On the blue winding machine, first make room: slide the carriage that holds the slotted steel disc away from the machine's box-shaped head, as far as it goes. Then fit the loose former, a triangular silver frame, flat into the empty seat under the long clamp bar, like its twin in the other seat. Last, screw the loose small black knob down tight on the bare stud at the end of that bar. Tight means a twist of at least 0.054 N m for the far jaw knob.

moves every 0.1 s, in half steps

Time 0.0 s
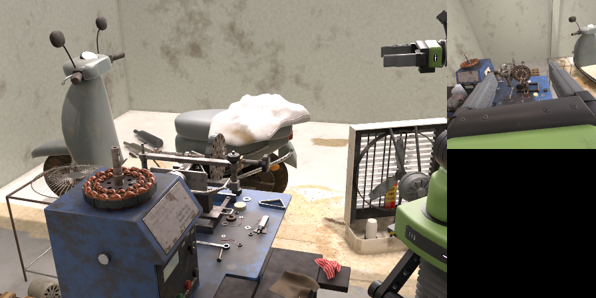C522 R598565560403507523523497597094e710588525

R497498501
hold
R497498503503502499500
R496498505507504494500
R492496508510506491500
R491492511514508488500
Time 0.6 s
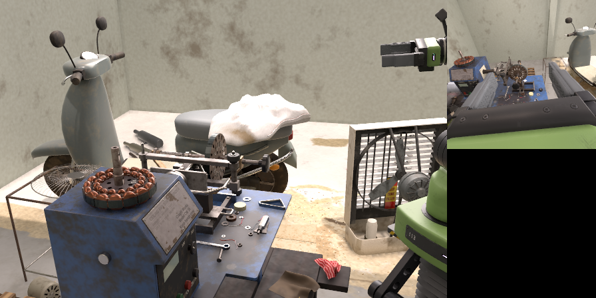C522 R598565561404509527526490596094e709585523

R489490515517510485500
R488490519520512483500
R487488521524514480500
R484486522528514475500
R479484524529516471500
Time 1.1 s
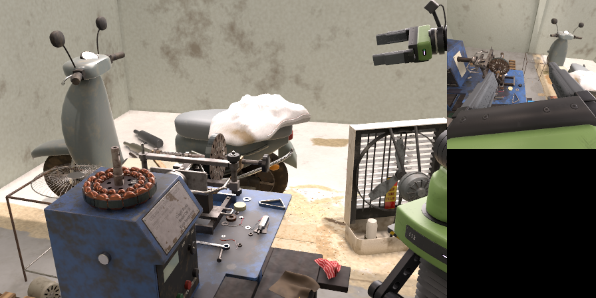C522 R595562566410519539532467589094e703572518

R476484527533516468500
R471484527534514465500
R468486525536514461500
R462488528537514457500
R455492529538512455500
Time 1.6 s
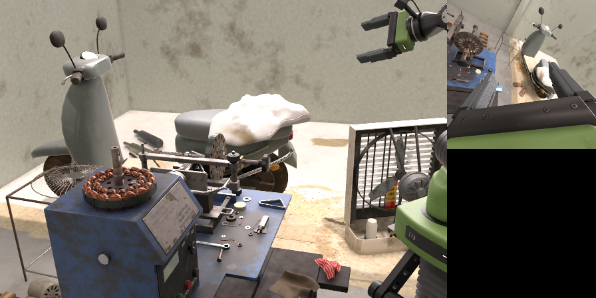C522 R587558573427532560522428565094e687552510

R448496530538510451500
R440504529538504446500
R430512527537498444500e387444490
R419522527536490439500e381452494
R406538528536478435500e375462504
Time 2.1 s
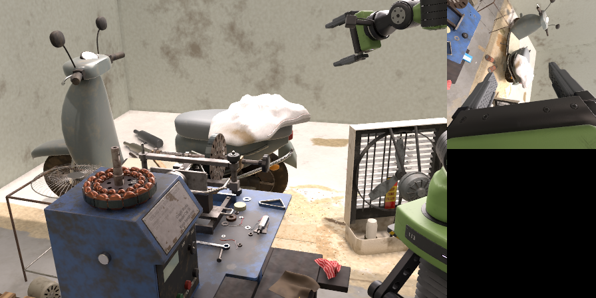C522 R568562580445542572477409535094e658536507

R395556528534466430500e372474516
R390572530533454427500e374486527
R390588530530444428500
R395602532527438431500
R406612532523432436500
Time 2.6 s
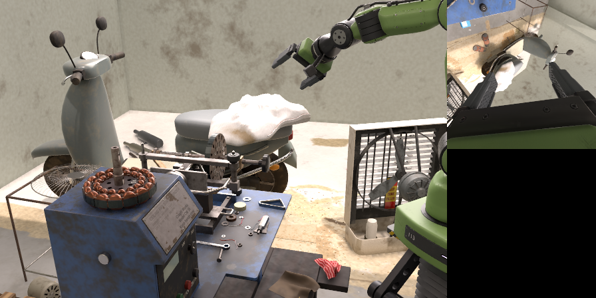C522 R539585588446559560420442485094e624533515

R420618531520430443500e405528571
R434622529518428451500e418536583
R447622528515428459500e429544585
R459620524514430467500e438550585
R470616520511432474500e451556586
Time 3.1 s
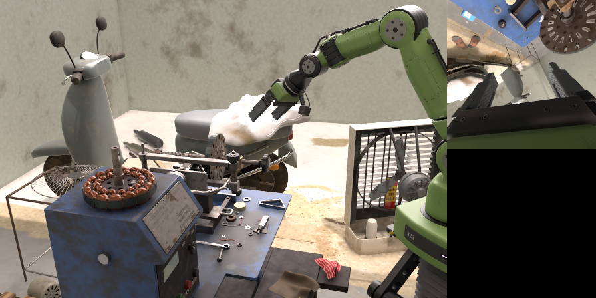C522 R523619596443575534433481428094e602544536

R480610516510434482500e463560584
R490602513509438489500e472562582
R498592510509442493500e483564577
R502582505509446499500
R506574502509452504500
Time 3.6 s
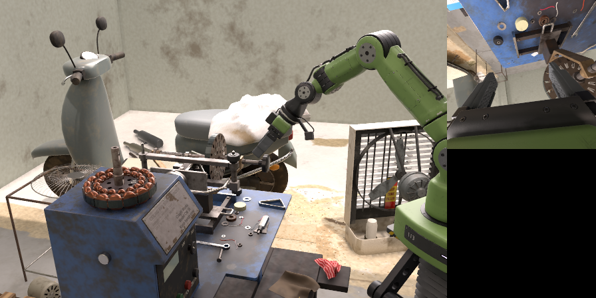C522 R521645599437578508479493403094e595560557

R508564501508458506500
R512554498508462508500
R512546498507468509500
R512536498507474509500
R510528498505480509500
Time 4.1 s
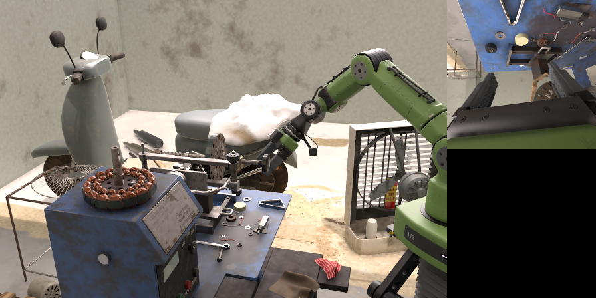C522 R523659599432573493509499400094e595574569

R508522497504484506500
R505514498502488505500
R505506498501494503500
hold
hold
R501498498
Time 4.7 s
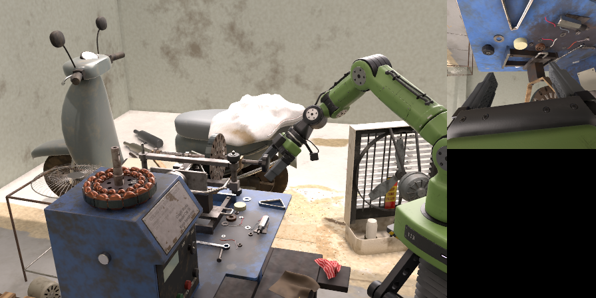C522 R524662599430571489517501401094e596579572

hold
hold
hold
R503496497
R503494497
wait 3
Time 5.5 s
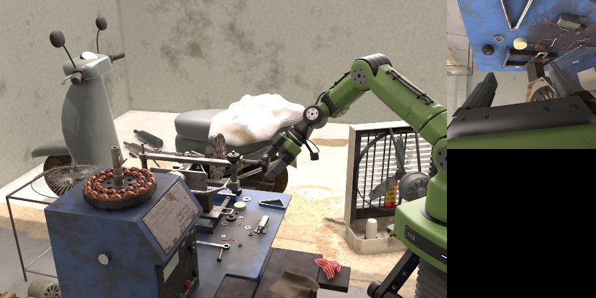C522 R524661599430571489516501401094e596578572

R492508492502500501470
R481522488e492514503
R464542476e477532503
R450556470
R440562457
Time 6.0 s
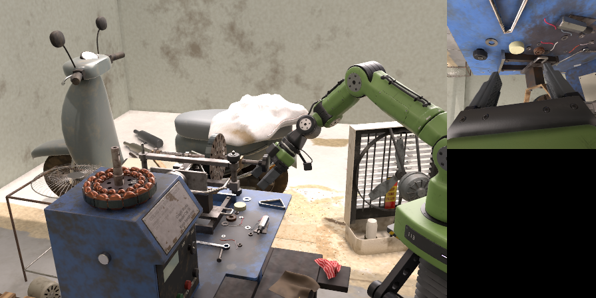C522 R517670595430571489517501401070e591585572

R438556450500500500500
R440544447
R443536446
R450526455
R459520470
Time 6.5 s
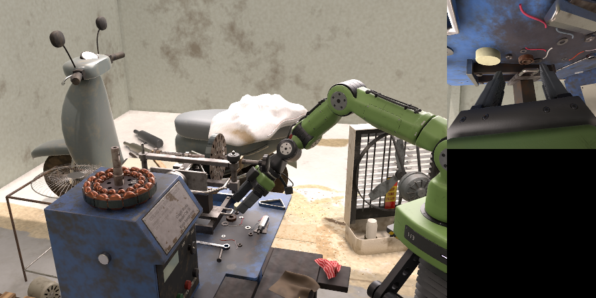C522 R501682581430571489517501401064e579595566

R467516482
R473512487
R482506492
R488502493
hold
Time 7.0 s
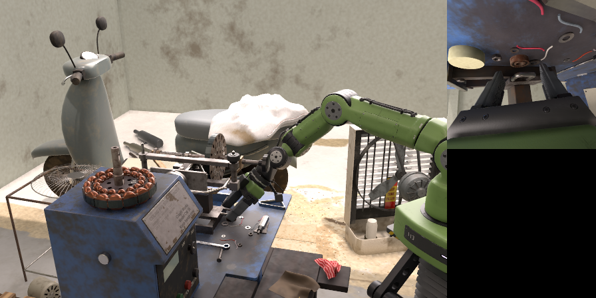C522 R494686578430571489517501401064e575600564

R501498498
hold
hold
R502498501500500500472
hold
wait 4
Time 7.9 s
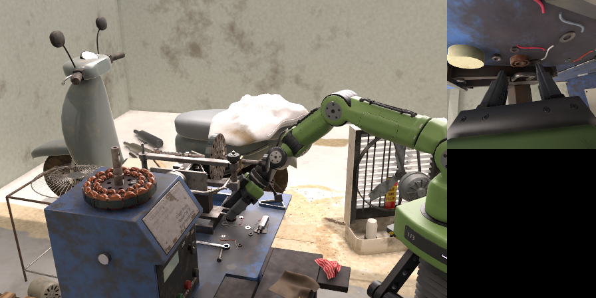C522 R494686578430571489516501401051e575600564

R502498496
hold
R501498498
R503498503
R504498510
R508498523
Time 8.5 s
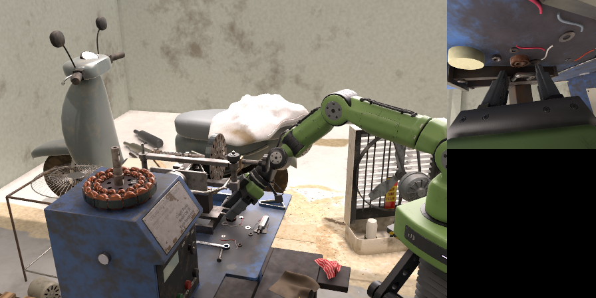C522 R494686578430571490515501401050e575600564

R509498534
R513498547
R515498556
R516500561
R512500555
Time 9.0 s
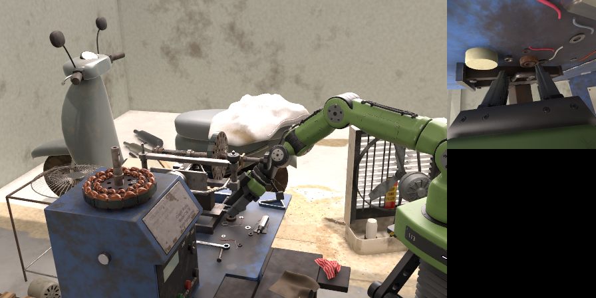C522 R496686583430570489516500401050e578603567

R509500545
hold
hold
R505500530504498500514
R504498528
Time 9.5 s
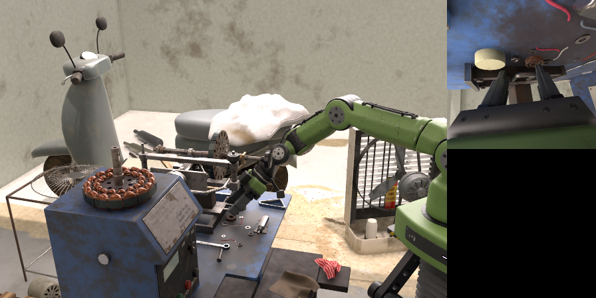C522 R496686585430570488516499401050e579605568

R508496523
R512494518
R527486518
R542480509503498497460
R561476519502500496500
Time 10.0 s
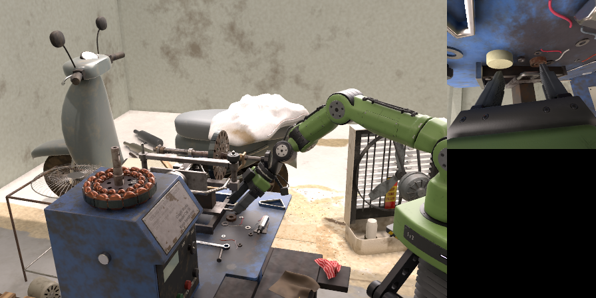C522 R501684588430571490516501401064e581599569

R575474527500500496500
R588478539500500494500
R594480544500498494500
R598486545500500494500
R596490545499500493500
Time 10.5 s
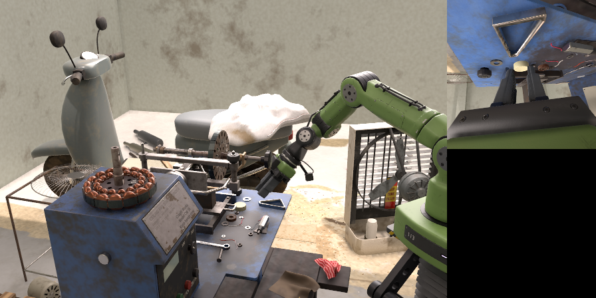C522 R524680598434574490516501401024e592590575

R579494535
R560496523500500496500
R540498513
R523498507
R510498502
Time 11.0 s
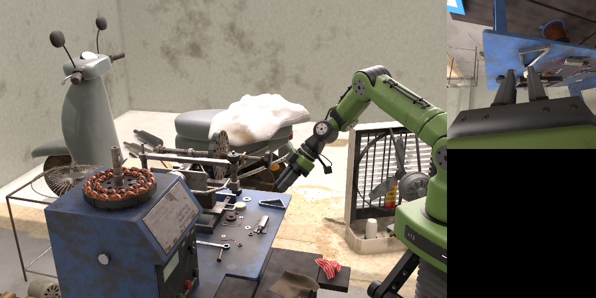C522 R538679604436577490516500401024e599588578

hold
hold
R501498498
R499500497
R493506495
R483512493500502500500
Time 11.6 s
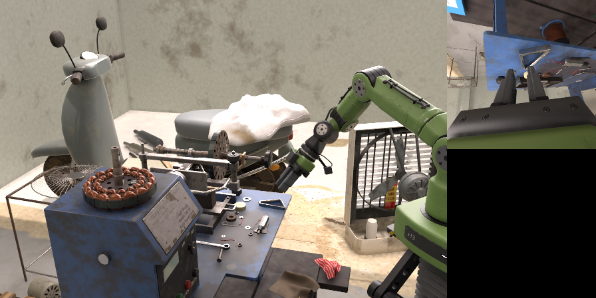C522 R538680604436577490516500401024e599589578

R473522491
R468530489500502500500
R471530492
R476522494502502501500
R486514496
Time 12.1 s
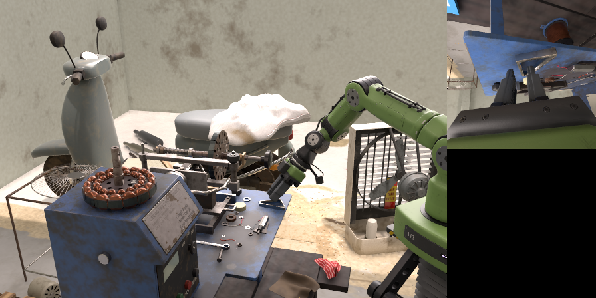C522 R530687602436577491514500401024e594595578

R493508497
hold
hold
R501496498500500500476
hold
hold
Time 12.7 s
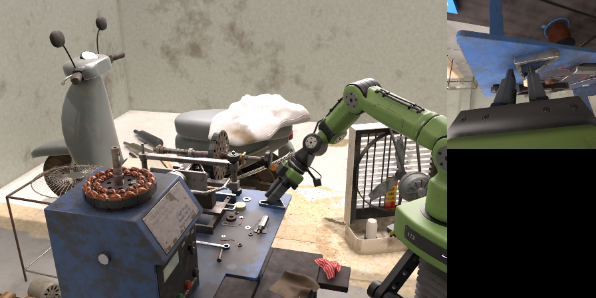C522 R529689602436577491514500401024e593596578

hold
hold
hold
hold
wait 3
R502494501500504500500
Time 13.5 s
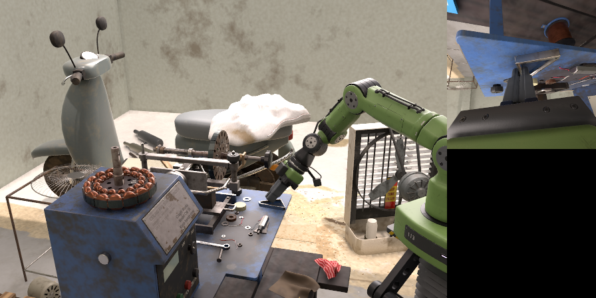C522 R529689602436577491514500401004e593596578

R504490502500510500500
R508486508500526500500
R512486512500544500500
R516488518500564500500
R520492519500576500500
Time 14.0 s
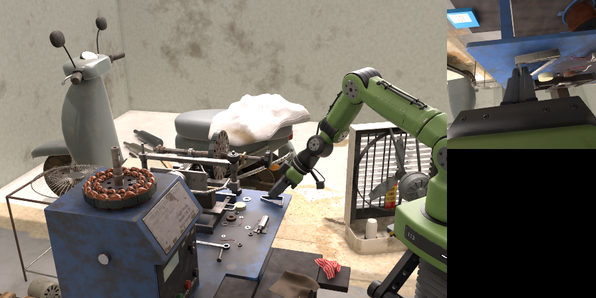C522 R532686606438577516475500403004e591588574

R521496517500578500500
R520496515501578498500
R516496513501578498500
R515496511500578500500e444500446
R513498510500578500500
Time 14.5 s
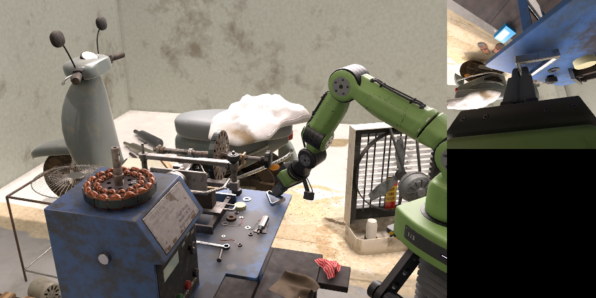C522 R536686609463577552418499443004e579582560

R514498508500574500500
R511502505502560501500
R507506503503542499500
R506508502500522500500
R503506499500508500500
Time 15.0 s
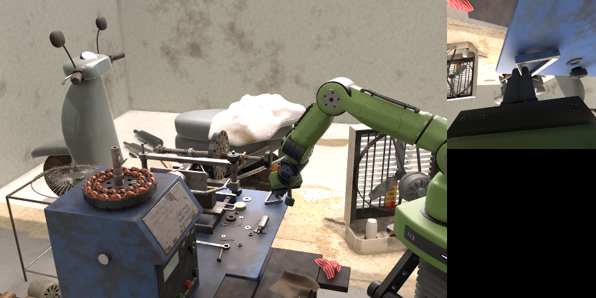C522 R538688611487577563402500479004e570588552

R504502500
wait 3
R502498501500500500520
hold
R503498499
hold
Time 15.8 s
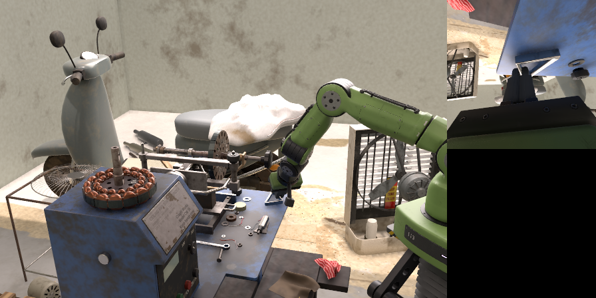C522 R538689611487577563402500480006e569589552

hold
hold
R501496498
R501488498
R503478499499498502500
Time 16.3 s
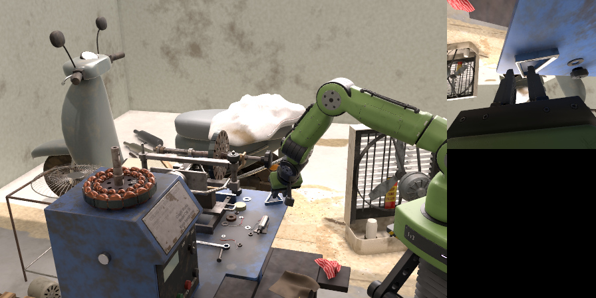C522 R538687611487577563402500479024e569589552

R503466499501488503500
R503460497501476503500
R504464495503456503500
R505476493502438505500
R508484490502428505500
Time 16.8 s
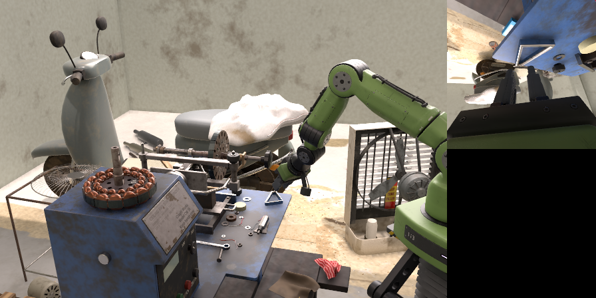C522 R538680609467575557413498451024e578578556

R509486489504422506500
R510490487505420509500e592504580
R511492485505422509500e590522579
R511496483503422508500
R510498482503422508500
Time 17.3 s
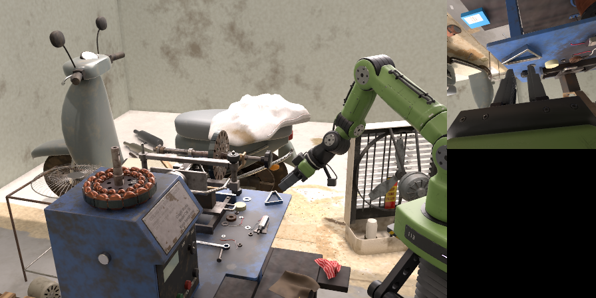C522 R541678606432571518472498404024e599579574

R512504481503424508500
R515504480503430508500
R515504485502446505500
R511502489501466503500
R505500493499484502500
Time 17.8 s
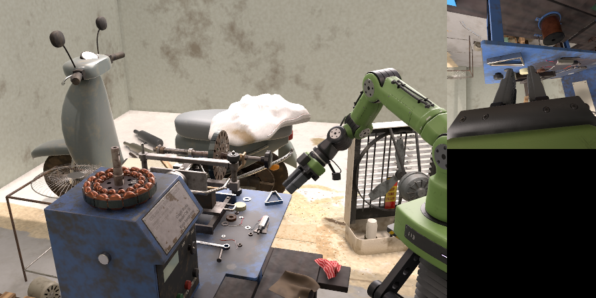C522 R543680602427567486519500402024e608591583

hold
hold
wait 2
R498498499
hold
hold
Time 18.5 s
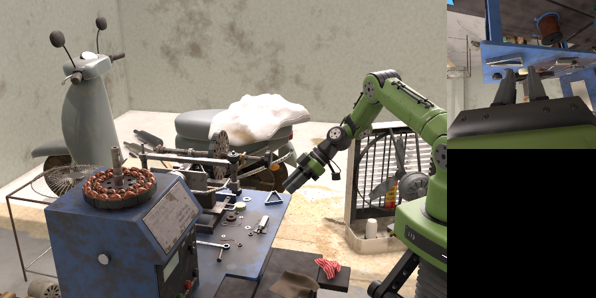C522 R543680602427567485520499402024e608592583

hold
R493504497
R483514493
R472524490502498501500
R467530491
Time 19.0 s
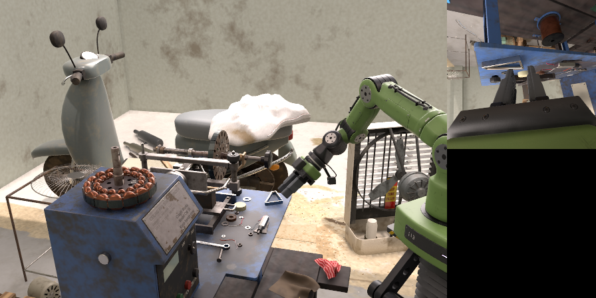C522 R539684601427567484521500402024e606595583

R469528491
R475522492
R483514493500500500500
R491506496
hold
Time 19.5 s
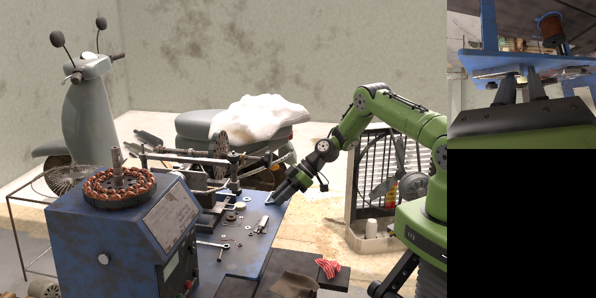C522 R533689600427567484521500402024e602601583

R500498500
R503498499500500500476
hold
hold
R500498500
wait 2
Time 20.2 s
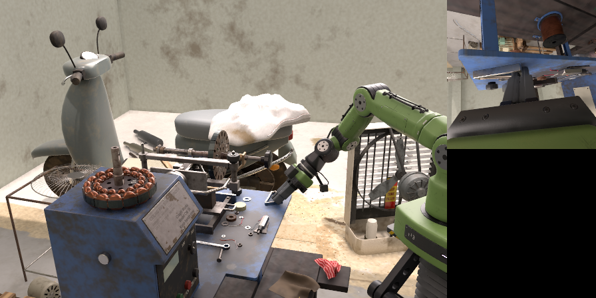C522 R533689600427567484521500402004e602601583

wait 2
R501488498
R498474499500502500500
R490448502497504501500
R482422506496506500500
R474398506494508500500
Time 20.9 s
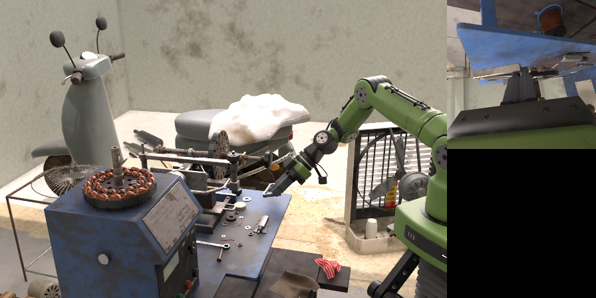C522 R531679601427567485518498402004e602593581

R466382503493512501500
R458378491490514502500
R455378479490514502500
R449382461488514502500
R448386448489514500500
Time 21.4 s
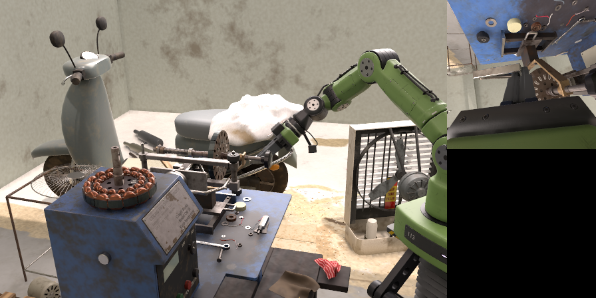C522 R521651599425565488507491401004e601572571

R446386438491516501500
R445386436490516502500
R443390435490514502500
R443398435488514502500
R436416430488514502500
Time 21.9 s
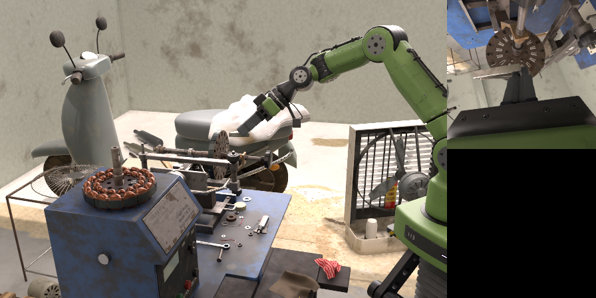C522 R505620580423564493492479402004e598556554

R428436424490516502500
R419460418491516501500
R412478415491514501500
R409494418491514501500
R408502425493512501500
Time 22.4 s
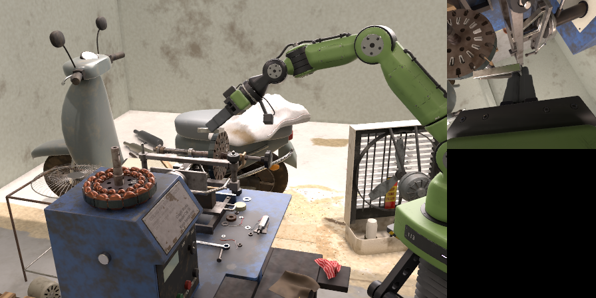C522 R482611559423563497479471407004e587555541

R411506432495510502500
R417510444495508502500
R422512452497506503500
R426516458497506501500
R436522467497506501500
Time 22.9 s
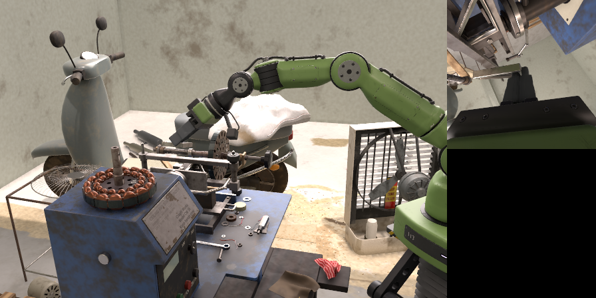C522 R460614543422563500473466410004e570570532

R447528476
R466530488499502502500
R483528495
R496522500
R501514503
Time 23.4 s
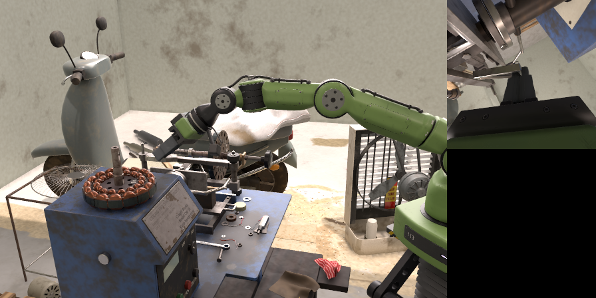C522 R451622540422562501471465411004e561583529

R503506503
R504500502
hold
hold
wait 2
R504496500
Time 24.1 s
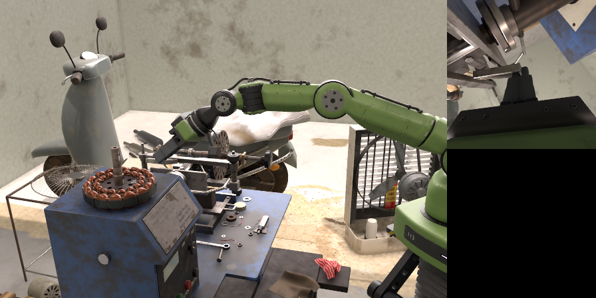C522 R451623540422562501471465411004e561583529

R506494500
hold
hold
hold
R504504502498502499500
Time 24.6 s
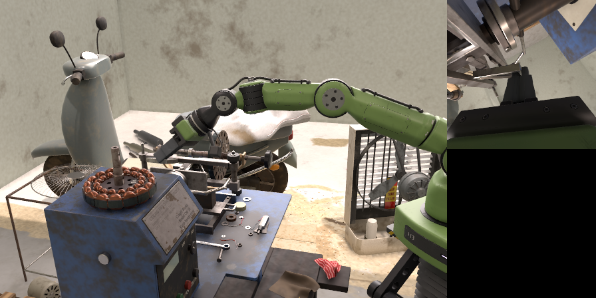C522 R451623540422562501471465411004e562582529

R505510504499502497500
R507514505
R508512506
R510508513502500501500
R510504517504500500500
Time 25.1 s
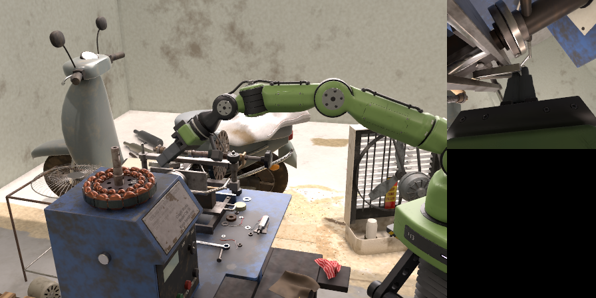C522 R453627543423563501470465411004e562583530

R510502522505500498500
R511502524
R514498530498502499500
R514494534490502502500
R515490541488504504500
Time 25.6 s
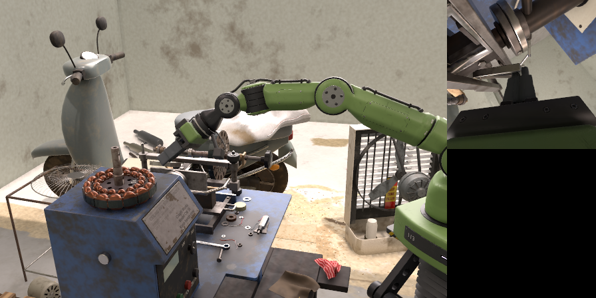C522 R453626543421561496473459413004e563582534

R516492544488504504500
R517494546488504502500
R517498548492504499500
R515508543507506494500
R511516526521504491500
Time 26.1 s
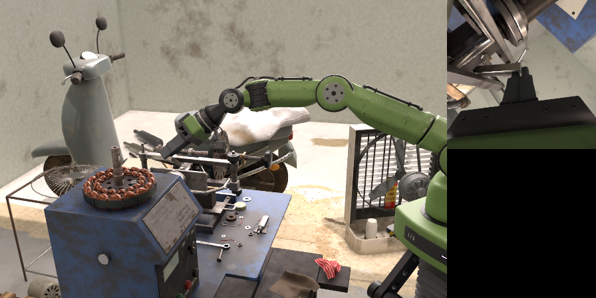C522 R454623546419558491474451417005e565583540

R509522521528504490500
R510524522529504488500
R510524524529504488500
R511520526526506489500
R511514526518504493500
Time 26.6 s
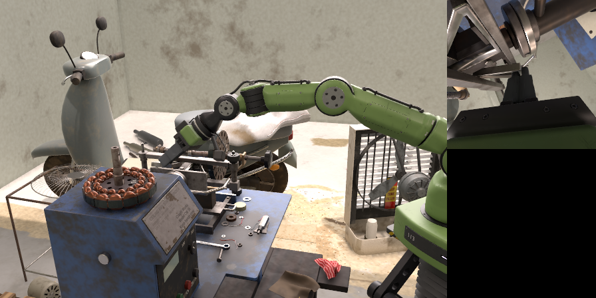C522 R454628545423564504471471409004e563582532

hold
R510504528
hold
R509504530505506498500
R510504539505512498500
R508504547505518498500
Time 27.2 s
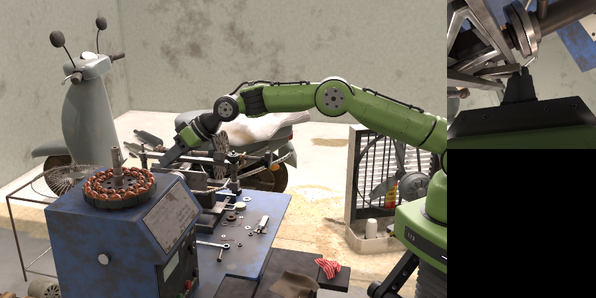C522 R453628545424564506470472409004e562582530

R505504550506522496500
R507504546506520496500
R513502540504506500500
R519500536504490500500
R525500534505482498500
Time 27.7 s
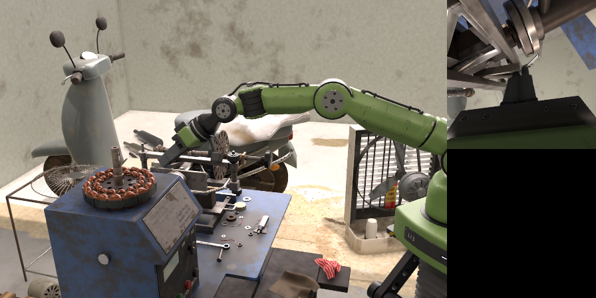C522 R453628546424565508467472410004e562582530

R525502534505484498500
R515502541505504498500
R505502550506526496500
R502502553506532496500
R505502550505524498500
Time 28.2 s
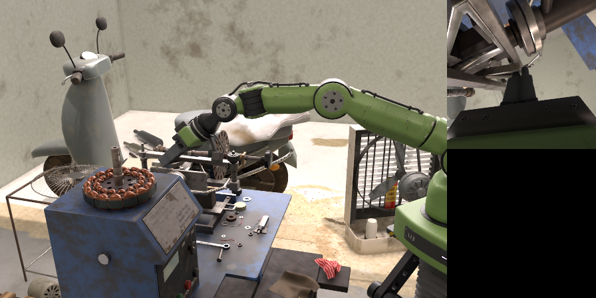C522 R453628547425565511464473411004e561583529

R513500542505504498500
R521500537504488500500
R527498535504482500500
R528500536505482498500
R522500542506496496500
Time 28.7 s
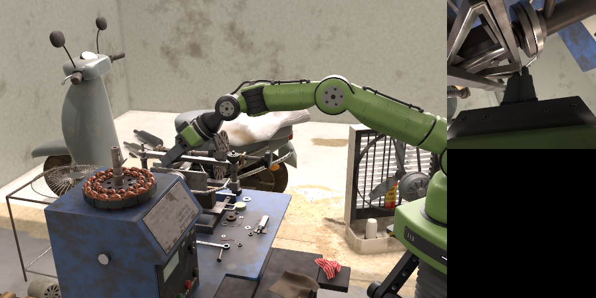C522 R455628546423564501475472407004e564581533

R516500546506510496500
R513500547
hold
hold
R510500550505516498500
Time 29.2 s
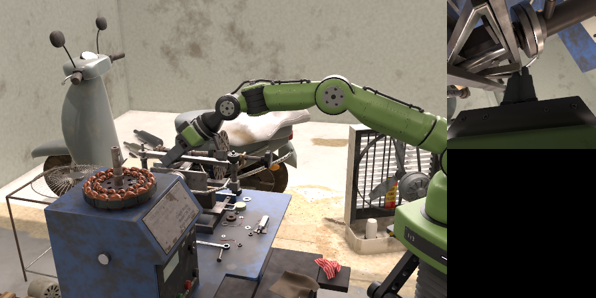C522 R455628546424565503473472408004e563581533

R505500550505524498500
R504500552505526498500
R505498550505522498500
R513498542505504498500
R522498535504488500500
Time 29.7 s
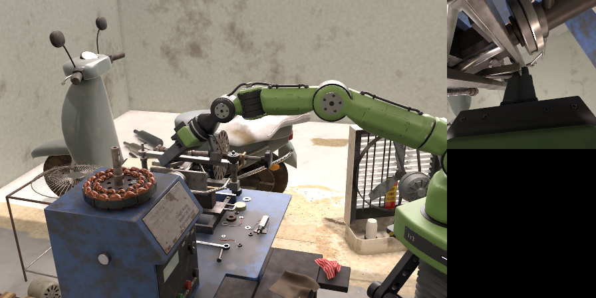C522 R453629548425565512463473411004e561583529

R527498533504480500500
R527498533505482498500
R521498539505496498500
R515496543505510498500
hold
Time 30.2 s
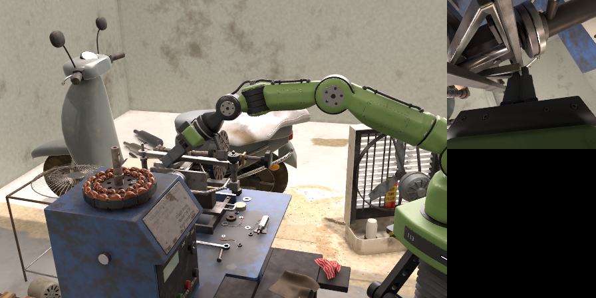C522 R455629547423564502474472407004e564581533

hold
R508498547503516497500
R505498550503524497500
R504498552505526498500
R505496550505520498500
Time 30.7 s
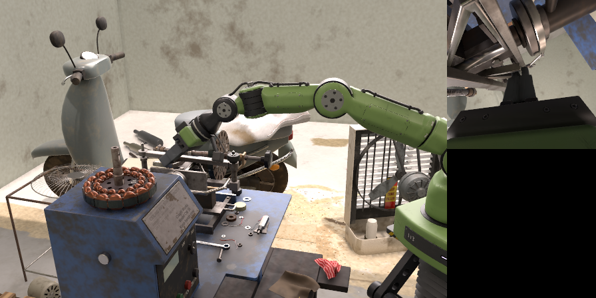C522 R454629548425565511464473411004e562583530

R513496542504504500500
R522496535504488500500
R527496533504480500500
R527496533504482500500
R521496537505496498500
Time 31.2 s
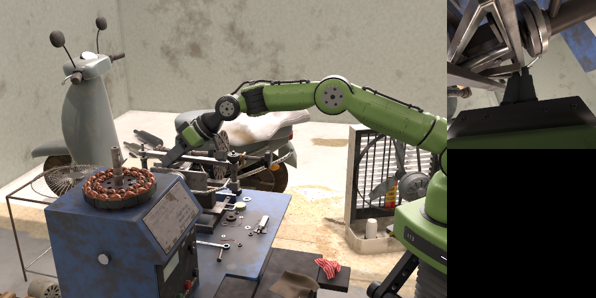C522 R455629547423564502474473407004e564581534

R515496543503508497500
R514494545503512497500
hold
hold
R508496547505516498500
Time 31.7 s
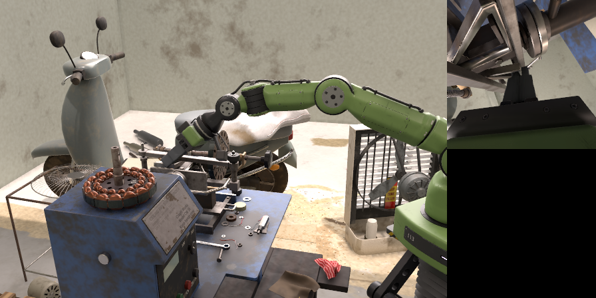C522 R455629547424565503473473408004e563581533

R505496550505524498500
R504494552503526499500
R506494548503520499500
R513494542504504500500
R517490520504484502500
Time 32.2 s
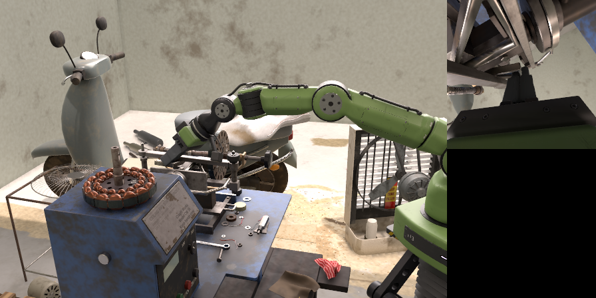C522 R454630552426566513461474411005e562584531

R520486509501478503500
R521486507501480503500
R516486509502494501500
R510486513500506500500
R509486515500508500500
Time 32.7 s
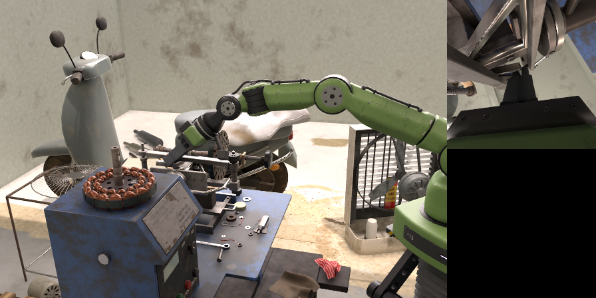C522 R456630551424565504473475407004e564582534

R509486515
hold
hold
R504486502500508500500
R498486490503512499500
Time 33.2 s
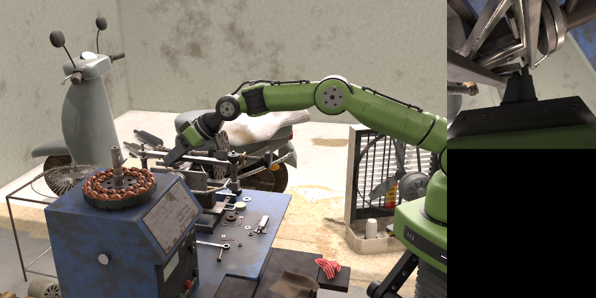C522 R455630552425566508469475408004e563582533

R496486479503506499500
R496484468499496502500
R498484469
R498484469
hold
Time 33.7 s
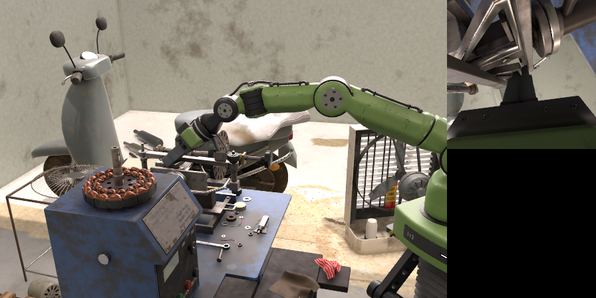C522 R455630550426566510468478408004e562582530

R497484475
hold
R499486482
R499484482494498504500
R501480483489494506500
R503478482484492506500
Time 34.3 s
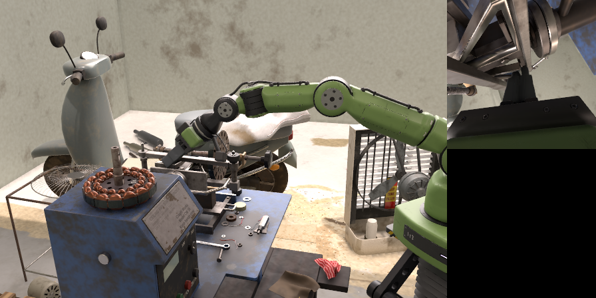C522 R455630550425566507469476408004e562582531

R500476485488500508500
R495480487493510506500
R495484485498506504500
R499486482501496503500
R501486483
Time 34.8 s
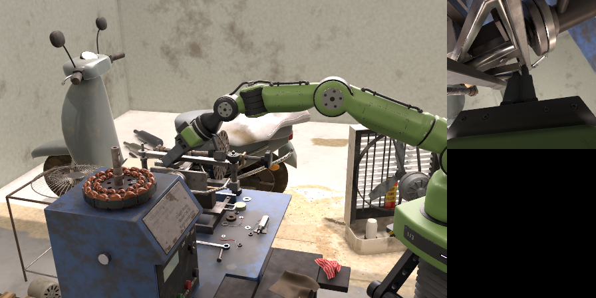C522 R455630550425566509468475409004e562582531

hold
hold
R501484483496498505520
hold
hold
R503492493
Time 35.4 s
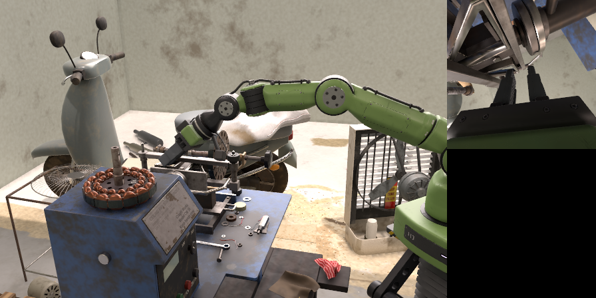C522 R454628547424565507469474409024e563581530

hold
R503500503
R502498501500500500500
R502502501504500500500
R502504496
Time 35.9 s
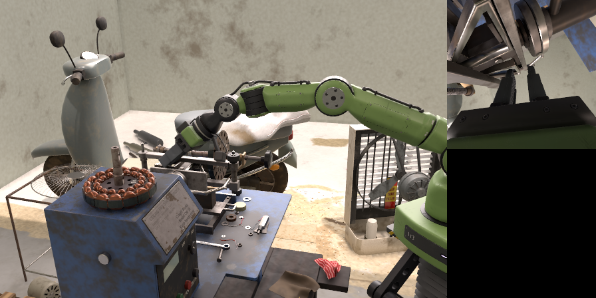C522 R454629548424565508469474409024e562582531

R500500489503500499500
R500498480
R498498473
R499498465
R504498469
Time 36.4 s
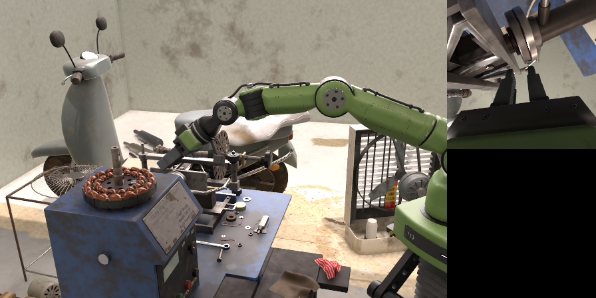C522 R454630544425565509468476408025e562581527

R514496488
R520496489
R519494491
R516496494
R510496496
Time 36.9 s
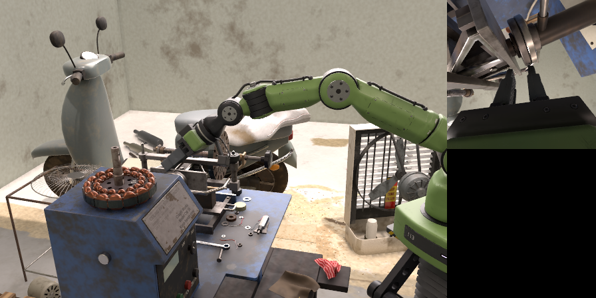C522 R457629543424565509469476408025e564577527

hold
hold
R504492500
R507484503
R513470510497504501500
R522460520492510503531
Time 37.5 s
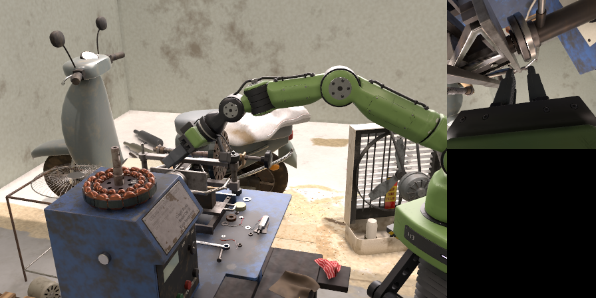C522 R458627544425565509468475409024e565574528

R536450533482520506500
R553448544473532508500e549446529
R570456555460546512500e561440536
R581468565450554516500e567442537
R584478574446560521500
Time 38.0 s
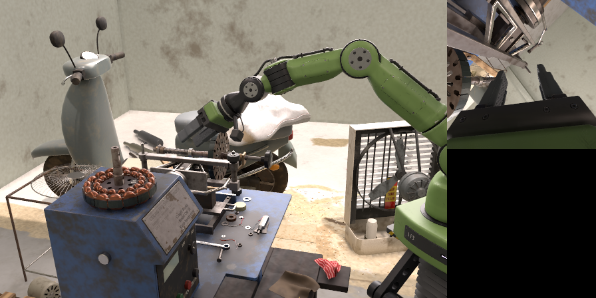C522 R473616556423561516445447436055e579560536

R581490582443562522500
R576500588442562524500
R572510593441562527500
R569516594442560530500
R567520593442560530500
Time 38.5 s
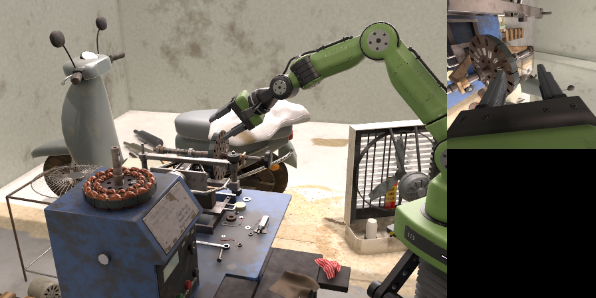C522 R490616578422556528442419501055e593554546

R562532591441560532500
R552548587441560536500
R541564582442558541500
R533574577444556541500
R528582568445552542500
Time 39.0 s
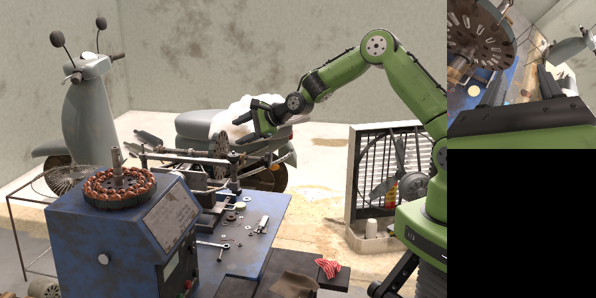C522 R505631603424549543494429571055e597562560

R526586561448550541500e501576565
R525586549453546539500e501578559
R522584535459542535500e498576547
R518584514465534531500
R516584498471528527500
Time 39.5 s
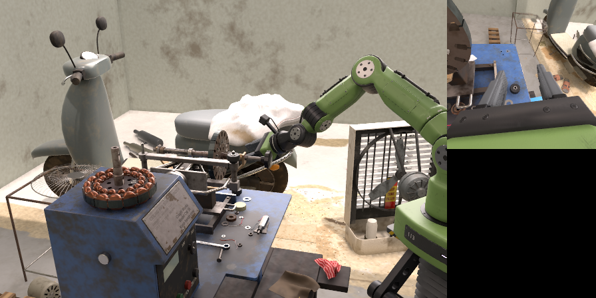C522 R510655615428544553544470585055e597582575

R515582489477524525500
R515578485480520522500
R513566484481516518500
R510554487485514515500
R506536490491510511500
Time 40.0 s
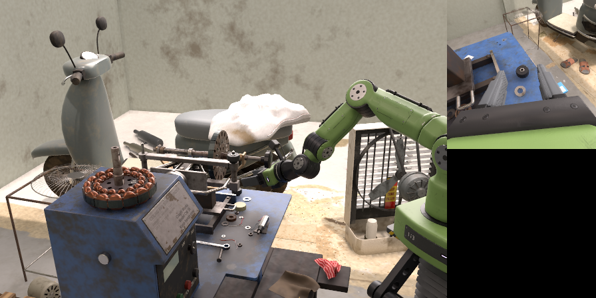C522 R513675612430541558562496578055e596600580

R505522493495506507500
R503508497497502503500
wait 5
R501498498
hold
hold
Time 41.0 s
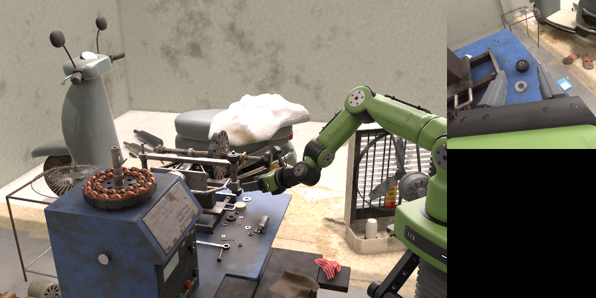C522 R514678611430541559564500577055e596603580

R501496498
hold
R500498500500500500497
R494504504
R487510510
R476522520
R466528529502500501500
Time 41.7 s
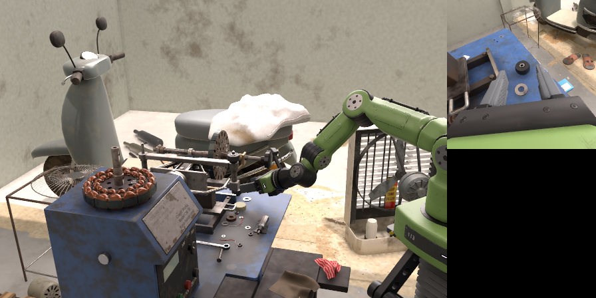C522 R511680613430541559564500577052e593607579

R467530527
R474524521
R484514513
R493506506
R497500501
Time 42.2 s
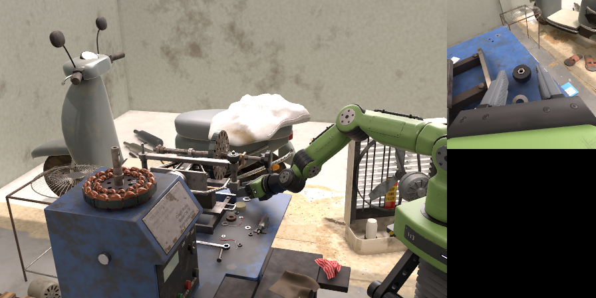C522 R504687619430541559564500577052e589616577

R500498500
hold
hold
R503496499500500500468
hold
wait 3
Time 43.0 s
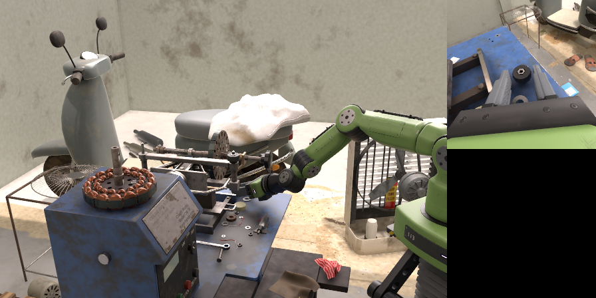C522 R504687619430541559564500577034e589616577

hold
hold
hold
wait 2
R501498498500500500528
hold
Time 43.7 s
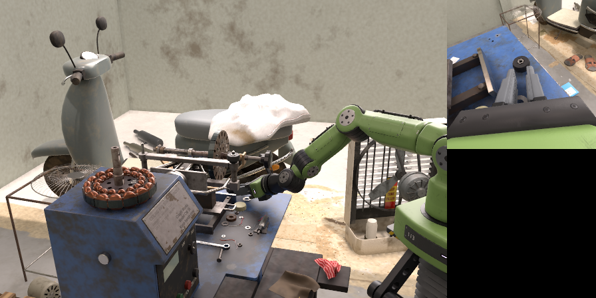C522 R504687619430541559564500577021e589616577

hold
hold
hold
hold
R499496502
R495496507
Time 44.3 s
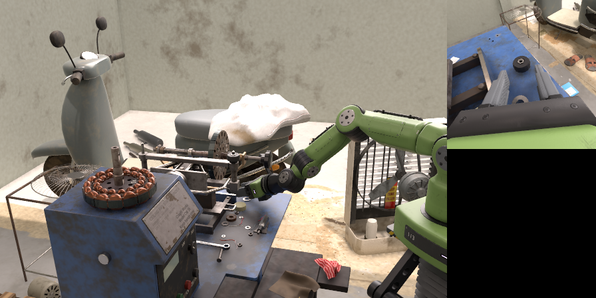C522 R503687619430541559564500577048e589616577

R489498511
R483498515498500499500
R482496516
R488496514498500499500
R492498508
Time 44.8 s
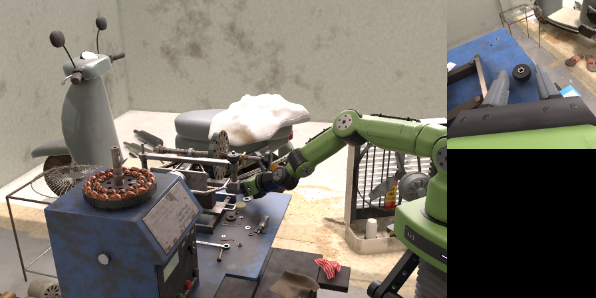C522 R499687623430542558564500577048e587619575

hold
hold
R503496499500500500496
hold
hold
hold
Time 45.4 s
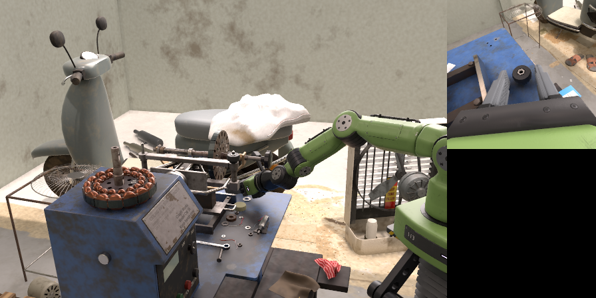C522 R499688623430542558564500577044e586619575

hold
R503496499500500500496
hold
R503496499500500500496
hold
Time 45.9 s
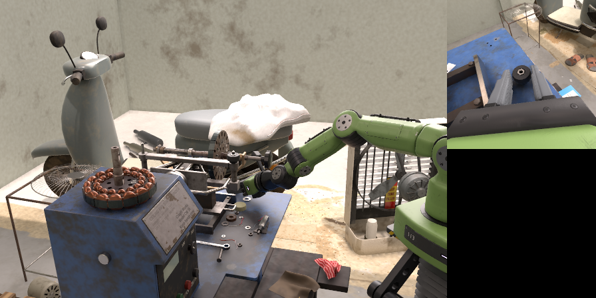C522 R499687623430542558564500577036e586619575

R500498500500500500496
hold
R501498498500500500496
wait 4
R503488499
R501476498
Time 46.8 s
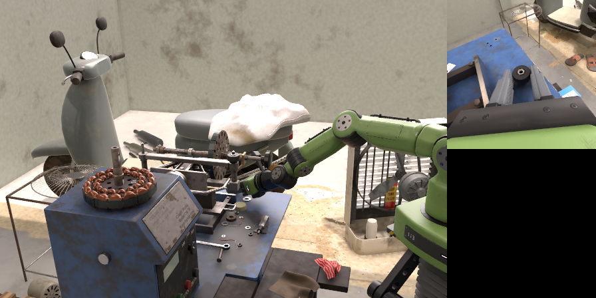C522 R499687623431543558564500577034e586619575

R499452497501500503500
R496432494503498503500
R491406490502494505500
R486386486504492506500
R483370480505488509500
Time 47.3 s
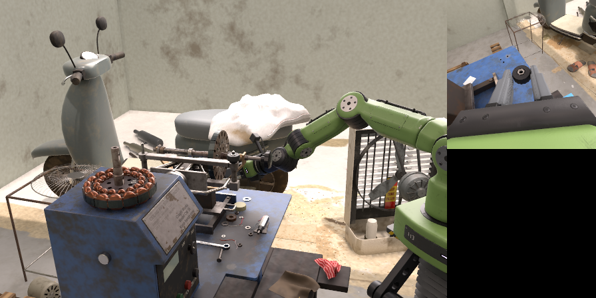C522 R497667622427539556562501579034e589604577

R476360475505486509500
R476358475505486509500
R474362474504486510500
R471370471506486511500
R466378462506486511500
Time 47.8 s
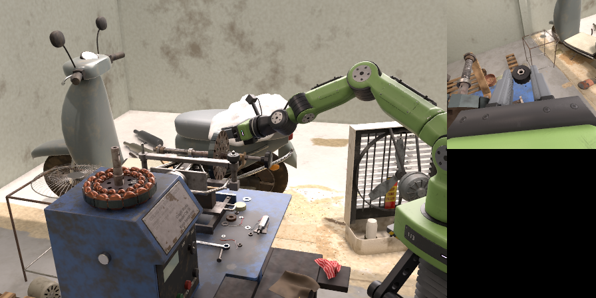C522 R489632615417530548551502586034e594583573

R454394448506486511500
R442408432504486510500
R433424418505488509500
R426436408507488509500
R425452410507488509500
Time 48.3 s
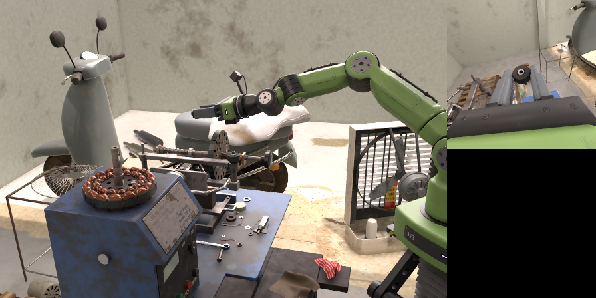C522 R473609596410520539540501592034e587576564

R426468419505490509500
R424484427503490508500
R425498431503492508500
R428508439502494505500
R433512444502494505500
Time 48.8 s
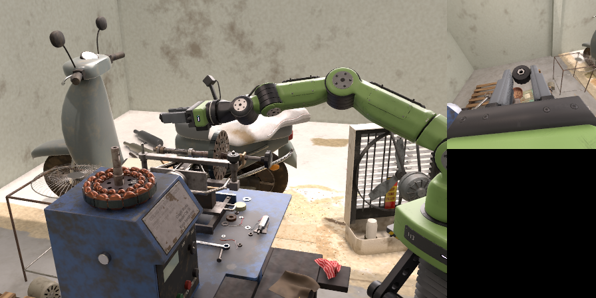C522 R452606577406513532532501595034e571585552

R442512452502496505500
R453510463503496503500
R468506473
R483502484
R494500493
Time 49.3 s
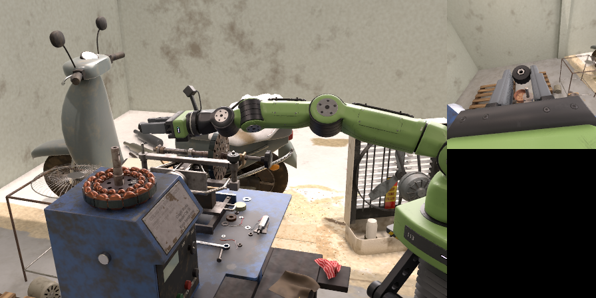C522 R440609567405511529529500596034e560598540

hold
hold
hold
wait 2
R504494500
R506494500
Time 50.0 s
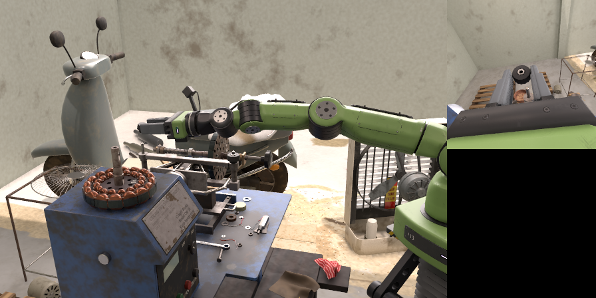C522 R440609567405511529529500596034e560599539

hold
hold
R503498497
hold
R502504501
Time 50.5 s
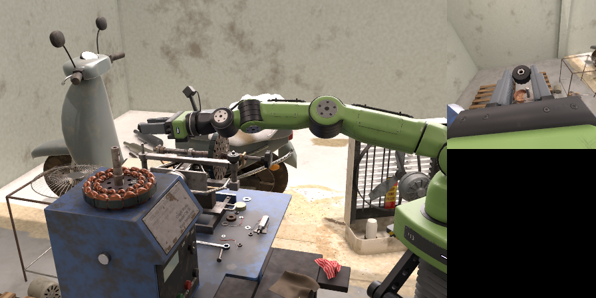C522 R440609567405511529529500596034e560598539

R499514502
R497526503
R494532504500500500500
R494528504
R498520504
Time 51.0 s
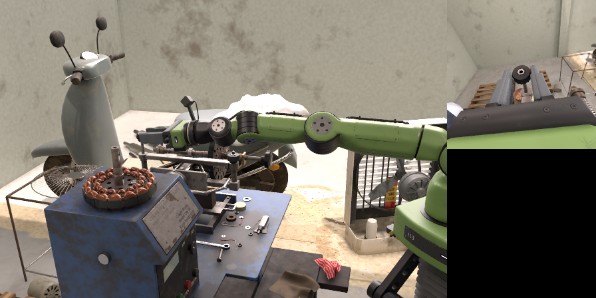C522 R438616568405511529529500596034e558607535

R502508501500500500500
hold
hold
hold
R504496500
R506496500499500497500
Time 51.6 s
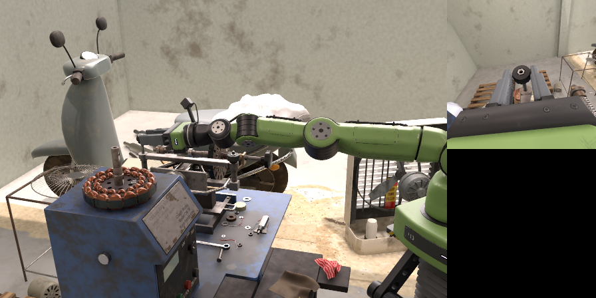C522 R438618569405512529529500596034e557610534

hold
hold
hold
R503498497
R502498496
hold
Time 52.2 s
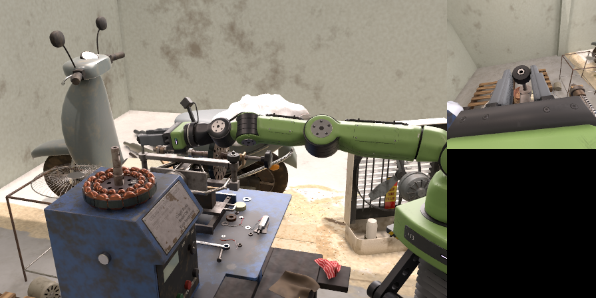C522 R438618569405513529529500596034e557609534

hold
hold
R504496502
R506496502
R504498502e502510496
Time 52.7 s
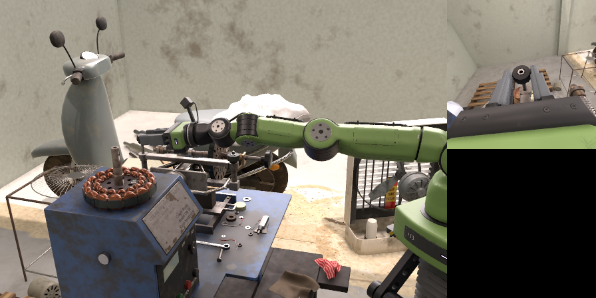C522 R438618569405513529529500596034e557610533

Re499508497
hold
R504496500
hold
hold
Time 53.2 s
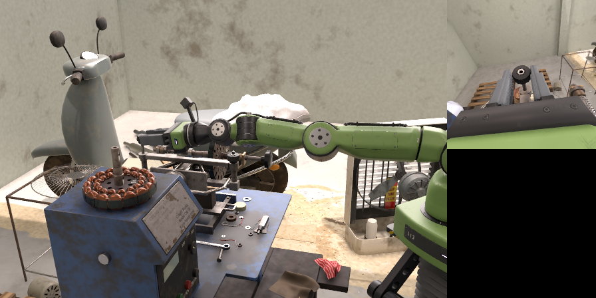C522 R438618569405513528529500596034e556611532

R503494499
R503492497e504478512
hold
R506504496
hold
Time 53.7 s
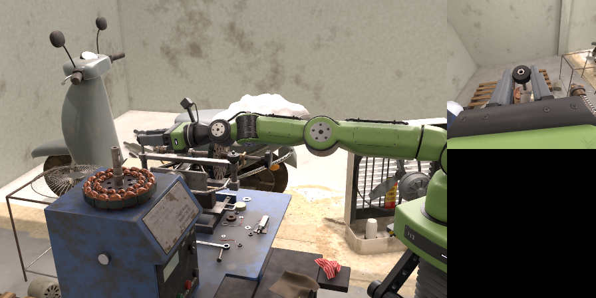C522 R438618569405513529529500596034e557608534

R505498498
hold
R503496499501498503500
hold
hold
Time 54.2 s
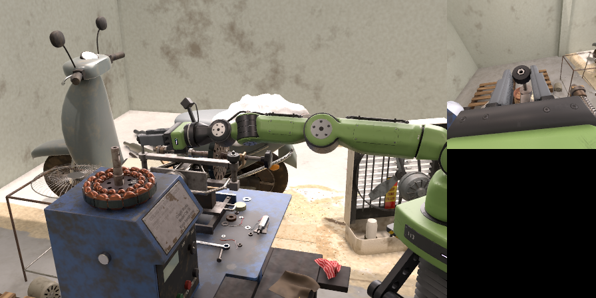C522 R438618568405512528528500596034e557607535

R504496500
hold
R504498500
hold
R503500499501502503500
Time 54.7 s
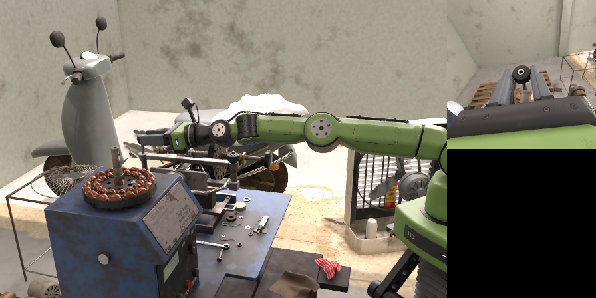C522 R439618569405512528528500596034e558607536

hold
R503500497501500503500
R504500500
hold
hold
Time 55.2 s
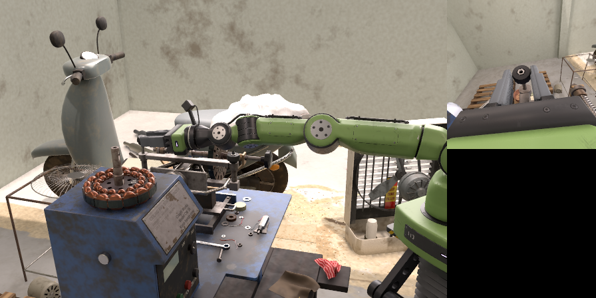C522 R439619569405510528529500596034e558608536

hold
R503498499
R503500499
hold
hold
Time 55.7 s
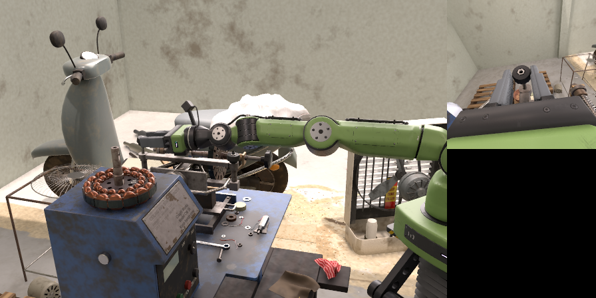C522 R438620569405510528529500596034e557609535

R503498499500500500510
R503498499500500500507
hold
R504496500
hold
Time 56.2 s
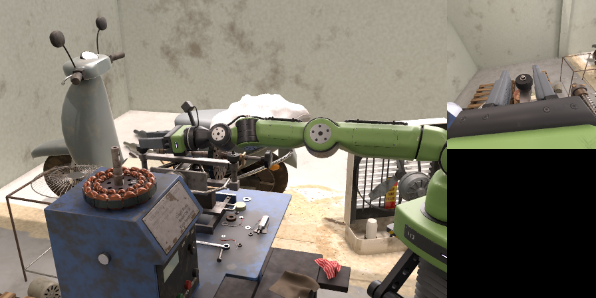C522 R438620568405510528528500596041e557609535

hold
hold
hold
R508488497500500500540
R515480495504500500540
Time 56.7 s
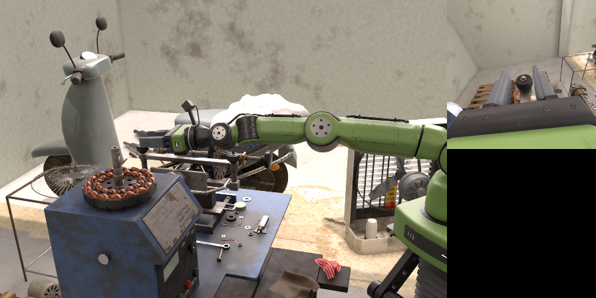C522 R439618568405510528529500596041e558607536

R523468497518500494540
R525466497536498487540
R522468500561496480537
R516476503579496472500
R509480504587496469500
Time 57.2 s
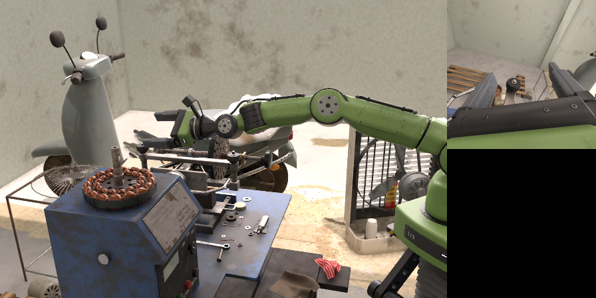C522 R444612569406511532522449583094e561591538

R506486507587496469500
R502494510584496470500
R501500509581496473500
R499506508576496473500
R499506508568496477500
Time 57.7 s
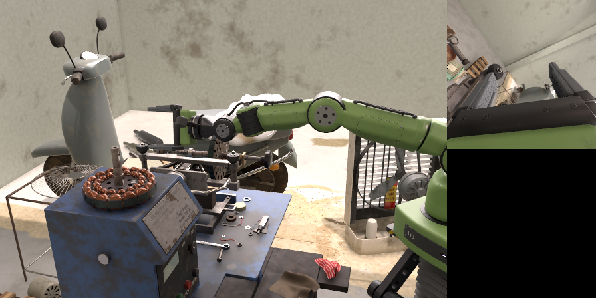C522 R443612571407510536499403525094e559592532

R500504506551498482500
R500500506533498488500
R493498512518500494500
R488500512
R489500495
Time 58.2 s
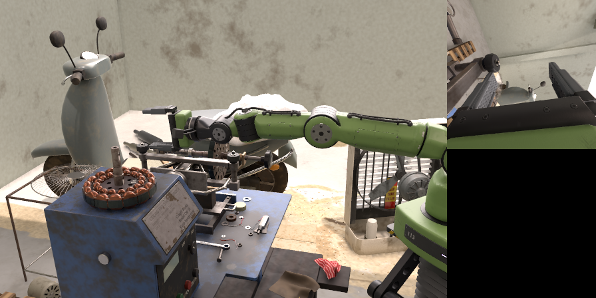C522 R441613574408509537491400503094e557602532

R489498474
R486498455
R481498442
R483498452
R492500462
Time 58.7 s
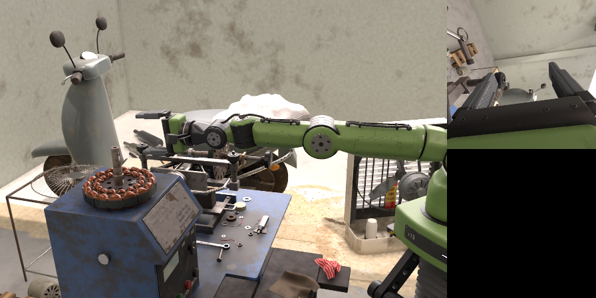C522 R438614563408510537491400503094e555606526

R510496487
R528492512
R532494544
R522496566
R504498558
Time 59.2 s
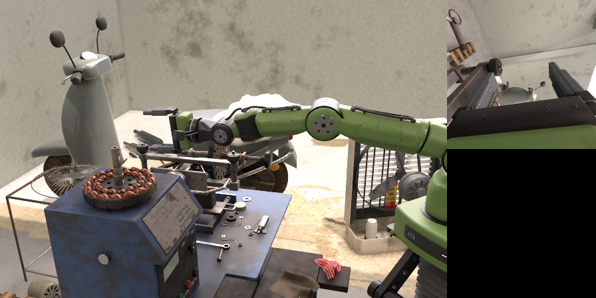C522 R442613572408509538492400503094e557596530

R492498529
R490500494
R493498471
R487498453
R481498442
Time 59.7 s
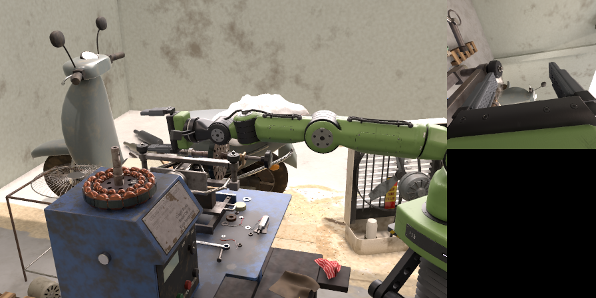C522 R440613569408510537491400503094e556604530

R482498451
R491498459
R507498483
R527492507
R532494542
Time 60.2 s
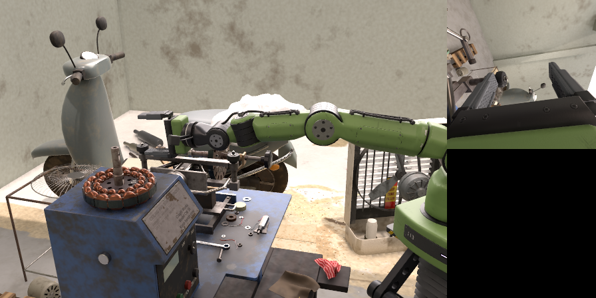C522 R440613564408508537492400503094e556597526

R524496567
R505500561
R493498532
R491498496
R492494473
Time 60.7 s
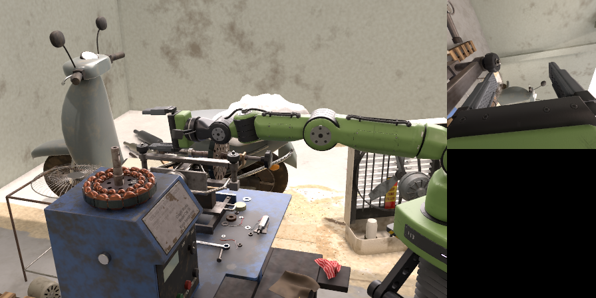C522 R441614574408509538491400503094e557603532

R487494453499498502500
R481494442
R481494447
R491496459
R506496481
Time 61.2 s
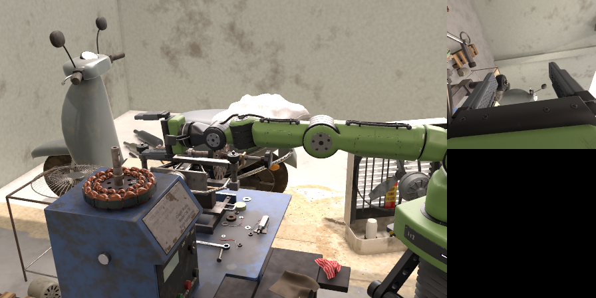C522 R437614562408509537491400503094e555605525

R524496506
R532494537
R525496565
R509498562
R494500534
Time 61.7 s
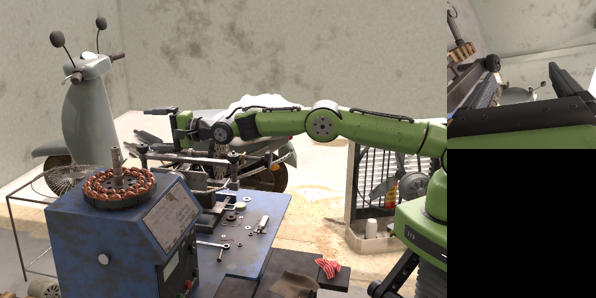C522 R442614574407509537492400503094e558598532

R489498500
R491496475
R489494454
R484494441
R481496447
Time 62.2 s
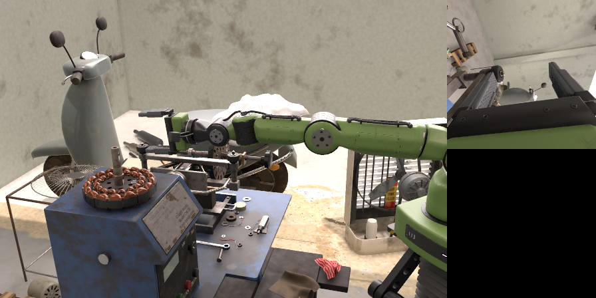C522 R439613566408510537491400503094e556605528

R487498458
R502498479
R524494504
R534492534
R528496562
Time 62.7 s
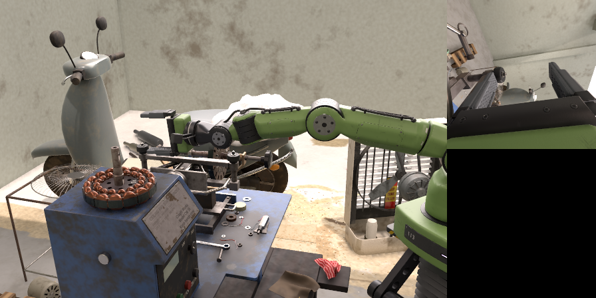C522 R442613567408508537492400503094e557595527

R515498558
R507500529
hold
hold
R503494499
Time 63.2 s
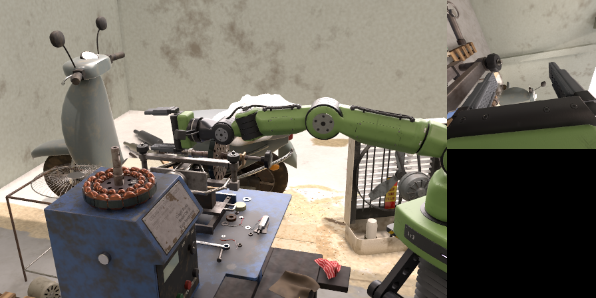C522 R442614573407509537492400503094e558596532

R495494507
R489496506
R489498491
R491496470
R488494452
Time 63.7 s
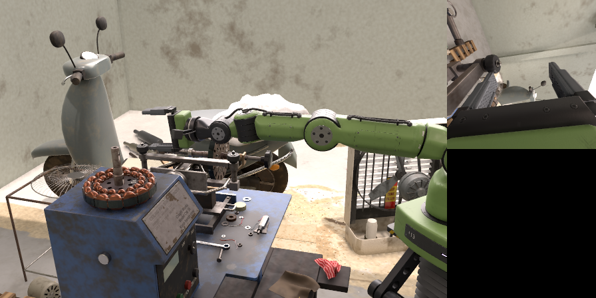C522 R441614572408510538490401503094e557604531

R481494442
R483496452
R491498464
R509498489
R528494512
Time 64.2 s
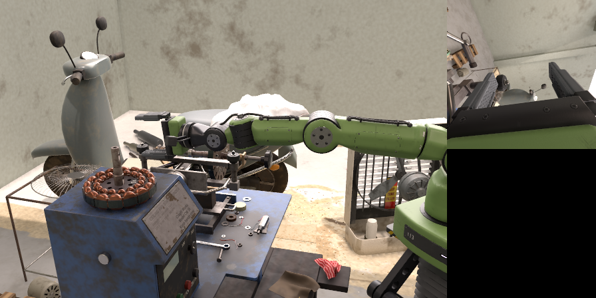C522 R439614563408509537492400503094e555602525

R534492543
R524496567
R505500556
R493500527
R490498494
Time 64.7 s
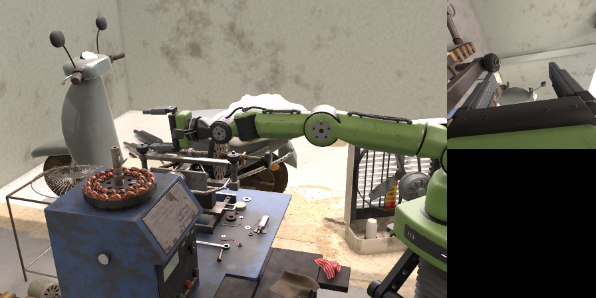C522 R441614574408509537492400503094e557601533

R490496472
R487494453
R481496442
R482496449
R490498461
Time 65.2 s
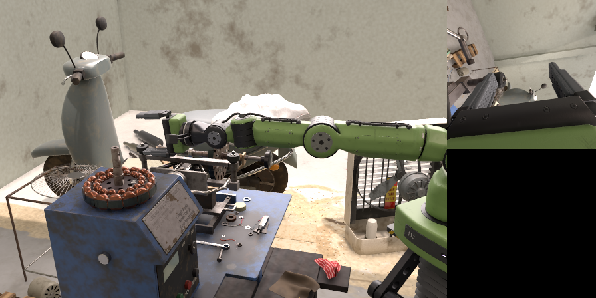C522 R438614563407510537491400503094e555606527

R509496484
R528494510
R533492540
R524496567
R506500559
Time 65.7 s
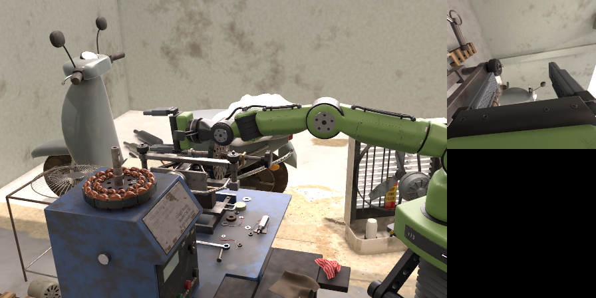C522 R442613572408509537492400503094e558595531

R493500532
R489498495
R492496473
R489494454
R482494445
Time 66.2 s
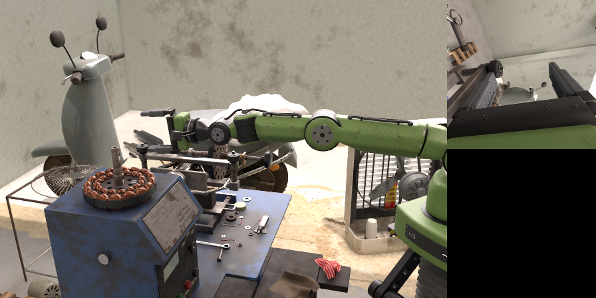C522 R440614569408510537491400503094e556603530

R482494451
R489496459
R506498481
R526494506
R533494535
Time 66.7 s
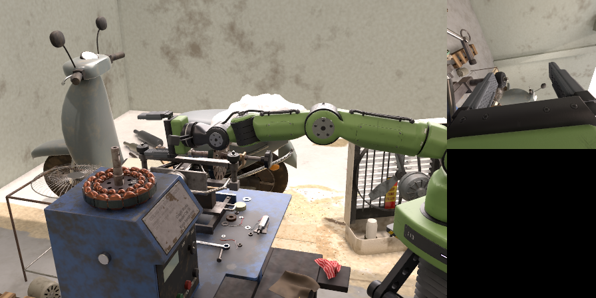C522 R440613564407509537492400503094e556598527

R526496563
R509498562
R493500536
R489498500
R491496475
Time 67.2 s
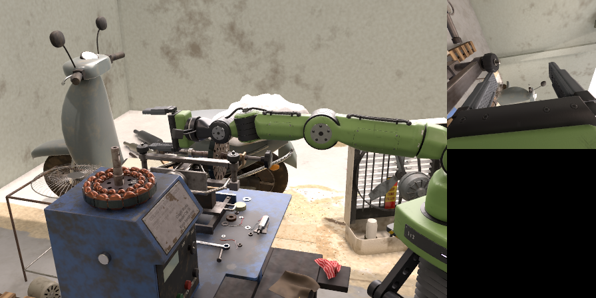C522 R441614574408509538491400503094e557603533

R488496456
R483496443
R481496447
R488498456
R503498477
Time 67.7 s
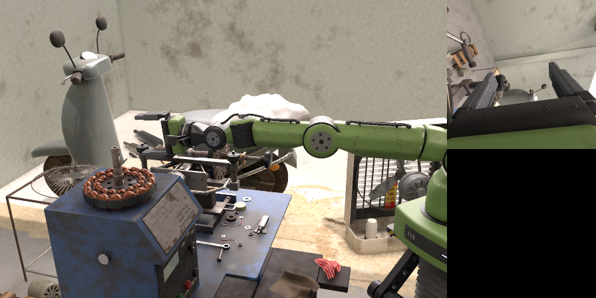C522 R437614562408509537491400503094e555606526

R524496506
R534492538
R527496565
R509498562
R494500534
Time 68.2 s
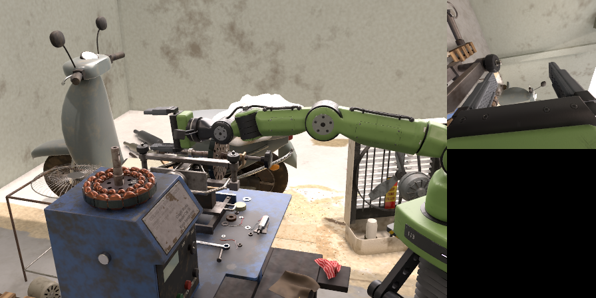C522 R442614574407509537492400504094e558598533

R490498498
R491496475
R488496456
R482496445
R480498448
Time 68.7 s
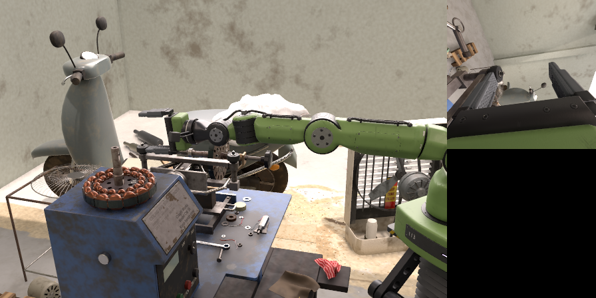C522 R439613566408510537491400503094e556605529

R488500456
R503498477
R524494506
R534492538
R528496564
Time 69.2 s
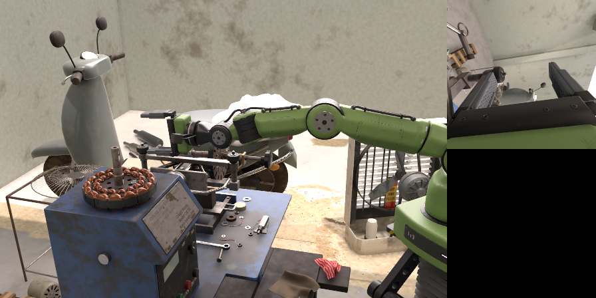C522 R442613567408508537492400503094e557595529

R515500558
R506500526
hold
hold
R495496502
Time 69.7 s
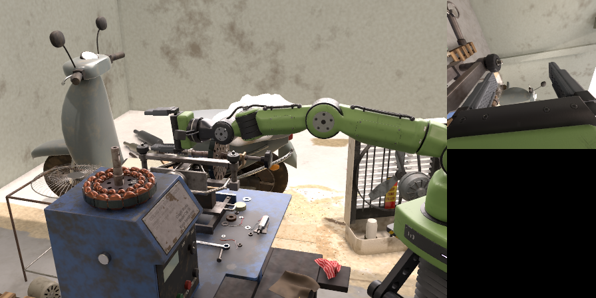C522 R442614573407509537492400503094e558596533

R488496502
R490498494
R493496482
R491496475
R490496472
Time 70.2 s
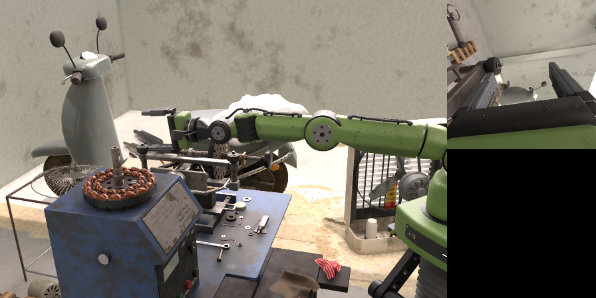C522 R441614572408510538490401503094e557604531

R489496474
R488496471
R489496476
hold
R496498494
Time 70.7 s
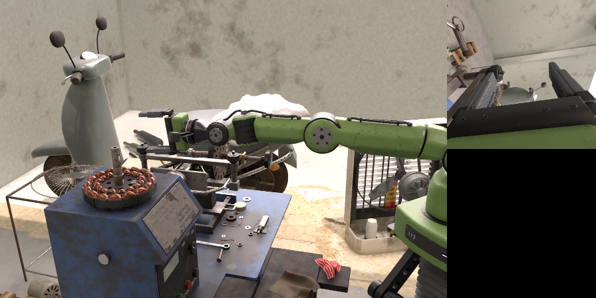C522 R439614568408510538490401503094e556604529

hold
R496498494
R496498490
R495498487
R494498484
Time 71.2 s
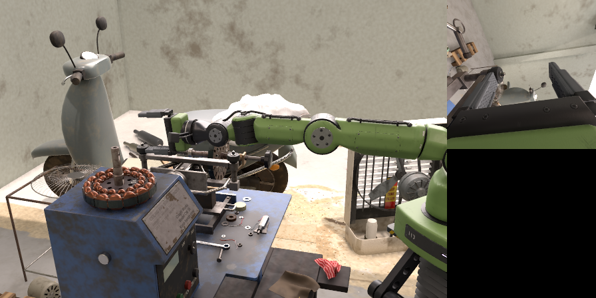C522 R439614567408510538491400503094e556605528

R494498484
R495498487
R496498490
R497498492
hold
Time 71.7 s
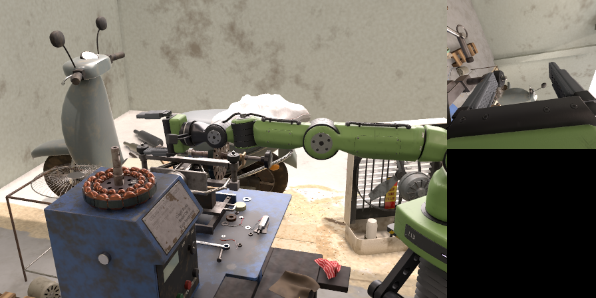C522 R438614565408510538491400503094e555607527

hold
hold
R507498503500500504500
R518496499501498507500
R524492506501498507500
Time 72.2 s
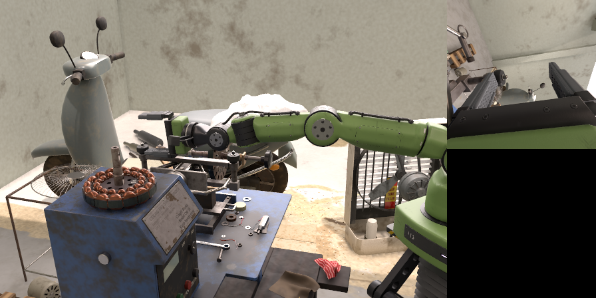C522 R440614565407507537494400502094e556599528

R525490519501500507500
R516494529501500507500
R506496526504500506500
R493500521503500503500
R484498506
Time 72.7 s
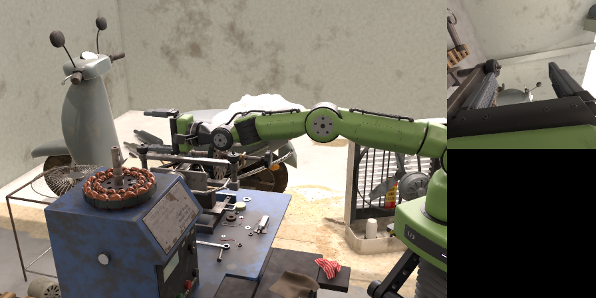C522 R442613571407502537498400501094e557599532

R503496499
hold
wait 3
R504496502
R507494505500500500500
R510494508499500497500
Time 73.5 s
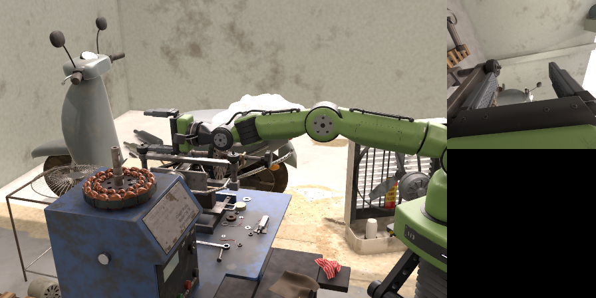C522 R442613571407502537498400501094e558598532

R505496513498500495500
R499498517498500495500
R497498512
R496498505
R496498498
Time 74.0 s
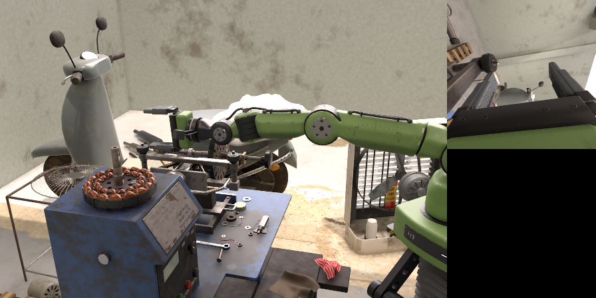C522 R441613575407506537495400502094e558602534

R497496492500500500500
R496496488
R496496483
R495496481
R493496480
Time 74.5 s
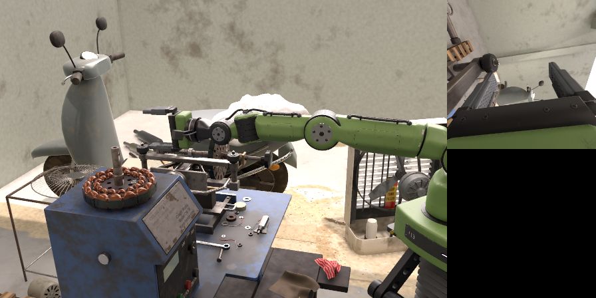C522 R441613574408507538493400501094e557604532

hold
hold
hold
R499494482
R507490479
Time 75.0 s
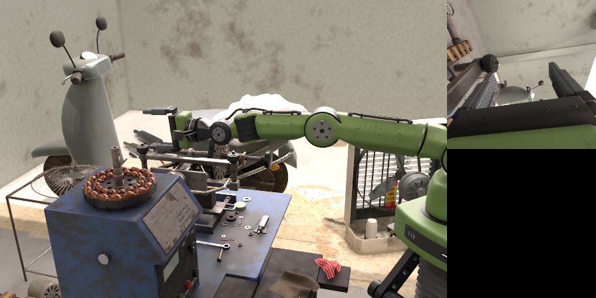C522 R441613573408507538493400501094e557602532

R522478474496496500500
R539466479494496493500
R556448485494496484500
R563438483490496476500
R562434481489496474500
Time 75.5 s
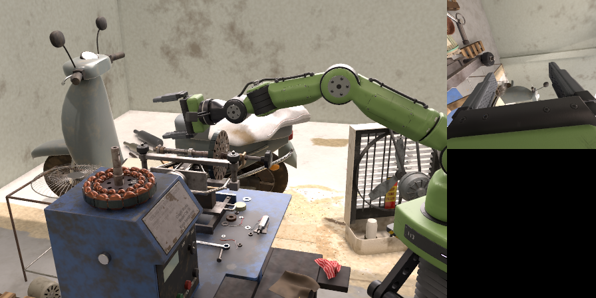C522 R451604568408518535483402505094e566575532

R556442480490494476500
R543456485493496482500
R527470492495498487500
R512484496
R504492500
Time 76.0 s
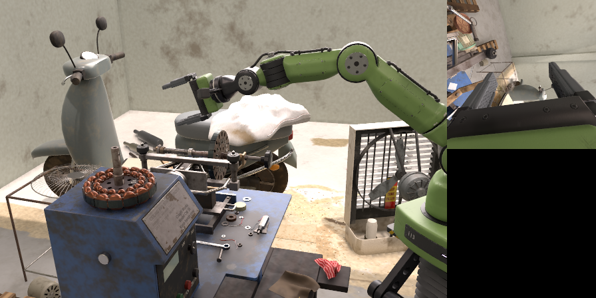C522 R460594565411533531469406510094e575562531

hold
hold
hold
hold
hold
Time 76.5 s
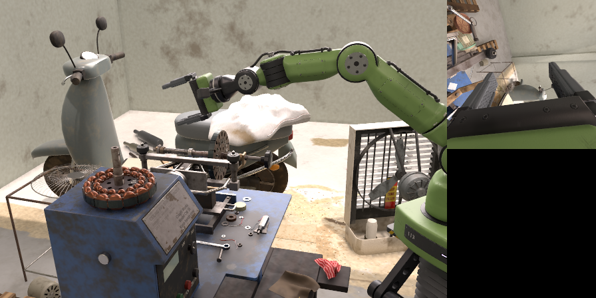C522 R460594565411533531469406510094e575562531

hold
hold
hold
hold
hold
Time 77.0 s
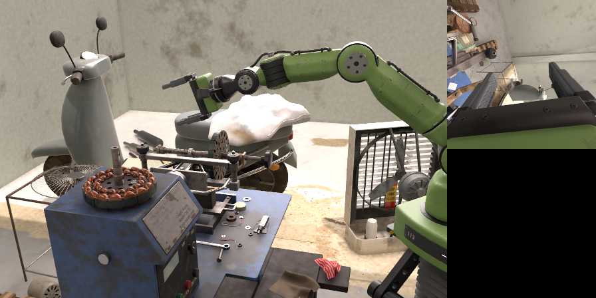C522 R460594565411533531469406510094e575562531

done
